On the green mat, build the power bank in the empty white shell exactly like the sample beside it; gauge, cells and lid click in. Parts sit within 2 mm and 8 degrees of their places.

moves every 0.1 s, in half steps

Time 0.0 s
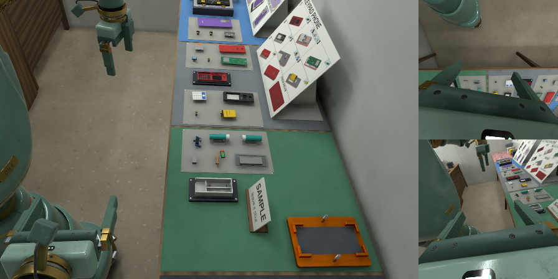C548 R452620319495532595600497506110e391619238 L446635437500600501522500598110e401589492

hold
R498492500e500490498 L500494500e500488502
R498478500e499470494 L500478500e500470502
R498462500e499450494 L498462500e498458502
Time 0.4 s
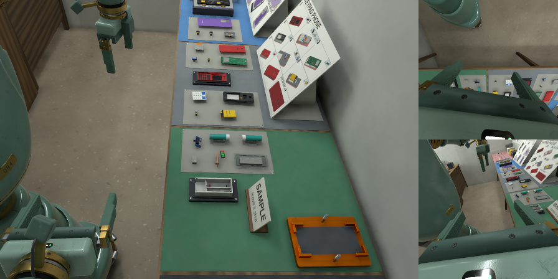C548 R452617319495532595600497506110e391616237 L446632437500600501522499598110e401586492

R498452500e499442496 L498452500e498452502
R500452500e498444498 L498452500e500450502
R500462500e498448498 L500460500e500452500
R502476498e498462498 L500476500e500468500
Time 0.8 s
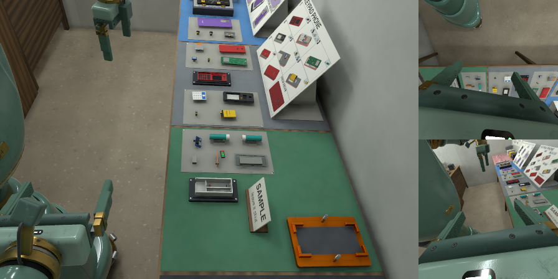C548 R452608319495532595600497507110e391604237 L446623437500600501522500597110e401576492

Re498484498 L500492500
R500500500
hold
hold
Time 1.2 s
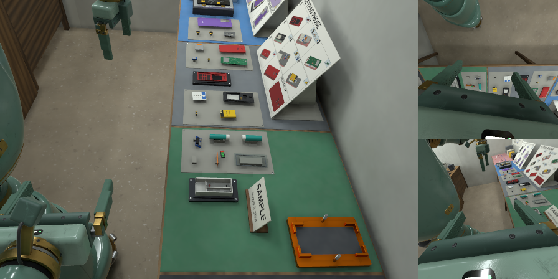C548 R452608319495532595600497507110e391602237 L446622437500600501522500597110e401574492

hold
hold
L500502500500502500500
L502506502500506498500
L507510503500508498500e498514498
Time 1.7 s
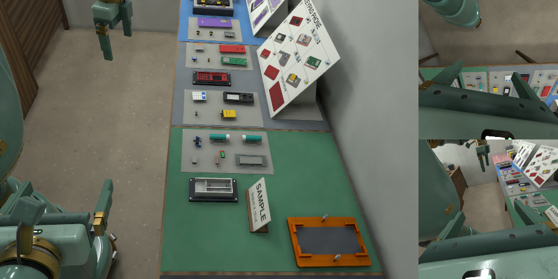C548 R452608319495532595600497507110e391602237 L446623437501600500525500597110e401574492

L509516502499512496500e497520496
L513522502501518496500e499526496
L514528499501524494500e500530492
L518532497501528494500e499534494
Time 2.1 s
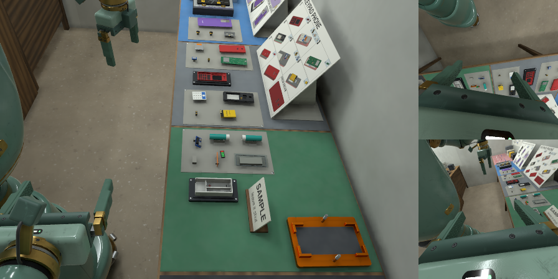C548 R452608319495532595600497506110e391602237 L449629437504600500539498592110e401579491

L519538492501532494500e504540489
L522540486500536492500e507546484
L524542477500542492500e511548484
L527544469502548489500e518548478
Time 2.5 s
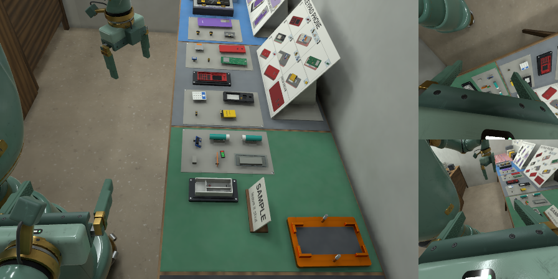C548 R452608319495532595600497507110e391602237 L454638433508600499564495577110e402588489

L529542460504552489500e526548475
L530540454506556487500e529548470
L531538447508558486500e535544469
L532532441510560486500e540538466
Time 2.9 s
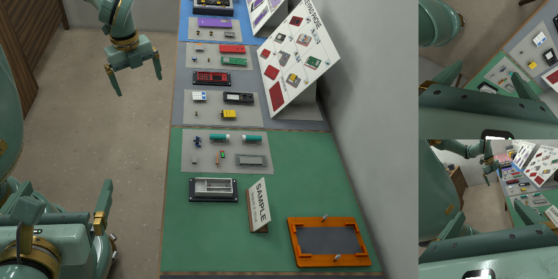C548 R452608319495532595600497507110e391602237 L461646423517599499589485544110e409598483

L533526437513562483500e546530465
L533520437515562483500e547524467
L531516439515560483500e547518467
L530510442517558483500e545512469
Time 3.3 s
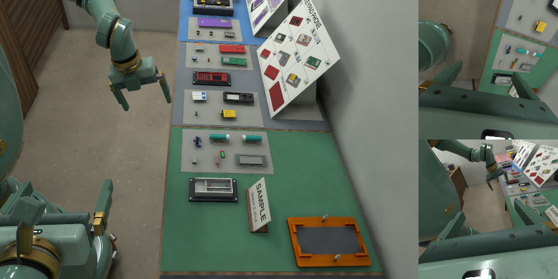C548 R452608319495532595600497507110e391602237 L468651409528596500596472498110e419604475

L525506447517554483500e543506470
L521502451515548483500e538500475
L519500458515542485500e534498477
L516498466514536487500e529498478
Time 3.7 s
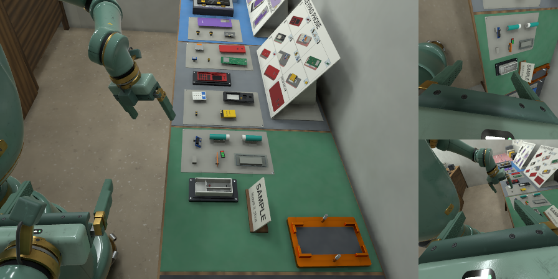C548 R452608319495532595600497507110e391602237 L472651399540592500585463462110e428604469

L514498475512528490500e523496483
L509498482509518492500e518496488
L504498491503510495500
hold
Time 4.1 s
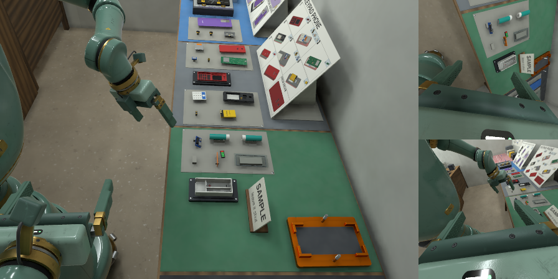C548 R452608319495532595600497507110e391602237 L474651396544590500578462450110e432604466

L500498500500500500500
hold
hold
hold
B503504497
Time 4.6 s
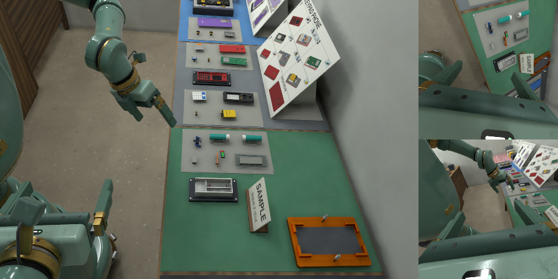C548 R452608319495532595600497507110e391602237 L474651396544590500578462450110e432604466

B507510490
B512516483
B517522478
B522528472
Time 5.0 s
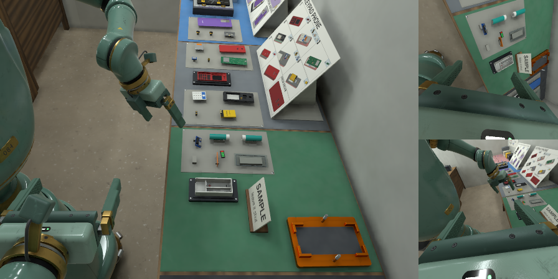C548 R456608320499532595600497502110e391602241 L481651396544590498576462447110e442604468

B525532467
B528536464
B530538462
B530538461
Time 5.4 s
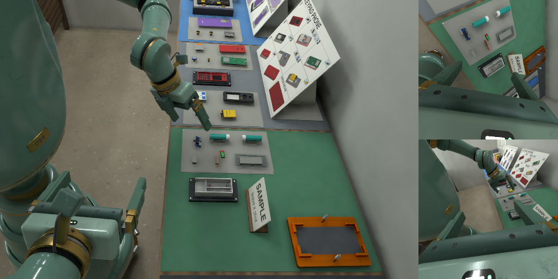C548 R467608323509532594600497492110e394602250 L500651395543590494570462440110e468604471

B530538461
B529536463
B526533466
B523529470
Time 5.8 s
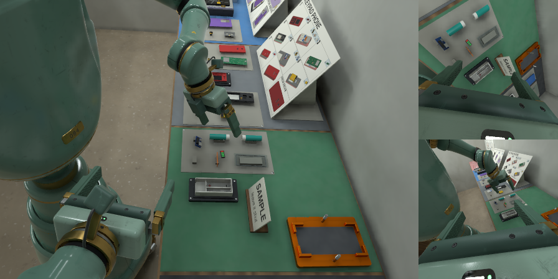C548 R476608324518532593598497482110e397602260 L516651393543590490564462433110e495604471

B518524476
B514518482
B509512489
hold
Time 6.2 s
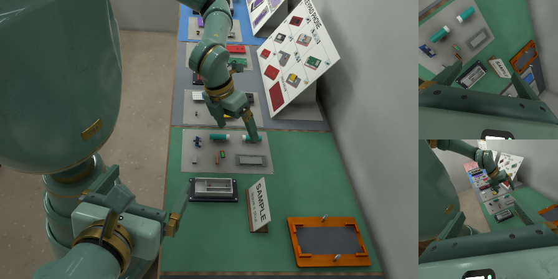C548 R484608324524532592597497475110e399602265 L528651390542590487559462429110e509604470

hold
hold
hold
hold
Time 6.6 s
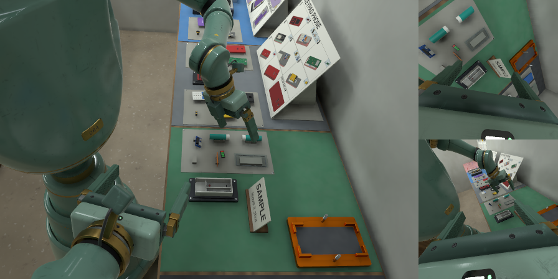C548 R483608324524532592597497475110e399602265 L528651390542590487559462429110e509604470

L486516515498508509460
L471534532497520517460
L456552549496536533460
L446564561495550548469
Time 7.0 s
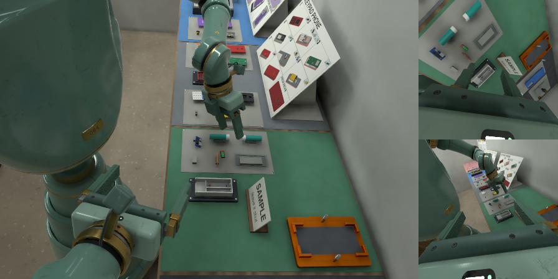C548 R483608324524532592597497475110e399602265 L524656394532593482555466423059e506599479

L443568566497560558500
L443568566502564563500
L444570561508564564500
L448572557511560559500
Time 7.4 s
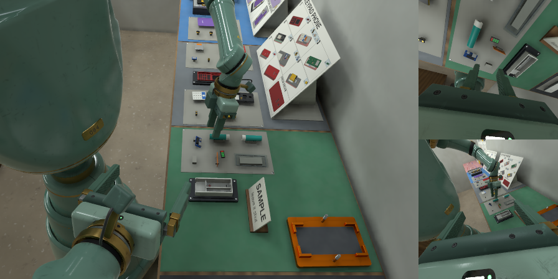C548 R483608324524532592597497475110e399602265 L510673410476596483522488403039e504594485

L457574545513550546500
L473568529512536532500
L486552515509520517500
L495532505503508507500
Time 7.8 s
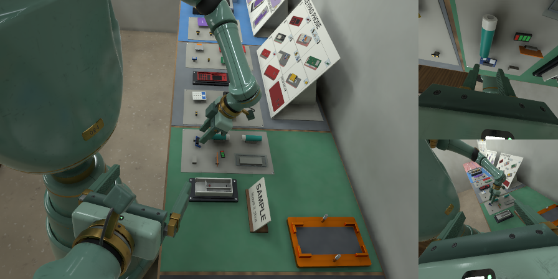C548 R483608324524532592597497475110e399602265 L504687417450587501495499400039e506604475

L498514500
hold
hold
hold
hold
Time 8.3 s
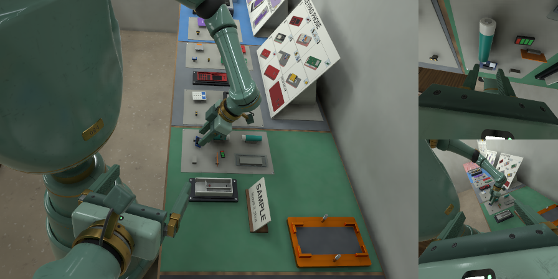C548 R483608324524532592597497475110e399602265 L504689417449586502495499400039e506605474

L498502502502502500500
L494504501
L492506500502502500500
L492508500
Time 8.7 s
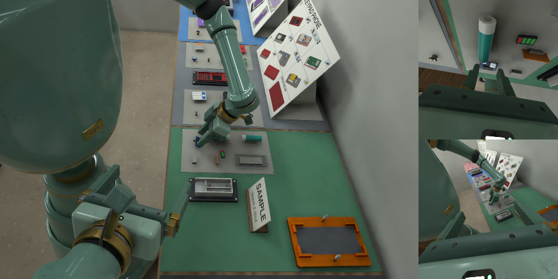C548 R483608324524532592597497475110e399602265 L503690417449586504493500400039e506606474

L494510501
L498510500
L500510500
L500510500
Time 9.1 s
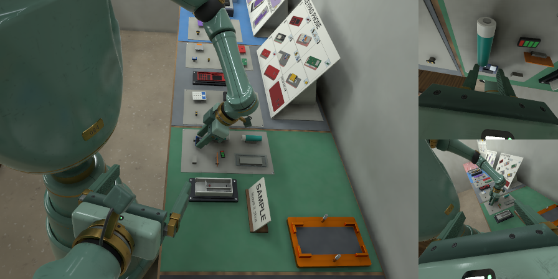C548 R483608324524532592597497475110e399602265 L502692417449586504493500400039e505607473

L500508500
L500504500
hold
hold
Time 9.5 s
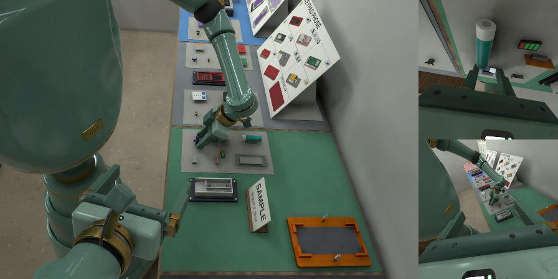C548 R483608324524532592597497475110e399602265 L502693417449586504493500400039e505608472

L500500500500502500486
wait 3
L498500500500500500494
hold
hold
L500490502
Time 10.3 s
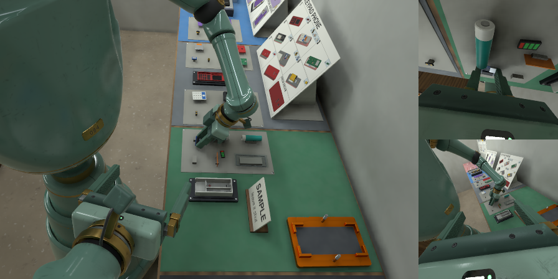C548 R483608324524532592597497475110e399602265 L502694417449586504492500400030e505608472

L500482500500496498500
L500480498500474492500
L499482496503448483500
L503486493504430477500
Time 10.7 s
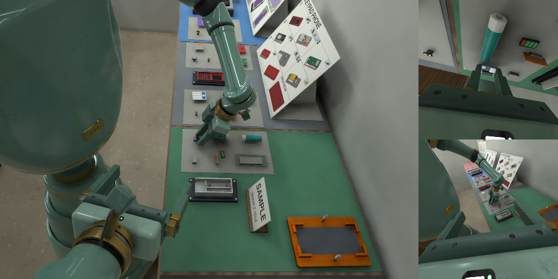C548 R483608324524532592597497475110e399602265 L503690417455589496512501401030e504604478

L504490489507420474500
L504494487512414475500
L501498486516414477500
L501504486521414480500
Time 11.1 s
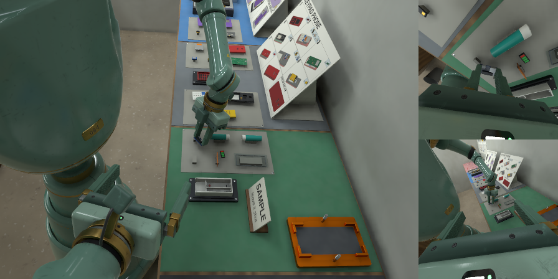C548 R483608324524532592597497475110e399602265 L503688414480596483567501426030e500600486

L502506487523414483500
L504510489524416487500
L502514491524422489500
L501518494519444494500
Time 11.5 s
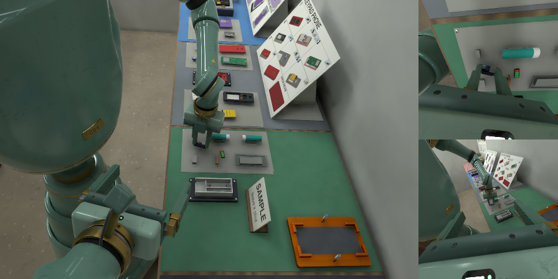C548 R483608324524532592597497475110e399602265 L504691411498600493597501478030e499606482

L500520498512468498500
L500518500506486499500
L498514500
hold
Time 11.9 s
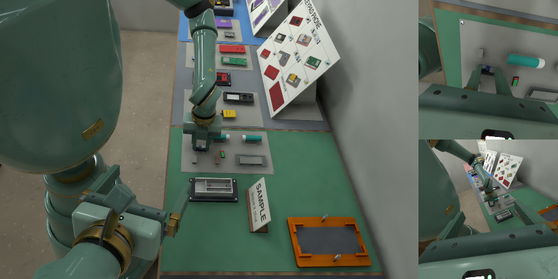C548 R483608324524532592597497475110e399602265 L504694411500600499600500492030e498610478

hold
hold
L500500500500500500500
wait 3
L500500500500500500514
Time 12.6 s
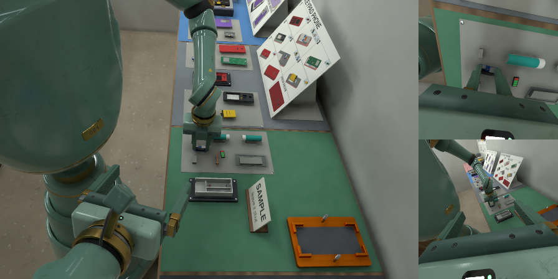C548 R483608324524532592597497475110e399602265 L504694411500600499600500492030e498610478

L500500500500500500507
hold
hold
L498494500
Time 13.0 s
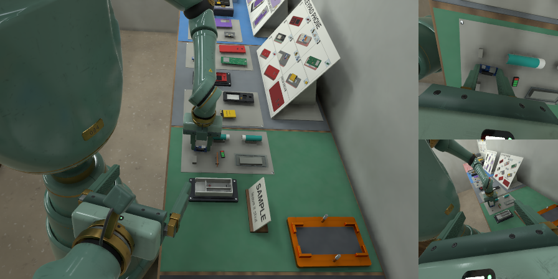C548 R483608324524532592597497475110e399602265 L504694411500600499600500492037e498610478

L498484500498504500500
L500476502498520500490
L500478502500552500500
L500482500502580500500
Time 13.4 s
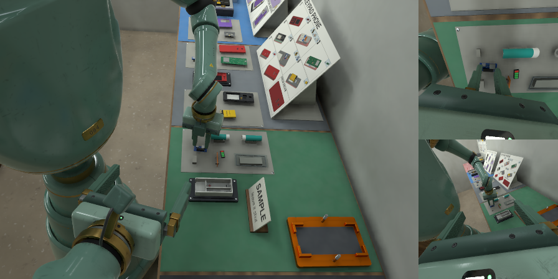C548 R483608324524532592597497475110e399602265 L504690411500600499594500467027e499608480

L500484500502594500500
L500484500500598502500
L502486500500598500500
L504492501500598500500
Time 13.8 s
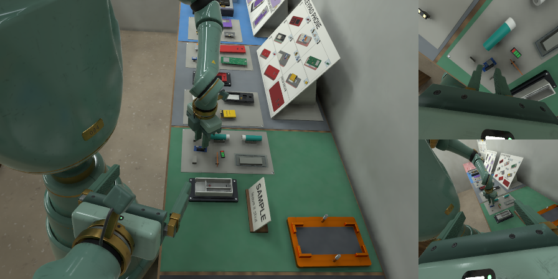C548 R483608324524532592597497475110e399602265 L505687411500600499549500413027e502605479

L504502501502594500500
L504508499500580500500
L502510500500556500500
L500510500500536500500
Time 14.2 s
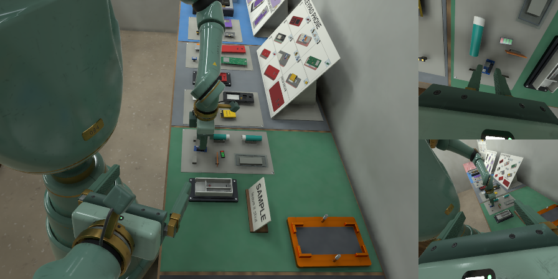C548 R483608324524532592597497475110e399602265 L505688411500600500502500400027e504604478

L498510500500520500500
L498510500500510500500
hold
hold
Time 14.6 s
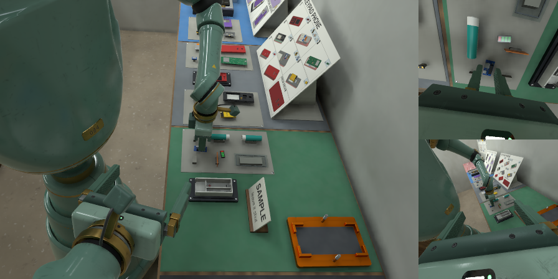C548 R483608324524532592597497475110e399602265 L505690411500600500492500400027e504605477

hold
L500502500
L500506500
L500508498
L500510498
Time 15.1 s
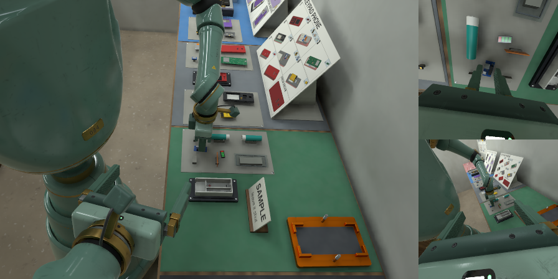C548 R483608324524532592597497475110e399602265 L505692411500600500492500400027e504606477

L500512500
L500510500
L500508500
hold
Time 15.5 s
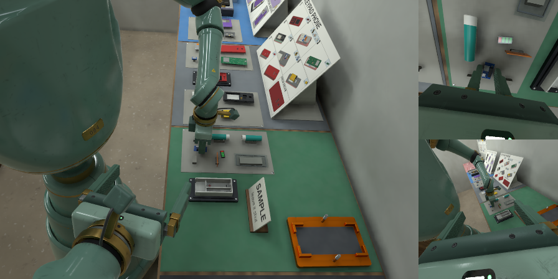C548 R483608324524532592597497475110e399602265 L505694411499600500492500400027e503607476

L500502500
L500500500500502498485
hold
L500500500500500500500
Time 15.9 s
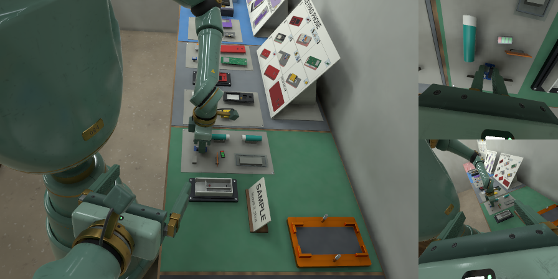C548 R483608324524532592597497475110e399602265 L505694411500600500491500400018e503607476

hold
L500498500498500500493
hold
L498500500500500500500
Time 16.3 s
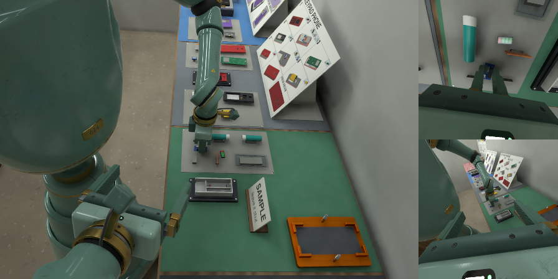C548 R483608324524532592597497475110e399602265 L505694411500600500492500400018e503607477

hold
L500500500
hold
L500492500
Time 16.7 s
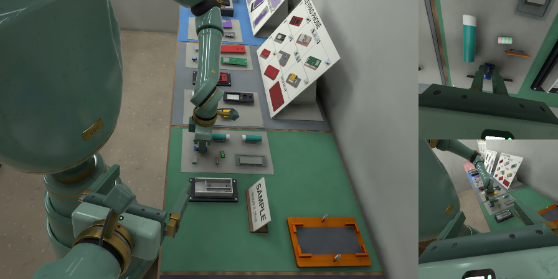C548 R483608324524532592597497475110e399602265 L505694411500600500492500400018e503607476

L500484500
L500464500
L498446500500498500500
L498444478496472501500
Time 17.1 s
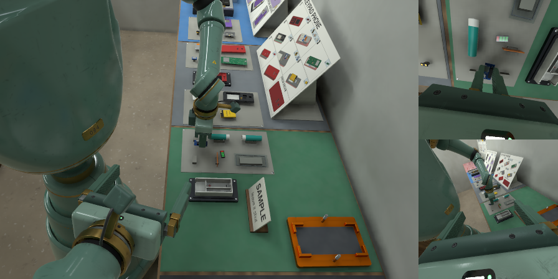C548 R483608324524532592597497475110e399602265 L505686410500600499494499400018e504603478

L496456446488436500500
L497474429483412497500
L497490429482406493500
L498498433484404491500
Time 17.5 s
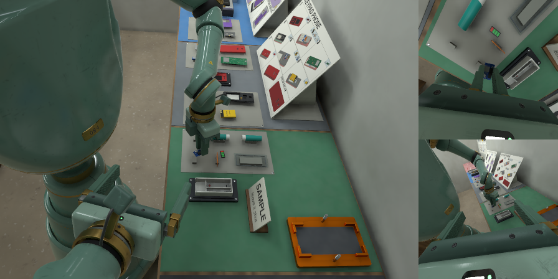C548 R483608324524532592597497475110e399602265 L505681398505599490547489413018e504608474

L496502436486404488500
L498502433489404484500
L497502431491404483500
L497506429495414483500
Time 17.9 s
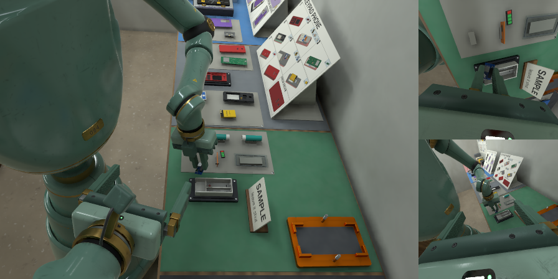C548 R483608324524532592597497475110e399602265 L504681382524597492593475473018e499621461

L498514435497428484500
L498518456498452490500
L497520482499478496500
L500516498
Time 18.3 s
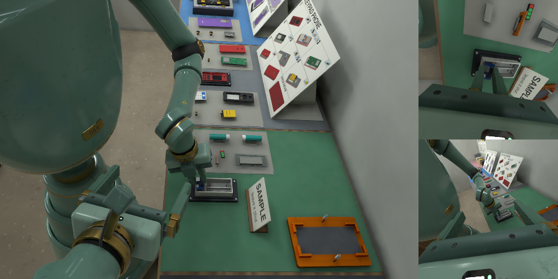C548 R483608324524532592597497475110e399602265 L504685374531595499595469501018e492629447

hold
hold
hold
hold
hold
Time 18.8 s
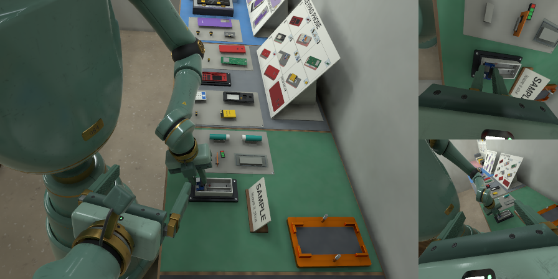C548 R483608324524532592597497475110e399602265 L504685374531595499595469501018e492629447

L500498500
L504496501502498500500
L506494501
L504498499
L500502500
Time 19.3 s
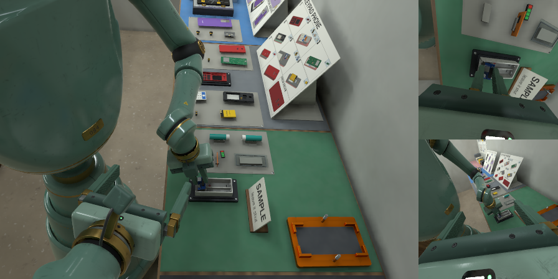C548 R483608324524532592597497475110e399602265 L505685374531595500595469501018e493629447

L500506498
L499508496
L500508498
L500508500
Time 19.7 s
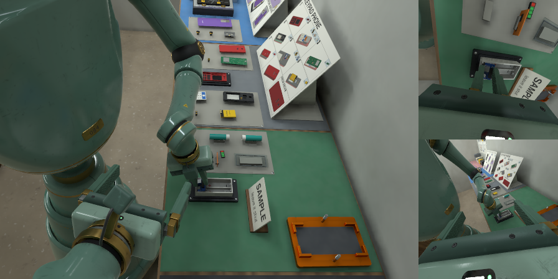C548 R483608324524532592597497475110e399602265 L505686373531595500595469501018e492630446

L500508502
L498508502
L498508502
L500508500
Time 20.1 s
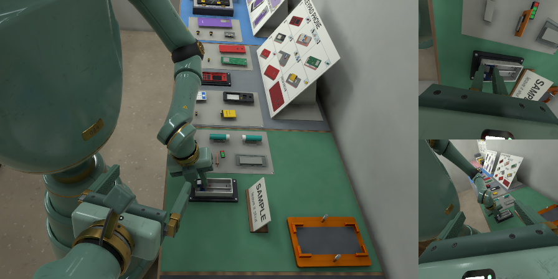C548 R483608324524532592597497475110e399602265 L505688374531595500595469501018e492630446

L500508500
L500506500
hold
hold
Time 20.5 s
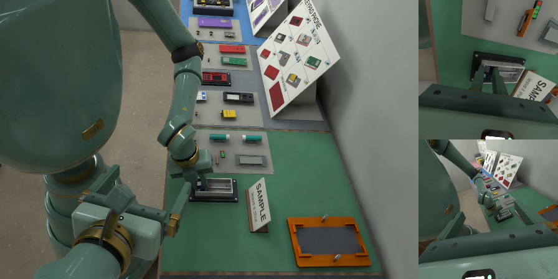C548 R483608324524532592597497475110e399602265 L505690373531595500595469501018e492630446

L500500502500498500514
L500500500500498500507
L500500500500500500500
L500494500
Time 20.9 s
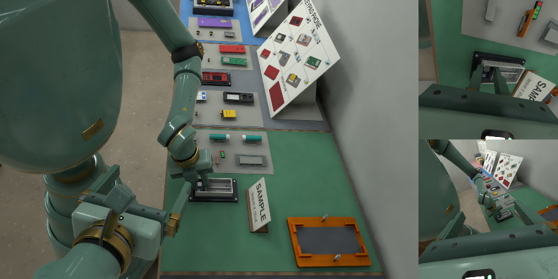C548 R483608324524532592597497475110e399602265 L505690374531595500595469502025e492630446

L498484500500500500492
L500470502
L503458507500500502500
L514462532500498508500
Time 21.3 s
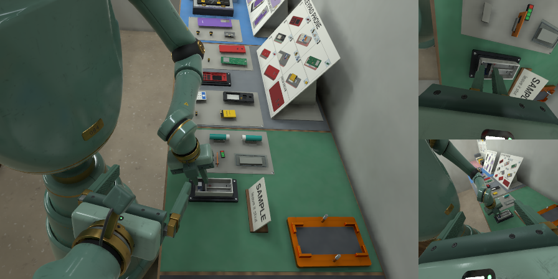C548 R483608324524532592597497475110e399602265 L505685374531595500595469502017e493629447

L530476562499496514500
L542488584500494520500
L546494591499492525500
L546498591499490527500
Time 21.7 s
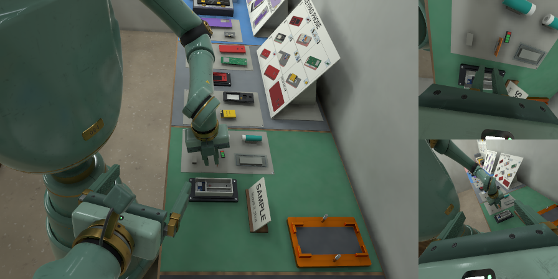C548 R483608324524532592597497475110e399602265 L513681390517599500598483506017e497621462

L545504589499490525500
L538516572498492521500
L525530548499496514500
L513534524500498508500
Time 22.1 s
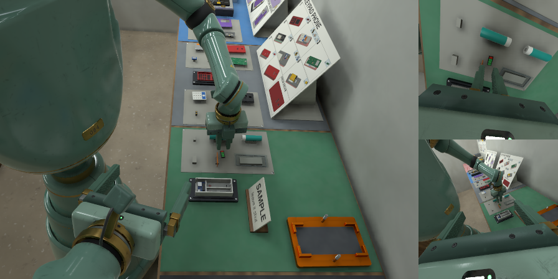C548 R483608324524532592597497475110e399602265 L521685405501600500599499511017e499614473

L504526509
L500514502
hold
hold
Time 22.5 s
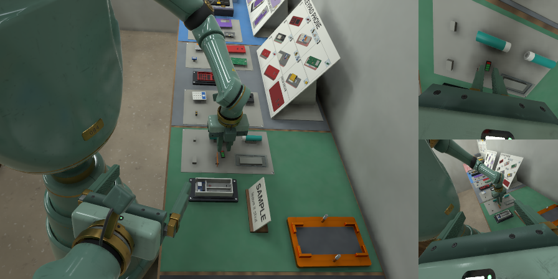C548 R483608324524532592597497475110e399602265 L522689406500600500599500512017e498615473

hold
L500502502
L501508504
L501510504500498500500
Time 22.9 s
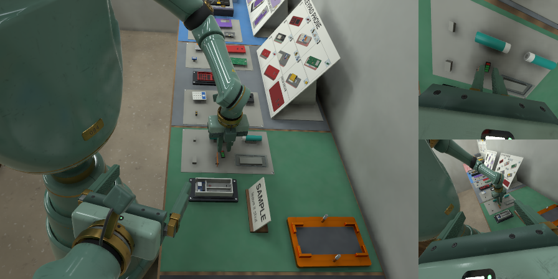C548 R483608324524532592597497475110e399602265 L522690407500600500599500512017e498615473

L498510500
L498510500
L500512500
L500512502
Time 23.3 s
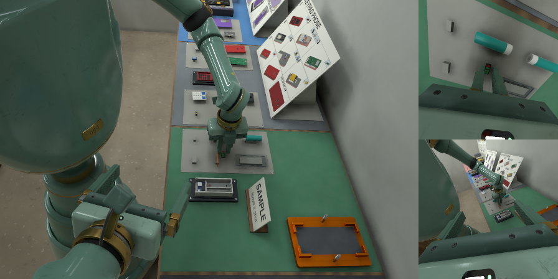C548 R483608324524532592597497475110e399602265 L522692407500600500599500512017e497616472

L500510502
L498510500
L498508500
L500504500
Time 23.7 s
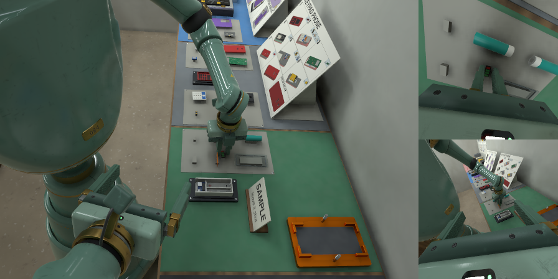C548 R483608324524532592597497475110e399602265 L522694407500600500599500512017e497617471

hold
L500500500
L500500500500500500490
hold
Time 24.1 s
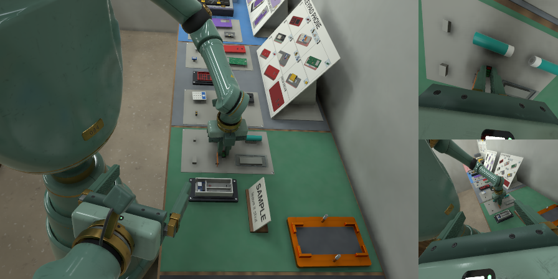C548 R483608324524532592597497475110e399602265 L522695407500600500599500512011e497617471

hold
hold
L498500500500500500496
L498500500500500500504
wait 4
L500490500
L500478500
L500458498
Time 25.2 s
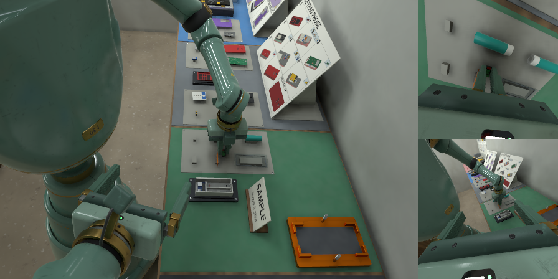C548 R483608324524532592597497475110e399602265 L522692407500600500599500512011e497616472

L495444493500502500500
L483450464500504500500
L469466433502506500500
L459484414502508500500
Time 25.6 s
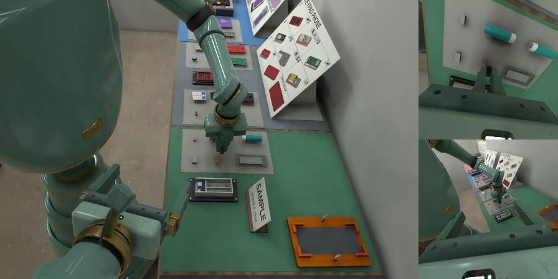C548 R483608324524532592597497475110e399602265 L519683400500600500600500510011e500615469

L458496408502510500500e499540421
L458502408502510502500
L459502412502508500500
L466510429500506498500
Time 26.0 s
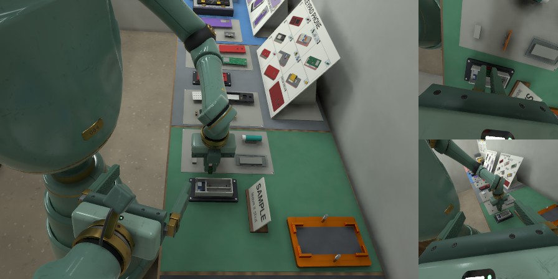C548 R483608324524532592597497475110e399602265 L511682383500600502600500504011e500623451

L476518448500506500500
L487520472
L496518491
hold
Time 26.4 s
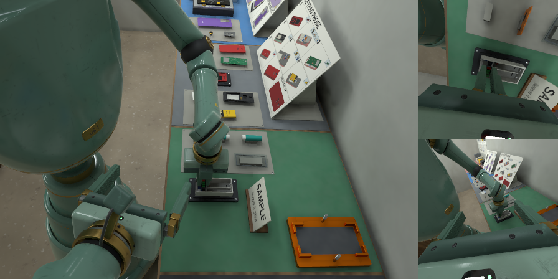C548 R483608324524532592597497475110e399602265 L507686373500600502600500501011e498626444

hold
hold
hold
L500500502
L500502502
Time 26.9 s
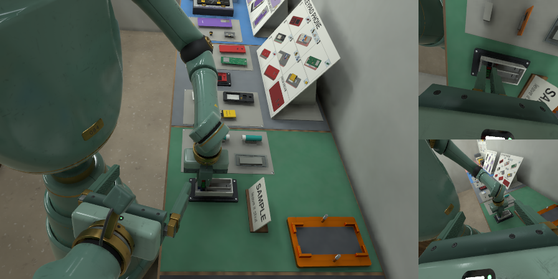C548 R483608324524532592597497475110e399602265 L507687373500600502600500501011e498626444

L500504502
L500506502
L498508500
L498508500
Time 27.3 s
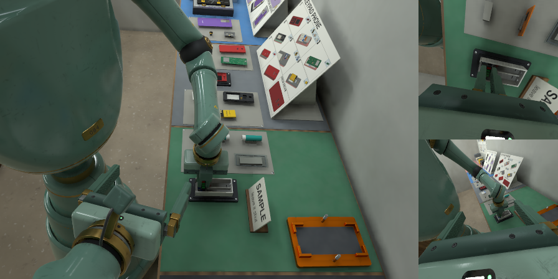C548 R483608324524532592597497475110e399602265 L507688373500600502600500501011e498626444

L500508500
L500508500
L498506500
hold
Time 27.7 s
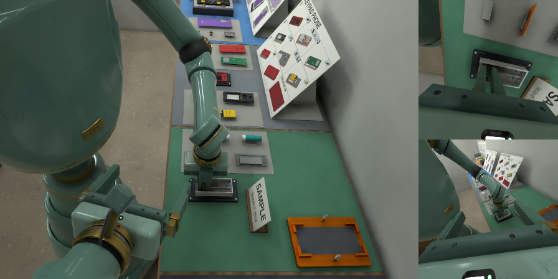C548 R483608324524532592597497475110e399602265 L507689373501600502600499501011e498626444

hold
L500500500
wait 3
L500500500500500500515
L500500500500500500506
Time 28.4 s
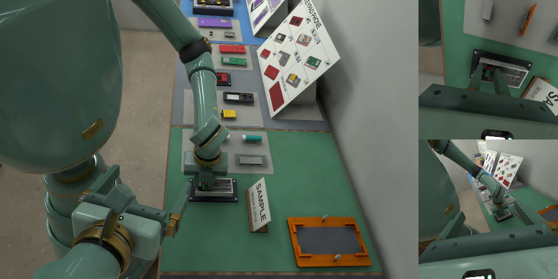C548 R483608324524532592597497475110e399602265 L507689373500600502600500501026e498626444

L500498500
L498486502
L501472506
L509464529
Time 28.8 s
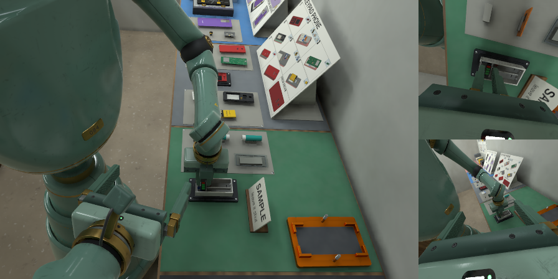C548 R483608324524532592597497475110e399602265 L507686374501600502600499500017e498626445

L524464561498500500500
L534474585
L536490597498500500503
L533508587
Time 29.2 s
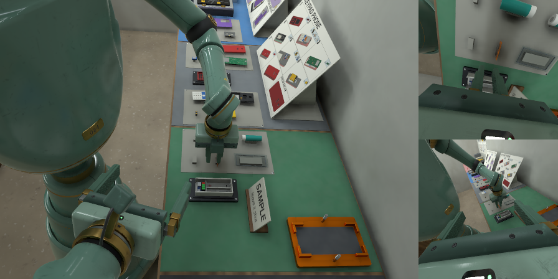C548 R483608324524532592597497475110e399602265 L514682392501600500600499501020e501619461

L527522568498500500496
L516526540
L507522515
L501514504
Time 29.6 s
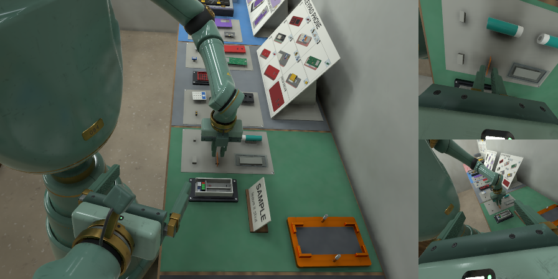C548 R483608324524532592597497475110e399602265 L517687399500600500600500500014e499617469

hold
hold
hold
L500502500
L502506498500502500500
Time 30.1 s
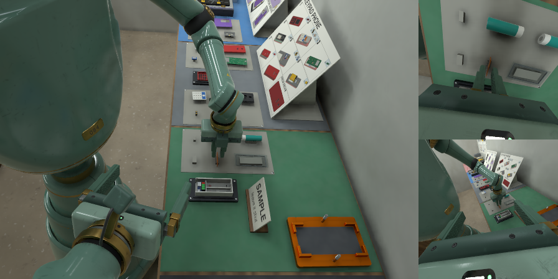C548 R483608324524532592597497475110e399602265 L517688399500600500600500500014e499617469

L502510498
L502510500
L500510500
L498510500
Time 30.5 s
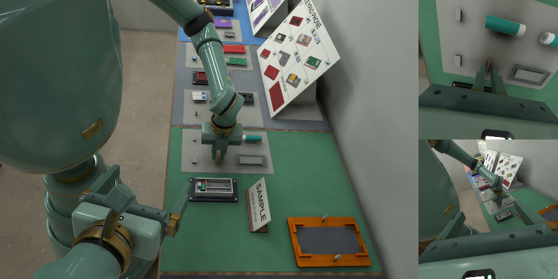C548 R483608324524532592597497475110e399602265 L517690399500600500600500500014e498618468

L498508500
L500504500
hold
L500500500
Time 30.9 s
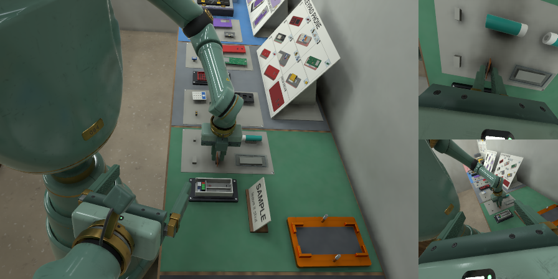C548 R483608324524532592597497475110e399602265 L517691399500600500600500500014e498618467

L500500500500500500486
hold
hold
hold
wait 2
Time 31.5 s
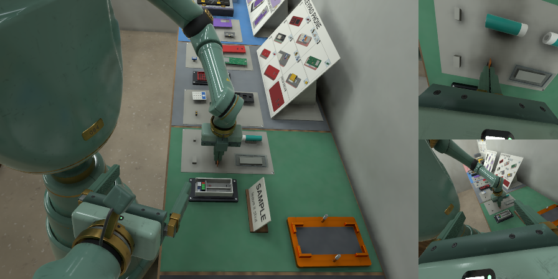C548 R483608324524532592597497475110e399602265 L517691399500600500600500500001e498618467

L498486502
L498468498
L492448487
L482438471
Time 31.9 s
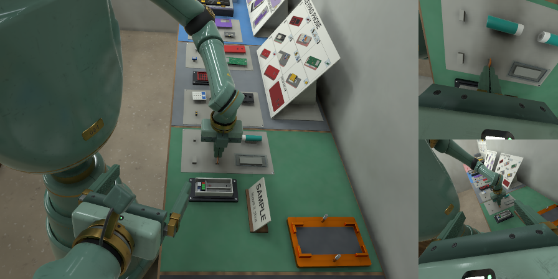C548 R483608324524532592597497475110e399602265 L517685398500600500600500500001e500616468

L468452447
L457476425e502528436
L451492414e495538421
L452500415500498500500
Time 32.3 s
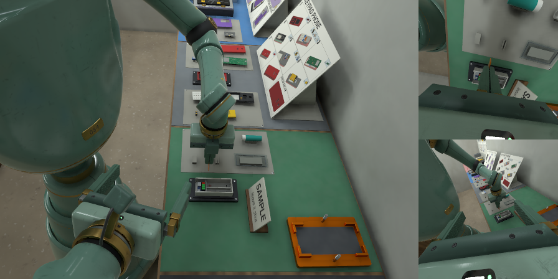C548 R483608324524532592597497475110e399602265 L509678384500600500600500500001e501621457

L458510430
L470518451
L485518474
L495516493
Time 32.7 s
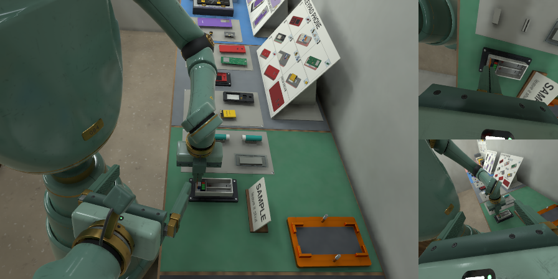C548 R483608324524532592597497475110e399602265 L502680373500600500600500501001e499625446

L498512500
hold
hold
L500498500
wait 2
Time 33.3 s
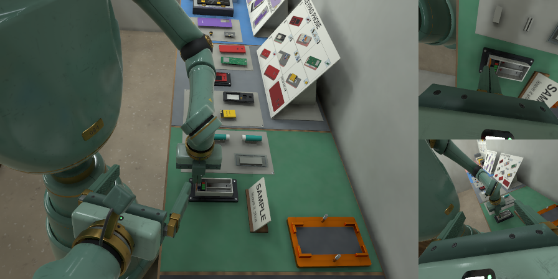C548 R483608324524532592597497475110e399602265 L502682373500600499600500501001e498625446

L500500500
hold
L500502498500502500500
L502506498
L502508498
L500508500
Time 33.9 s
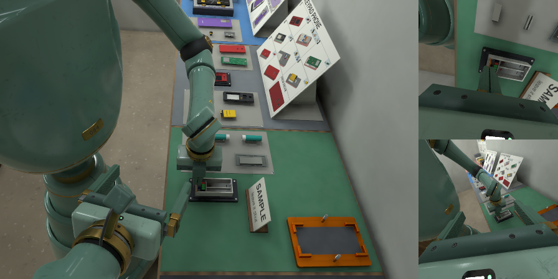C548 R483608324524532592597497475110e399602265 L502683372500600499600500500001e498626445

L498508502
L500500500
hold
hold
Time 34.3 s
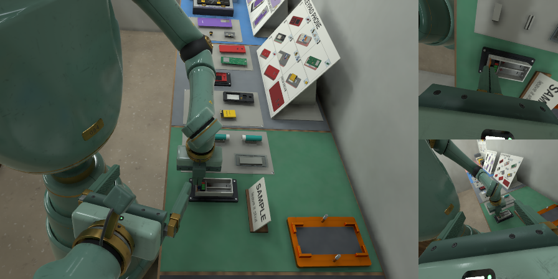C548 R483608324524532592597497475110e399602265 L502684372500600499600500500001e498626445

hold
hold
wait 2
L498496502
L498492502502498500500
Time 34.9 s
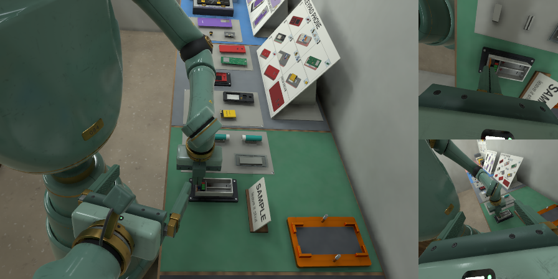C548 R483608324524532592597497475110e399602265 L502683372500600500600500500001e498626445

L498490502
L498496502502500500500
L500502502
L500506498
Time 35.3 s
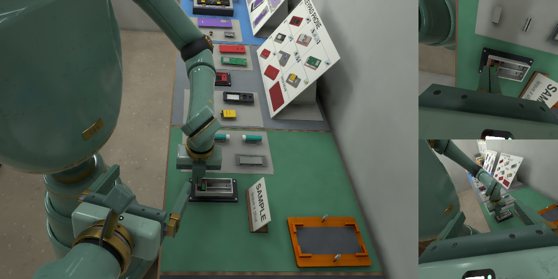C548 R483608324524532592597497475110e399602265 L502683373501600501600499500001e499625445

L500508498
L500508500
L500508500
L498508500
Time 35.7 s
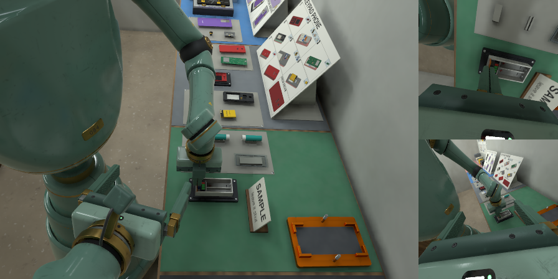C548 R483608324524532592597497475110e399602265 L502685372501600501600499500001e498626445

L498508500
L500508500
L500508500
L500508502
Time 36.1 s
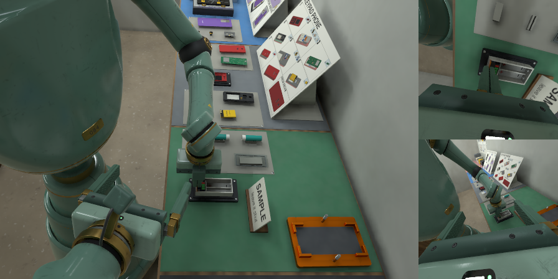C548 R483608324524532592597497475110e399602265 L502686372500600501600500500001e497626444

L498508500
L498508500
L500508500
hold
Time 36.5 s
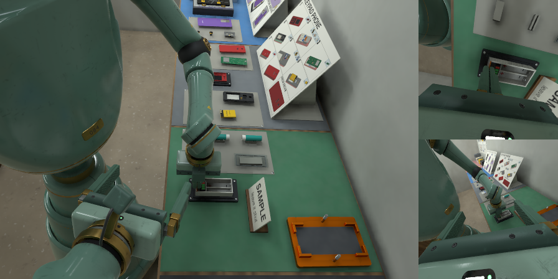C548 R483608324524532592597497475110e399602265 L502688372500600501600500500001e497627444

hold
hold
L498498500500500500514
L498500500500500500508
L500500500
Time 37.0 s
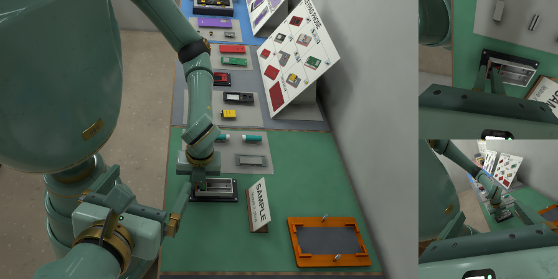C548 R483608324524532592597497475110e399602265 L502688372500600501600500500008e497627444

hold
L500492502498500500540
L501476504498500500540
L513464514494500499540
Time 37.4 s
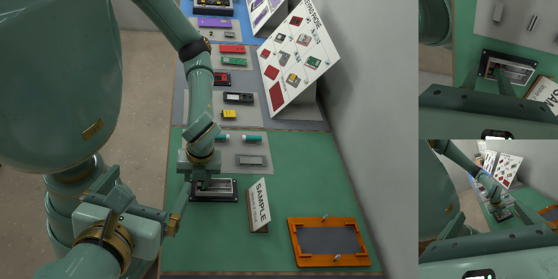C548 R483608324524532592597497475110e399602265 L502686373500600500600500500048e497626445

L535460536486500499525
L554468559480500500500
L565482573474500501500
L572494578470500502500
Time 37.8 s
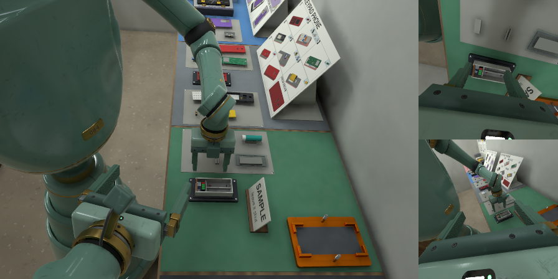C548 R483608324524532592597497475110e399602265 L511680381501599489600499501073e500619463

L574498578465500500500
L574496578465500498500
L576496579465500498500
L576496579465500498500
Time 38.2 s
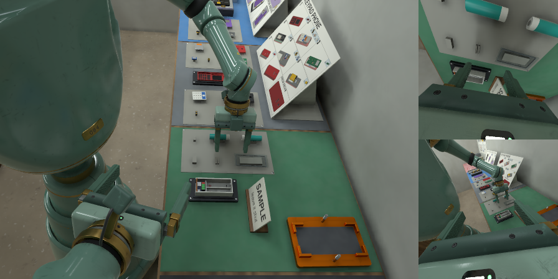C548 R483608324524532592597497475110e399602265 L528680400499593463600501500073e497608483

L578496579469498498500
L573500574473498497500e485482527
L560506562479500498500
L543512547486500499500
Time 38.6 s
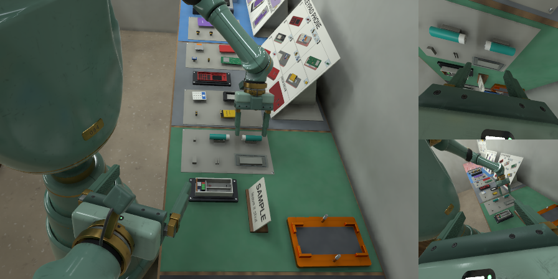C548 R483608324524532592597497475110e399602265 L543681416500584445600501501073e494603489

L523516524
L505518507498500498500
hold
hold
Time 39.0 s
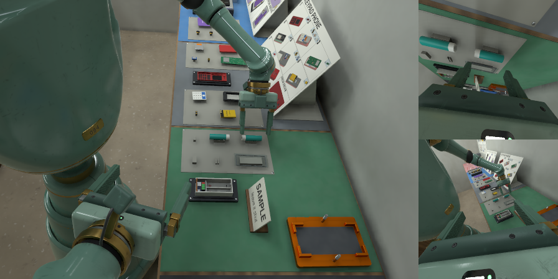C548 R483608324524532592597497475110e399602265 L546684419500582442600500501073e493605488

L498500500
hold
L498502500
L494506503
L493508505
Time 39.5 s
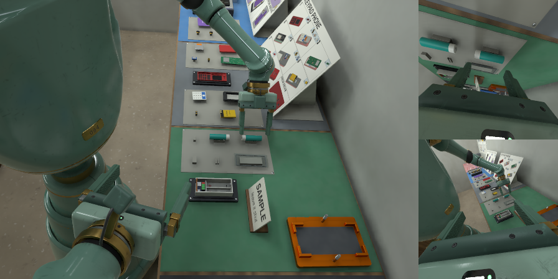C548 R483608324524532592597497475110e399602265 L545685419500582443600500501073e493605488

hold
hold
hold
L498500500500502500500
L498504500
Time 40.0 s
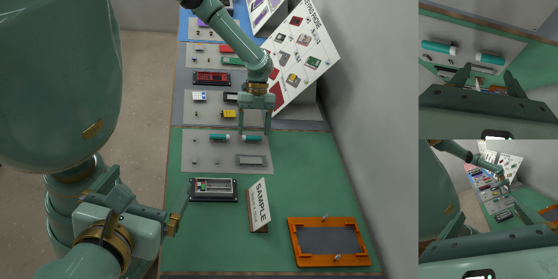C548 R483608324524532592597497475110e399602265 L545685420500582442600500500073e493605488

L498508500
L500510500
L500510500
L500510500
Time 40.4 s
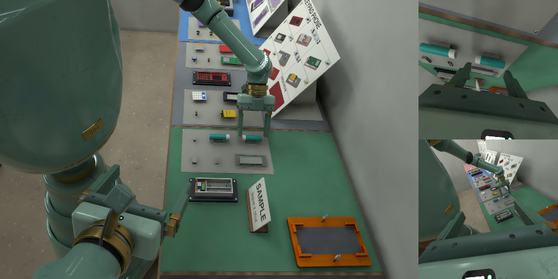C548 R483608324524532592597497475110e399602265 L545687419500582442600500500073e492607487

L500508500
hold
hold
L498500500500500500483
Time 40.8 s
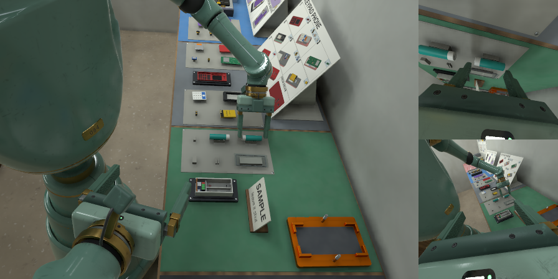C548 R483608324524532592597497475110e399602265 L545688419500582442600500500073e492608486

hold
hold
hold
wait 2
L500486500
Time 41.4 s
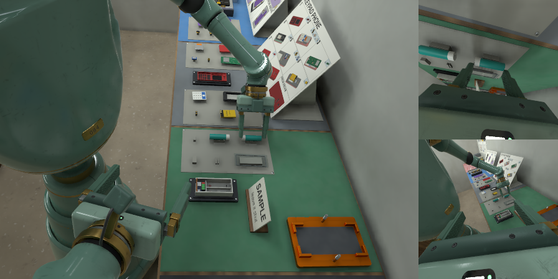C548 R483608324524532592597497475110e399602265 L544688419500582442600500500064e492608486

L497468496
L488450478
L475444456500500498500
L463462432
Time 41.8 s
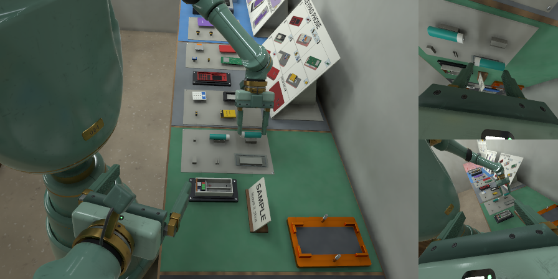C548 R483608324524532592597497475110e399602265 L542680415501582443600499500064e493602490

L454484415500500498500
L450498406499502496500
L448500406
L448500406499500496500
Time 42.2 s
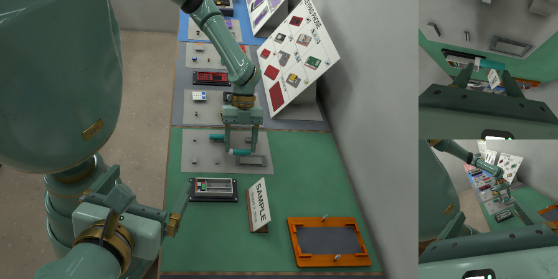C548 R483608324524532592597497475110e399602265 L531678393503582442600497500064e494608485

L448500406
L449500404499500496500
L450502410e485556440
L457510425500500498500
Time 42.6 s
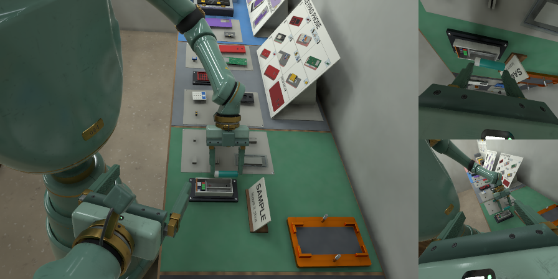C548 R483608324524532592597497475110e399602265 L520678374505581442600494500064e492619474

L469516443
L484518468
L494518491
L498512500
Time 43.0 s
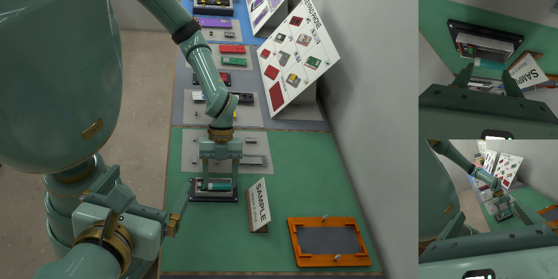C548 R483608324524532592597497475110e399602265 L517682368505581442600494500064e490624467

hold
hold
hold
L500500502
L501502504500498498500
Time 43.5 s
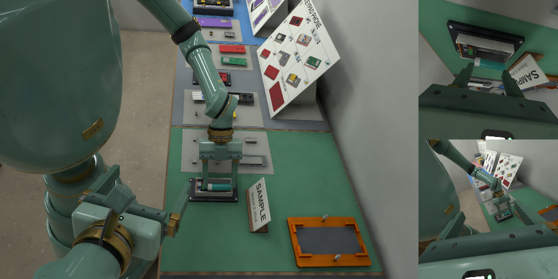C548 R483608324524532592597497475110e399602265 L517682368505581442600493500064e489625467

L501504504
L498506502
L498508500
L500510500
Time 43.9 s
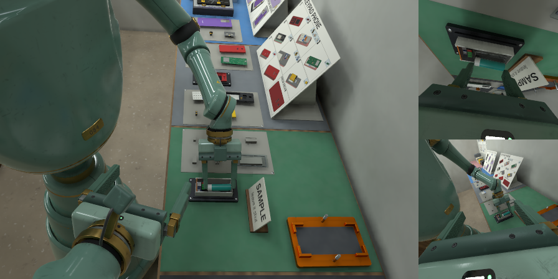C548 R483608324524532592597497475110e399602265 L517683368506581442600493501064e489625467

L500508500
L500508500
L500510502502500500500
L500510502
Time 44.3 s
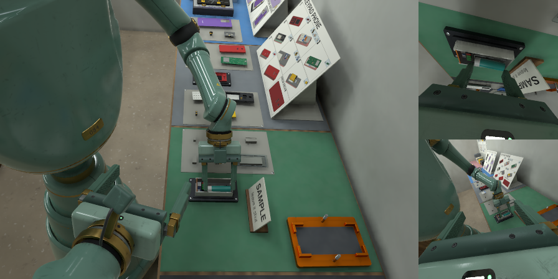C548 R483608324524532592597497475110e399602265 L517686368506581442600493501064e488626466

L500506500500500500514
L500502500500500500505
hold
L500500500
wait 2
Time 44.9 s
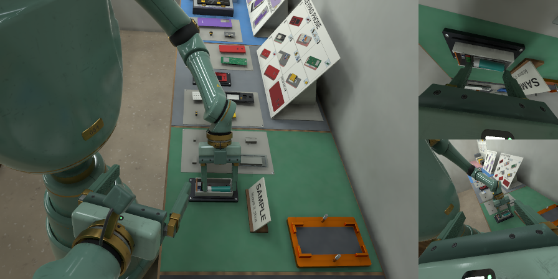C548 R483608324524532592597497475110e399602265 L517687368506582443600493501069e488626466

hold
L498488498500500508500
L498480498501500514460
L500484500500500510460
L500494500499500504460
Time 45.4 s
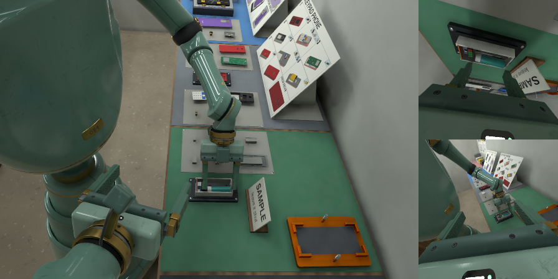C548 R483608324524532592597497475110e399602265 L517684368501582443600499501069e491624466

hold
hold
hold
L500500500502500500478
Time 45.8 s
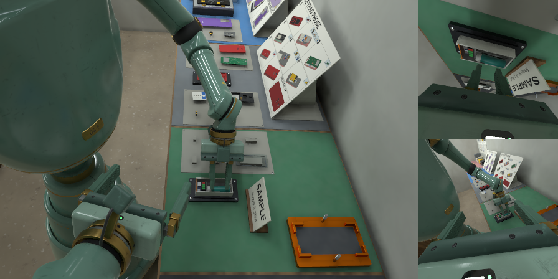C548 R483608324524532592597497475110e399602265 L517684368500582442600500501029e491624466

hold
L500500500500500500500
L500504502
L500510502
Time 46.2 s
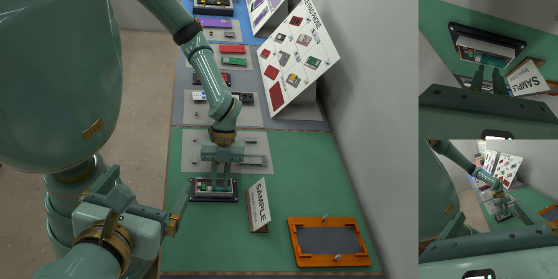C548 R483608324524532592597497475110e399602265 L517684368500582443600500501020e491624466

L498514502
L498516502
L499516504
L499512504
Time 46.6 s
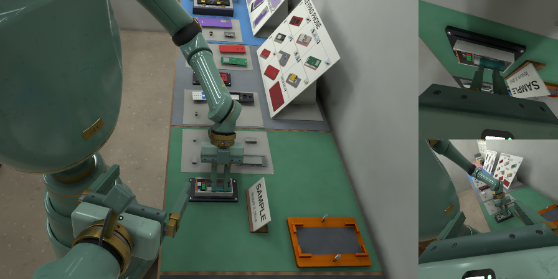C548 R483608324524532592597497475110e399602265 L517687368501582442600500501020e490625465

L498508502
hold
hold
L498488502
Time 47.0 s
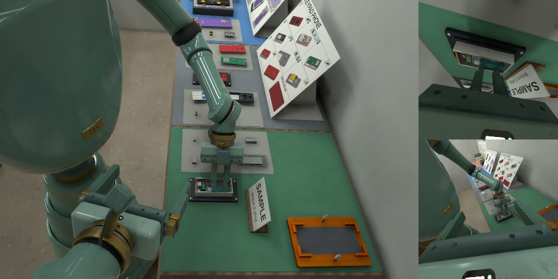C548 R483608324524532592597497475110e399602265 L517687369501582442600500501020e490625466

L498472513500500500540
L500462543500500500540
L500468577500500500540
L504480599500500500514
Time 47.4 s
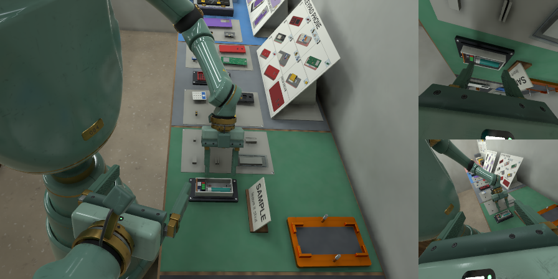C548 R483608324524532592597497475110e399602265 L518680380501582443600500501073e491619475

L504492609
L506498611e490432577
L504498609
L505500611
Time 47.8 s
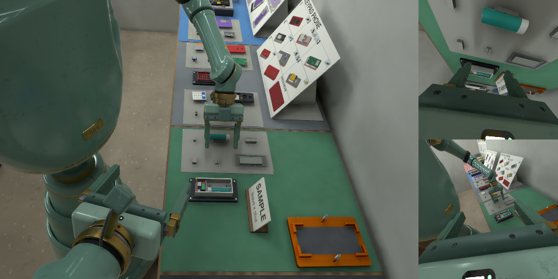C548 R483608324524532592597497475110e399602265 L519680404500582443600500501073e489604491

L506502609
L507512590
L505524568
L503526538
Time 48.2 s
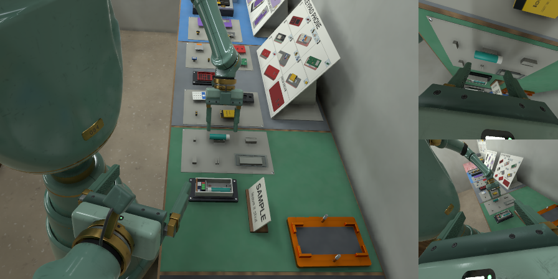C548 R483608324524532592597497475110e399602265 L520684421500582443600501501073e489592499

L501522514
L498514502
hold
hold
hold
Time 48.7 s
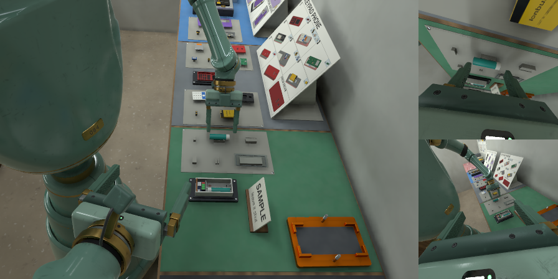C548 R483608324524532592597497475110e399602265 L519686422500582443600501501073e488594499

L496500501500502498500
L492500501
L492500501
hold
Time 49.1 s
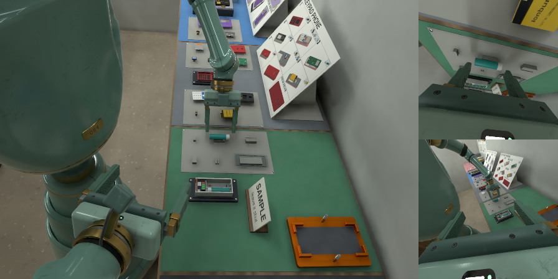C548 R483608324524532592597497475110e399602265 L518686422500582442600500500073e488593499

hold
L500500500
hold
L500504500500498500500
L498510500500496500500
L498512500
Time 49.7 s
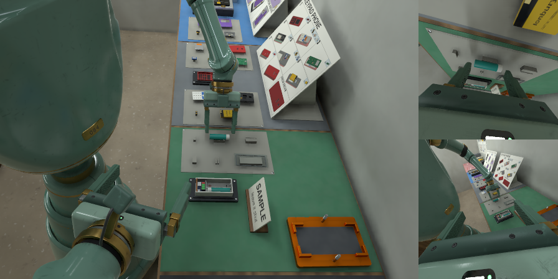C548 R483608324524532592597497475110e399602265 L518688422501582442600500501073e487594499

L498512500
L500510500
L500510500
L500506500
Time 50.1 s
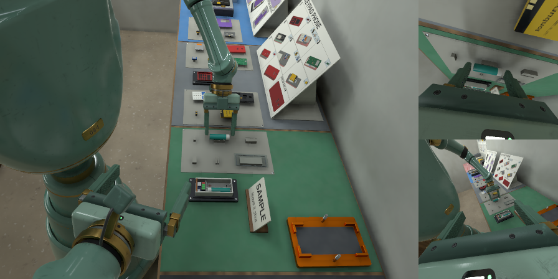C548 R483608324524532592597497475110e399602265 L518690422501582442600500501073e486596498

L500502500
hold
L500500500500500500483
hold
hold
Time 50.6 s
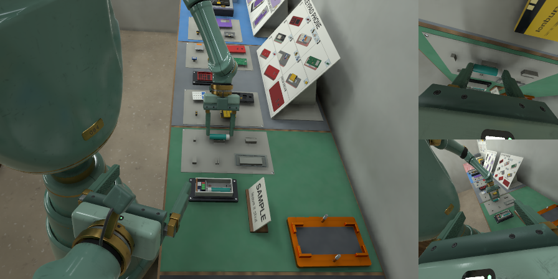C548 R483608324524532592597497475110e399602265 L518690422501582442600500501064e486597498

hold
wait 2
L500484500502506500490
L500468498504516501500
L497454482508544500500
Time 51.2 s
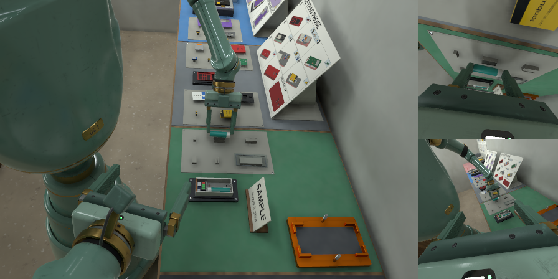C548 R483608324524532592597497475110e399602265 L518686422496583445600500492064e488594498

L496450468514572499500
L496462456518590497500
L496480448517596495500
L496492446517598491500
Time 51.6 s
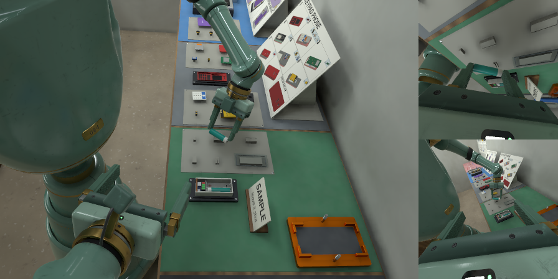C548 R483608324524532592597497475110e399602265 L518680412469589467574501433064e496601489

L497496450516598487500
L497498452514598485500
L497500452509600484500
L497500452507600480500
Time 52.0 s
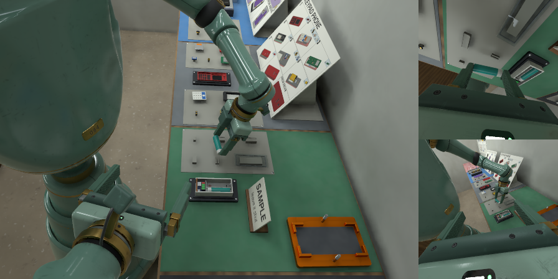C548 R483608324524532592597497475110e399602265 L518679402468595499511503401064e505610470

L497500454502598479500
L497500454499596482500
L497500454497596482500
L499500451492596481500
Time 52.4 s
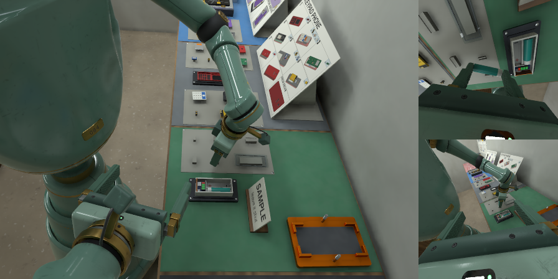C548 R483608324524532592597497475110e399602265 L518679392487598515443505418064e508614456

L499500449489598484500
L498500447485596486500
L498502443484594489500
L498508445484584493500
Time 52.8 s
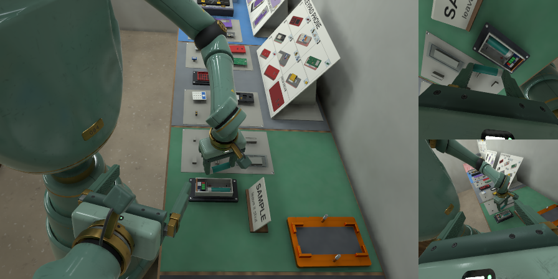C548 R483608324524532592597497475110e399602265 L517680380505600507404507474064e507617449

L499514451487568496500
L498520470489540498500
L498520490494516499500
L498512500
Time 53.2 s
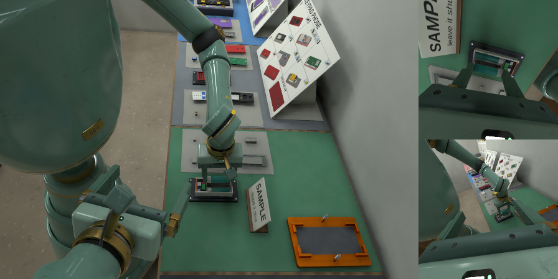C548 R483608324524532592597497475110e399602265 L517683375507600500400507499064e506619447

hold
hold
L500500500
hold
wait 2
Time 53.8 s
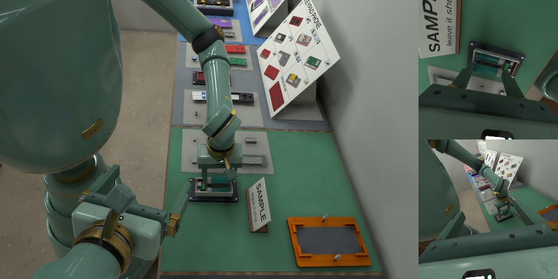C548 R483608324524532592597497475110e399602265 L517684375507600499400507499064e506619447

L500500502502500502500
L502502502
L502504500
L500506500500502500500
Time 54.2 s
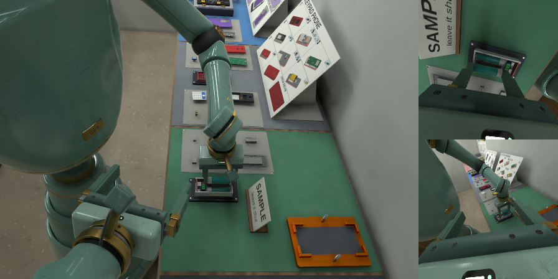C548 R483608324524532592597497475110e399602265 L518685375506600501400506499064e506619447

L500508500
L500508500
L500508500
L498508502
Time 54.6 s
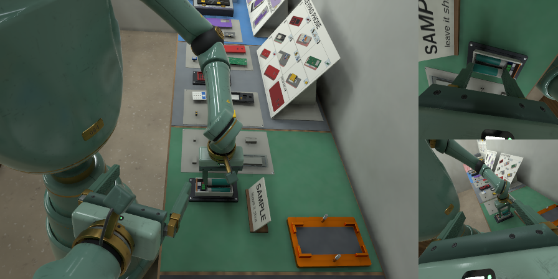C548 R483608324524532592597497475110e399602265 L518687375506600501400506500064e505619446

L498508502
L500508500500500500514
L500504500500500500505
hold
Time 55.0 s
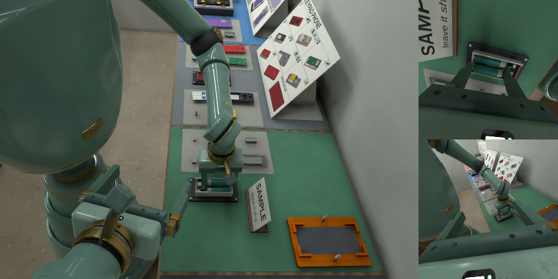C548 R483608324524532592597497475110e399602265 L518688375506600501400506500069e505620446

hold
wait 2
L498490500500500508500
L498480498498500513460
L500484498498500509460
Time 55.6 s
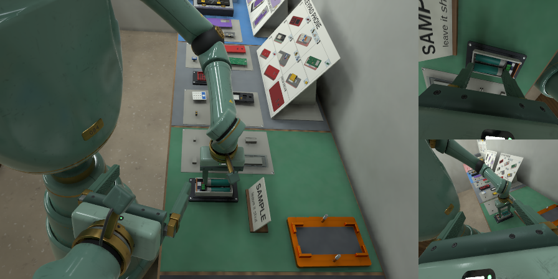C548 R483608324524532592597497475110e399602265 L518686375503600500400503500050e506619446

L491494498499500506470
hold
hold
L471508497
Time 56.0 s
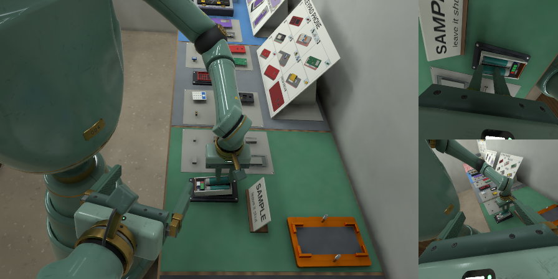C548 R484608324524532592597497475110e399602265 L521684375504600500400504499024e507618446

L471510497
L471514497500502508506
L471520497
L469526498
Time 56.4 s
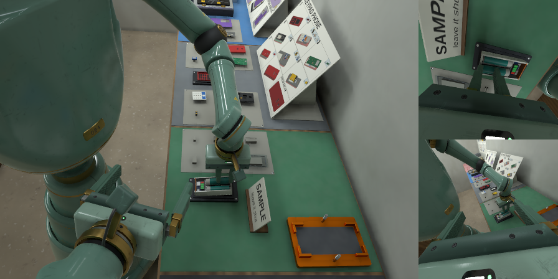C548 R484608324524532592597497475110e399602265 L521685375504600500400504500024e507618446

L467528496
L479522498
L496512499
L498508500
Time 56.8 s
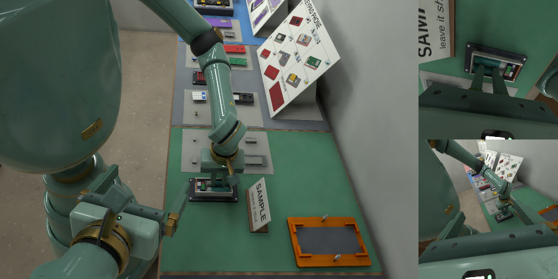C548 R483608324524532592597497475110e399602265 L517688375501600500400501500019e505619445

hold
hold
hold
L500490502498494500500
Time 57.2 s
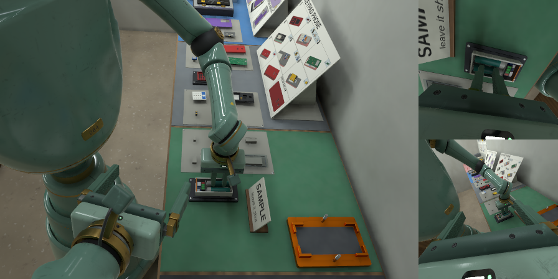C548 R483608324524532592597497475110e399602265 L517688375500600500400500500019e505619445

L503474506494486501536e500496520
L524458520483460497500e497490551
L542458537475434495500e490484579
L554472547470420489500e480486587
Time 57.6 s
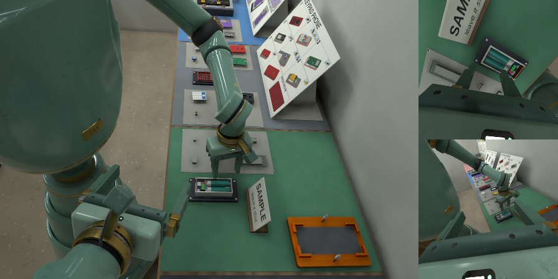C548 R483608324524532592597497475110e399602265 L522682379503599490404500472055e505617455

L558490550468414484500
L556500549471412477500
L556500549476412472500
L556500549480412469500e454524525
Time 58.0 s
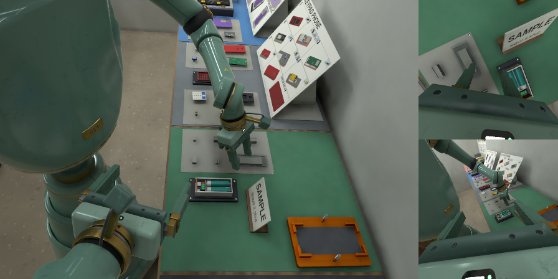C548 R483608324524532592597497475110e399602265 L536680390533592480447501415055e498617469

L558506550484414468500e450536505
L551520543491426471500
L539530535497442474500
L522530520499464484500
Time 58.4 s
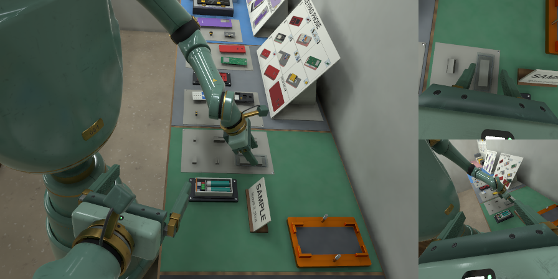C548 R483608324524532592597497475110e399602265 L545685399555583496493500400055e489625468

L508524509500484492500
L500512502
hold
L500500500
hold
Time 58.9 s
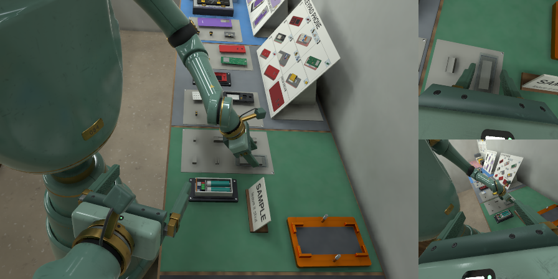C548 R483608324524532592597497475110e399602265 L546687399557582498497500400055e487627466

L500500500
L498504502
L496508503
L496510503500498500500
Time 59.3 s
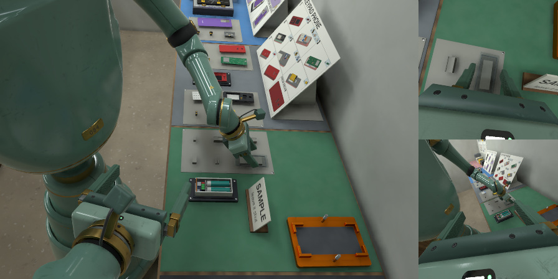C548 R483608324524532592597497475110e399602265 L546688400557582498497500400055e487627466

L498510500
L498512500
L498510500
L500510502
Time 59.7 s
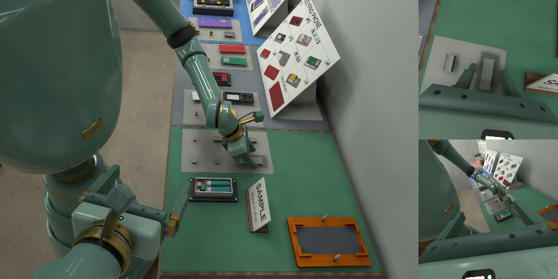C548 R483608324524532592597497475110e399602265 L545691400557582499498500400055e486627465

hold
L500502500
hold
L498500500500500500485
hold
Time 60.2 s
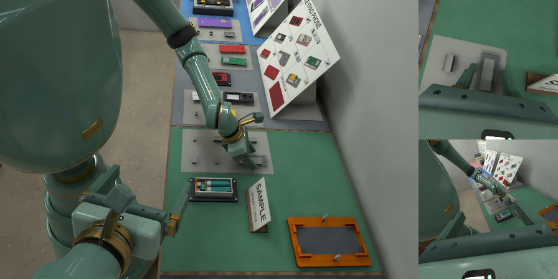C548 R483608324524532592597497475110e399602265 L545691400557582499498500400047e486627465

hold
hold
L500498500500500500492
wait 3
L500482500
L495466495
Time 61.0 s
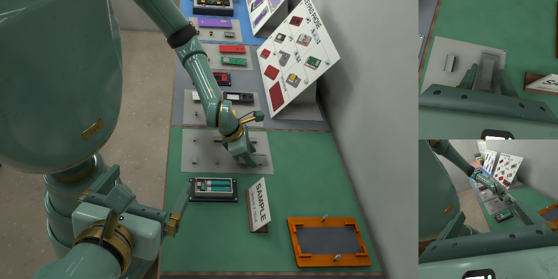C548 R483608324524532592597497475110e399602265 L546689399557582499498500400047e487627465

L476452478
L453450458
L434468441500498500500
L422490429
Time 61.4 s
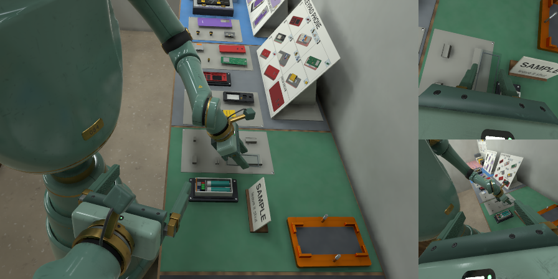C548 R483608324524532592597497475110e399602265 L535681390557582499499499400047e483630462

L417500424502498500500
L417502424502498500500
L429508434500498500500
L443516448
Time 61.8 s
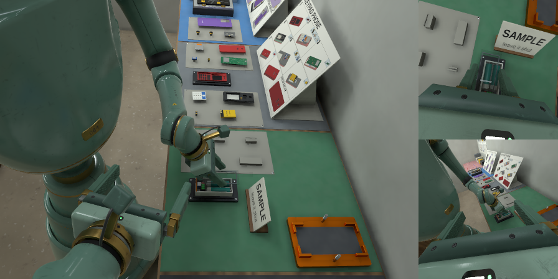C548 R483608324524532592597497475110e399602265 L520681377557582500500500400047e474638448

L466520470
L488520492
L498514500
hold
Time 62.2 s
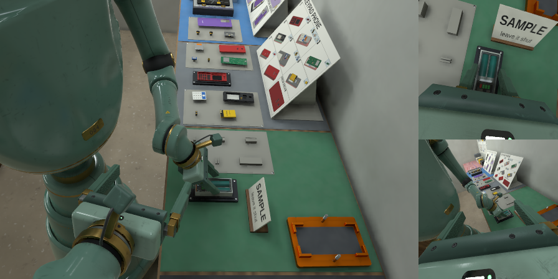C548 R483608324524532592597497475110e399602265 L516685373557582500500500400047e472639445

L500500500500498500500
hold
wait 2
L498498500
L500496500
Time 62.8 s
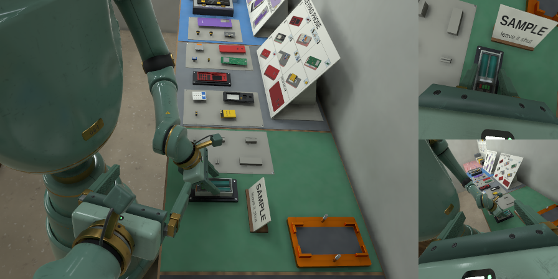C548 R483608324524532592597497475110e399602265 L516685373557582500501500400047e471639444

L500498500500498500500
L500502502500498500514
L500502502500500500508
L500500502500500500500
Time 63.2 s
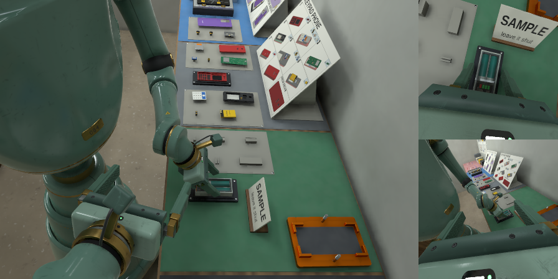C548 R483608324524532592597497475110e399602265 L516685373557582501502500400061e471639444

hold
hold
hold
L500494498
L502490498500500500465
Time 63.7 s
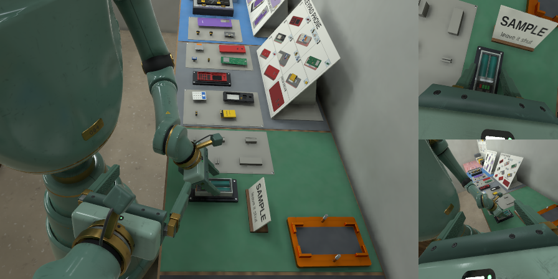C548 R483608324524532592597497475110e399602265 L516685373557582501502500400055e471639444

hold
L500496500
hold
hold
L498504500
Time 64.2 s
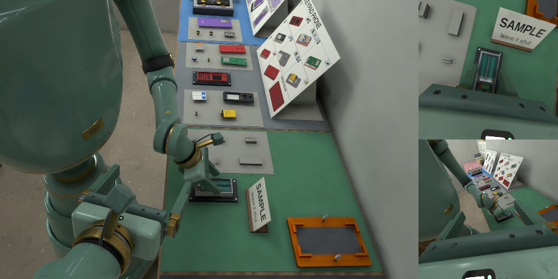C548 R483608324524532592597497475110e399602265 L516684373557582501502500400047e471639444

L498510500
L498510500
L498508500
L498510500
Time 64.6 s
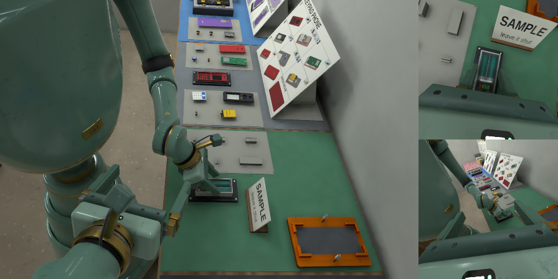C548 R483608324524532592597497475110e399602265 L516685373558581501502500400047e471639444

L496512501
L496512501
hold
hold
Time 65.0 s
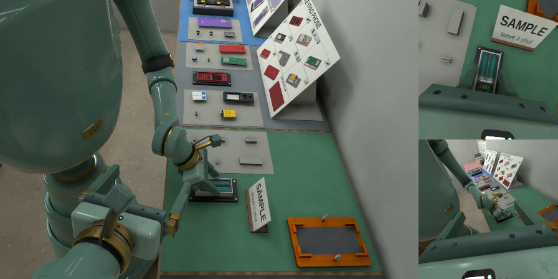C548 R483608324524532592597497475110e399602265 L516685373558581501502500400047e471639444

L496492501499500504540
L496470501499500504540
L497440505499500506540
L498422511500502510527
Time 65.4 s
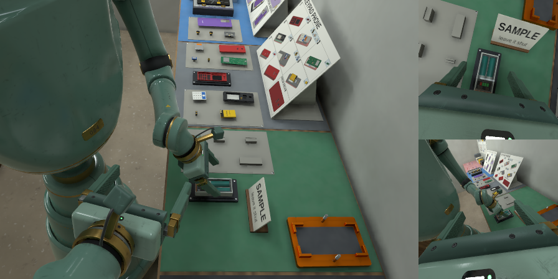C548 R483608324524532592597497475110e399602265 L516679373556583501502500400092e470639444

L499416518500502512500
L498420523500500512500
L498436523
L499458516501500504500
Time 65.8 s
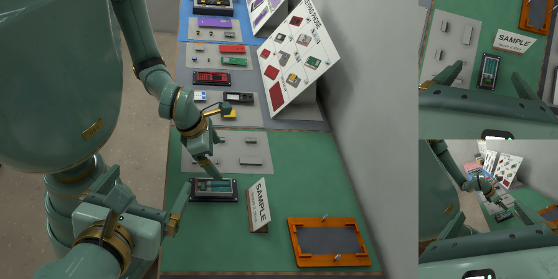C548 R483608324524532592597497475110e399602265 L516662378549587500501500400110e465640441

L500478510
hold
hold
hold
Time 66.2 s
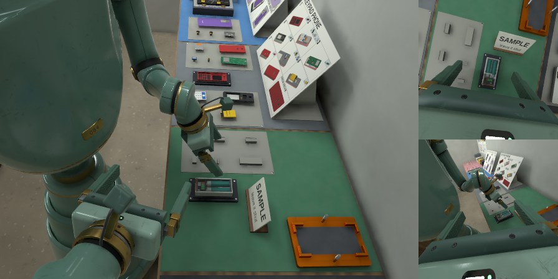C548 R483608324524532592597497475110e399602265 L516661379549587501501500400110e464641440

hold
hold
hold
hold
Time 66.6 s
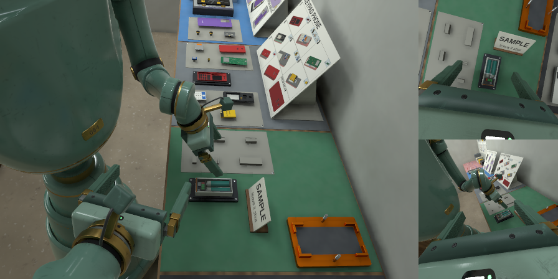C548 R483608324524532592597497475110e399602265 L516660379549587501501500400110e464641440

hold
hold
hold
hold
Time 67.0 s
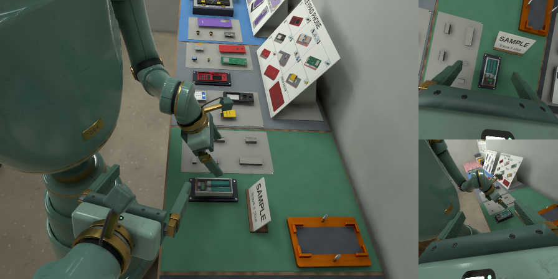C548 R483608324524532592597497475110e399602265 L516660379549587501501500400110e464641440

done
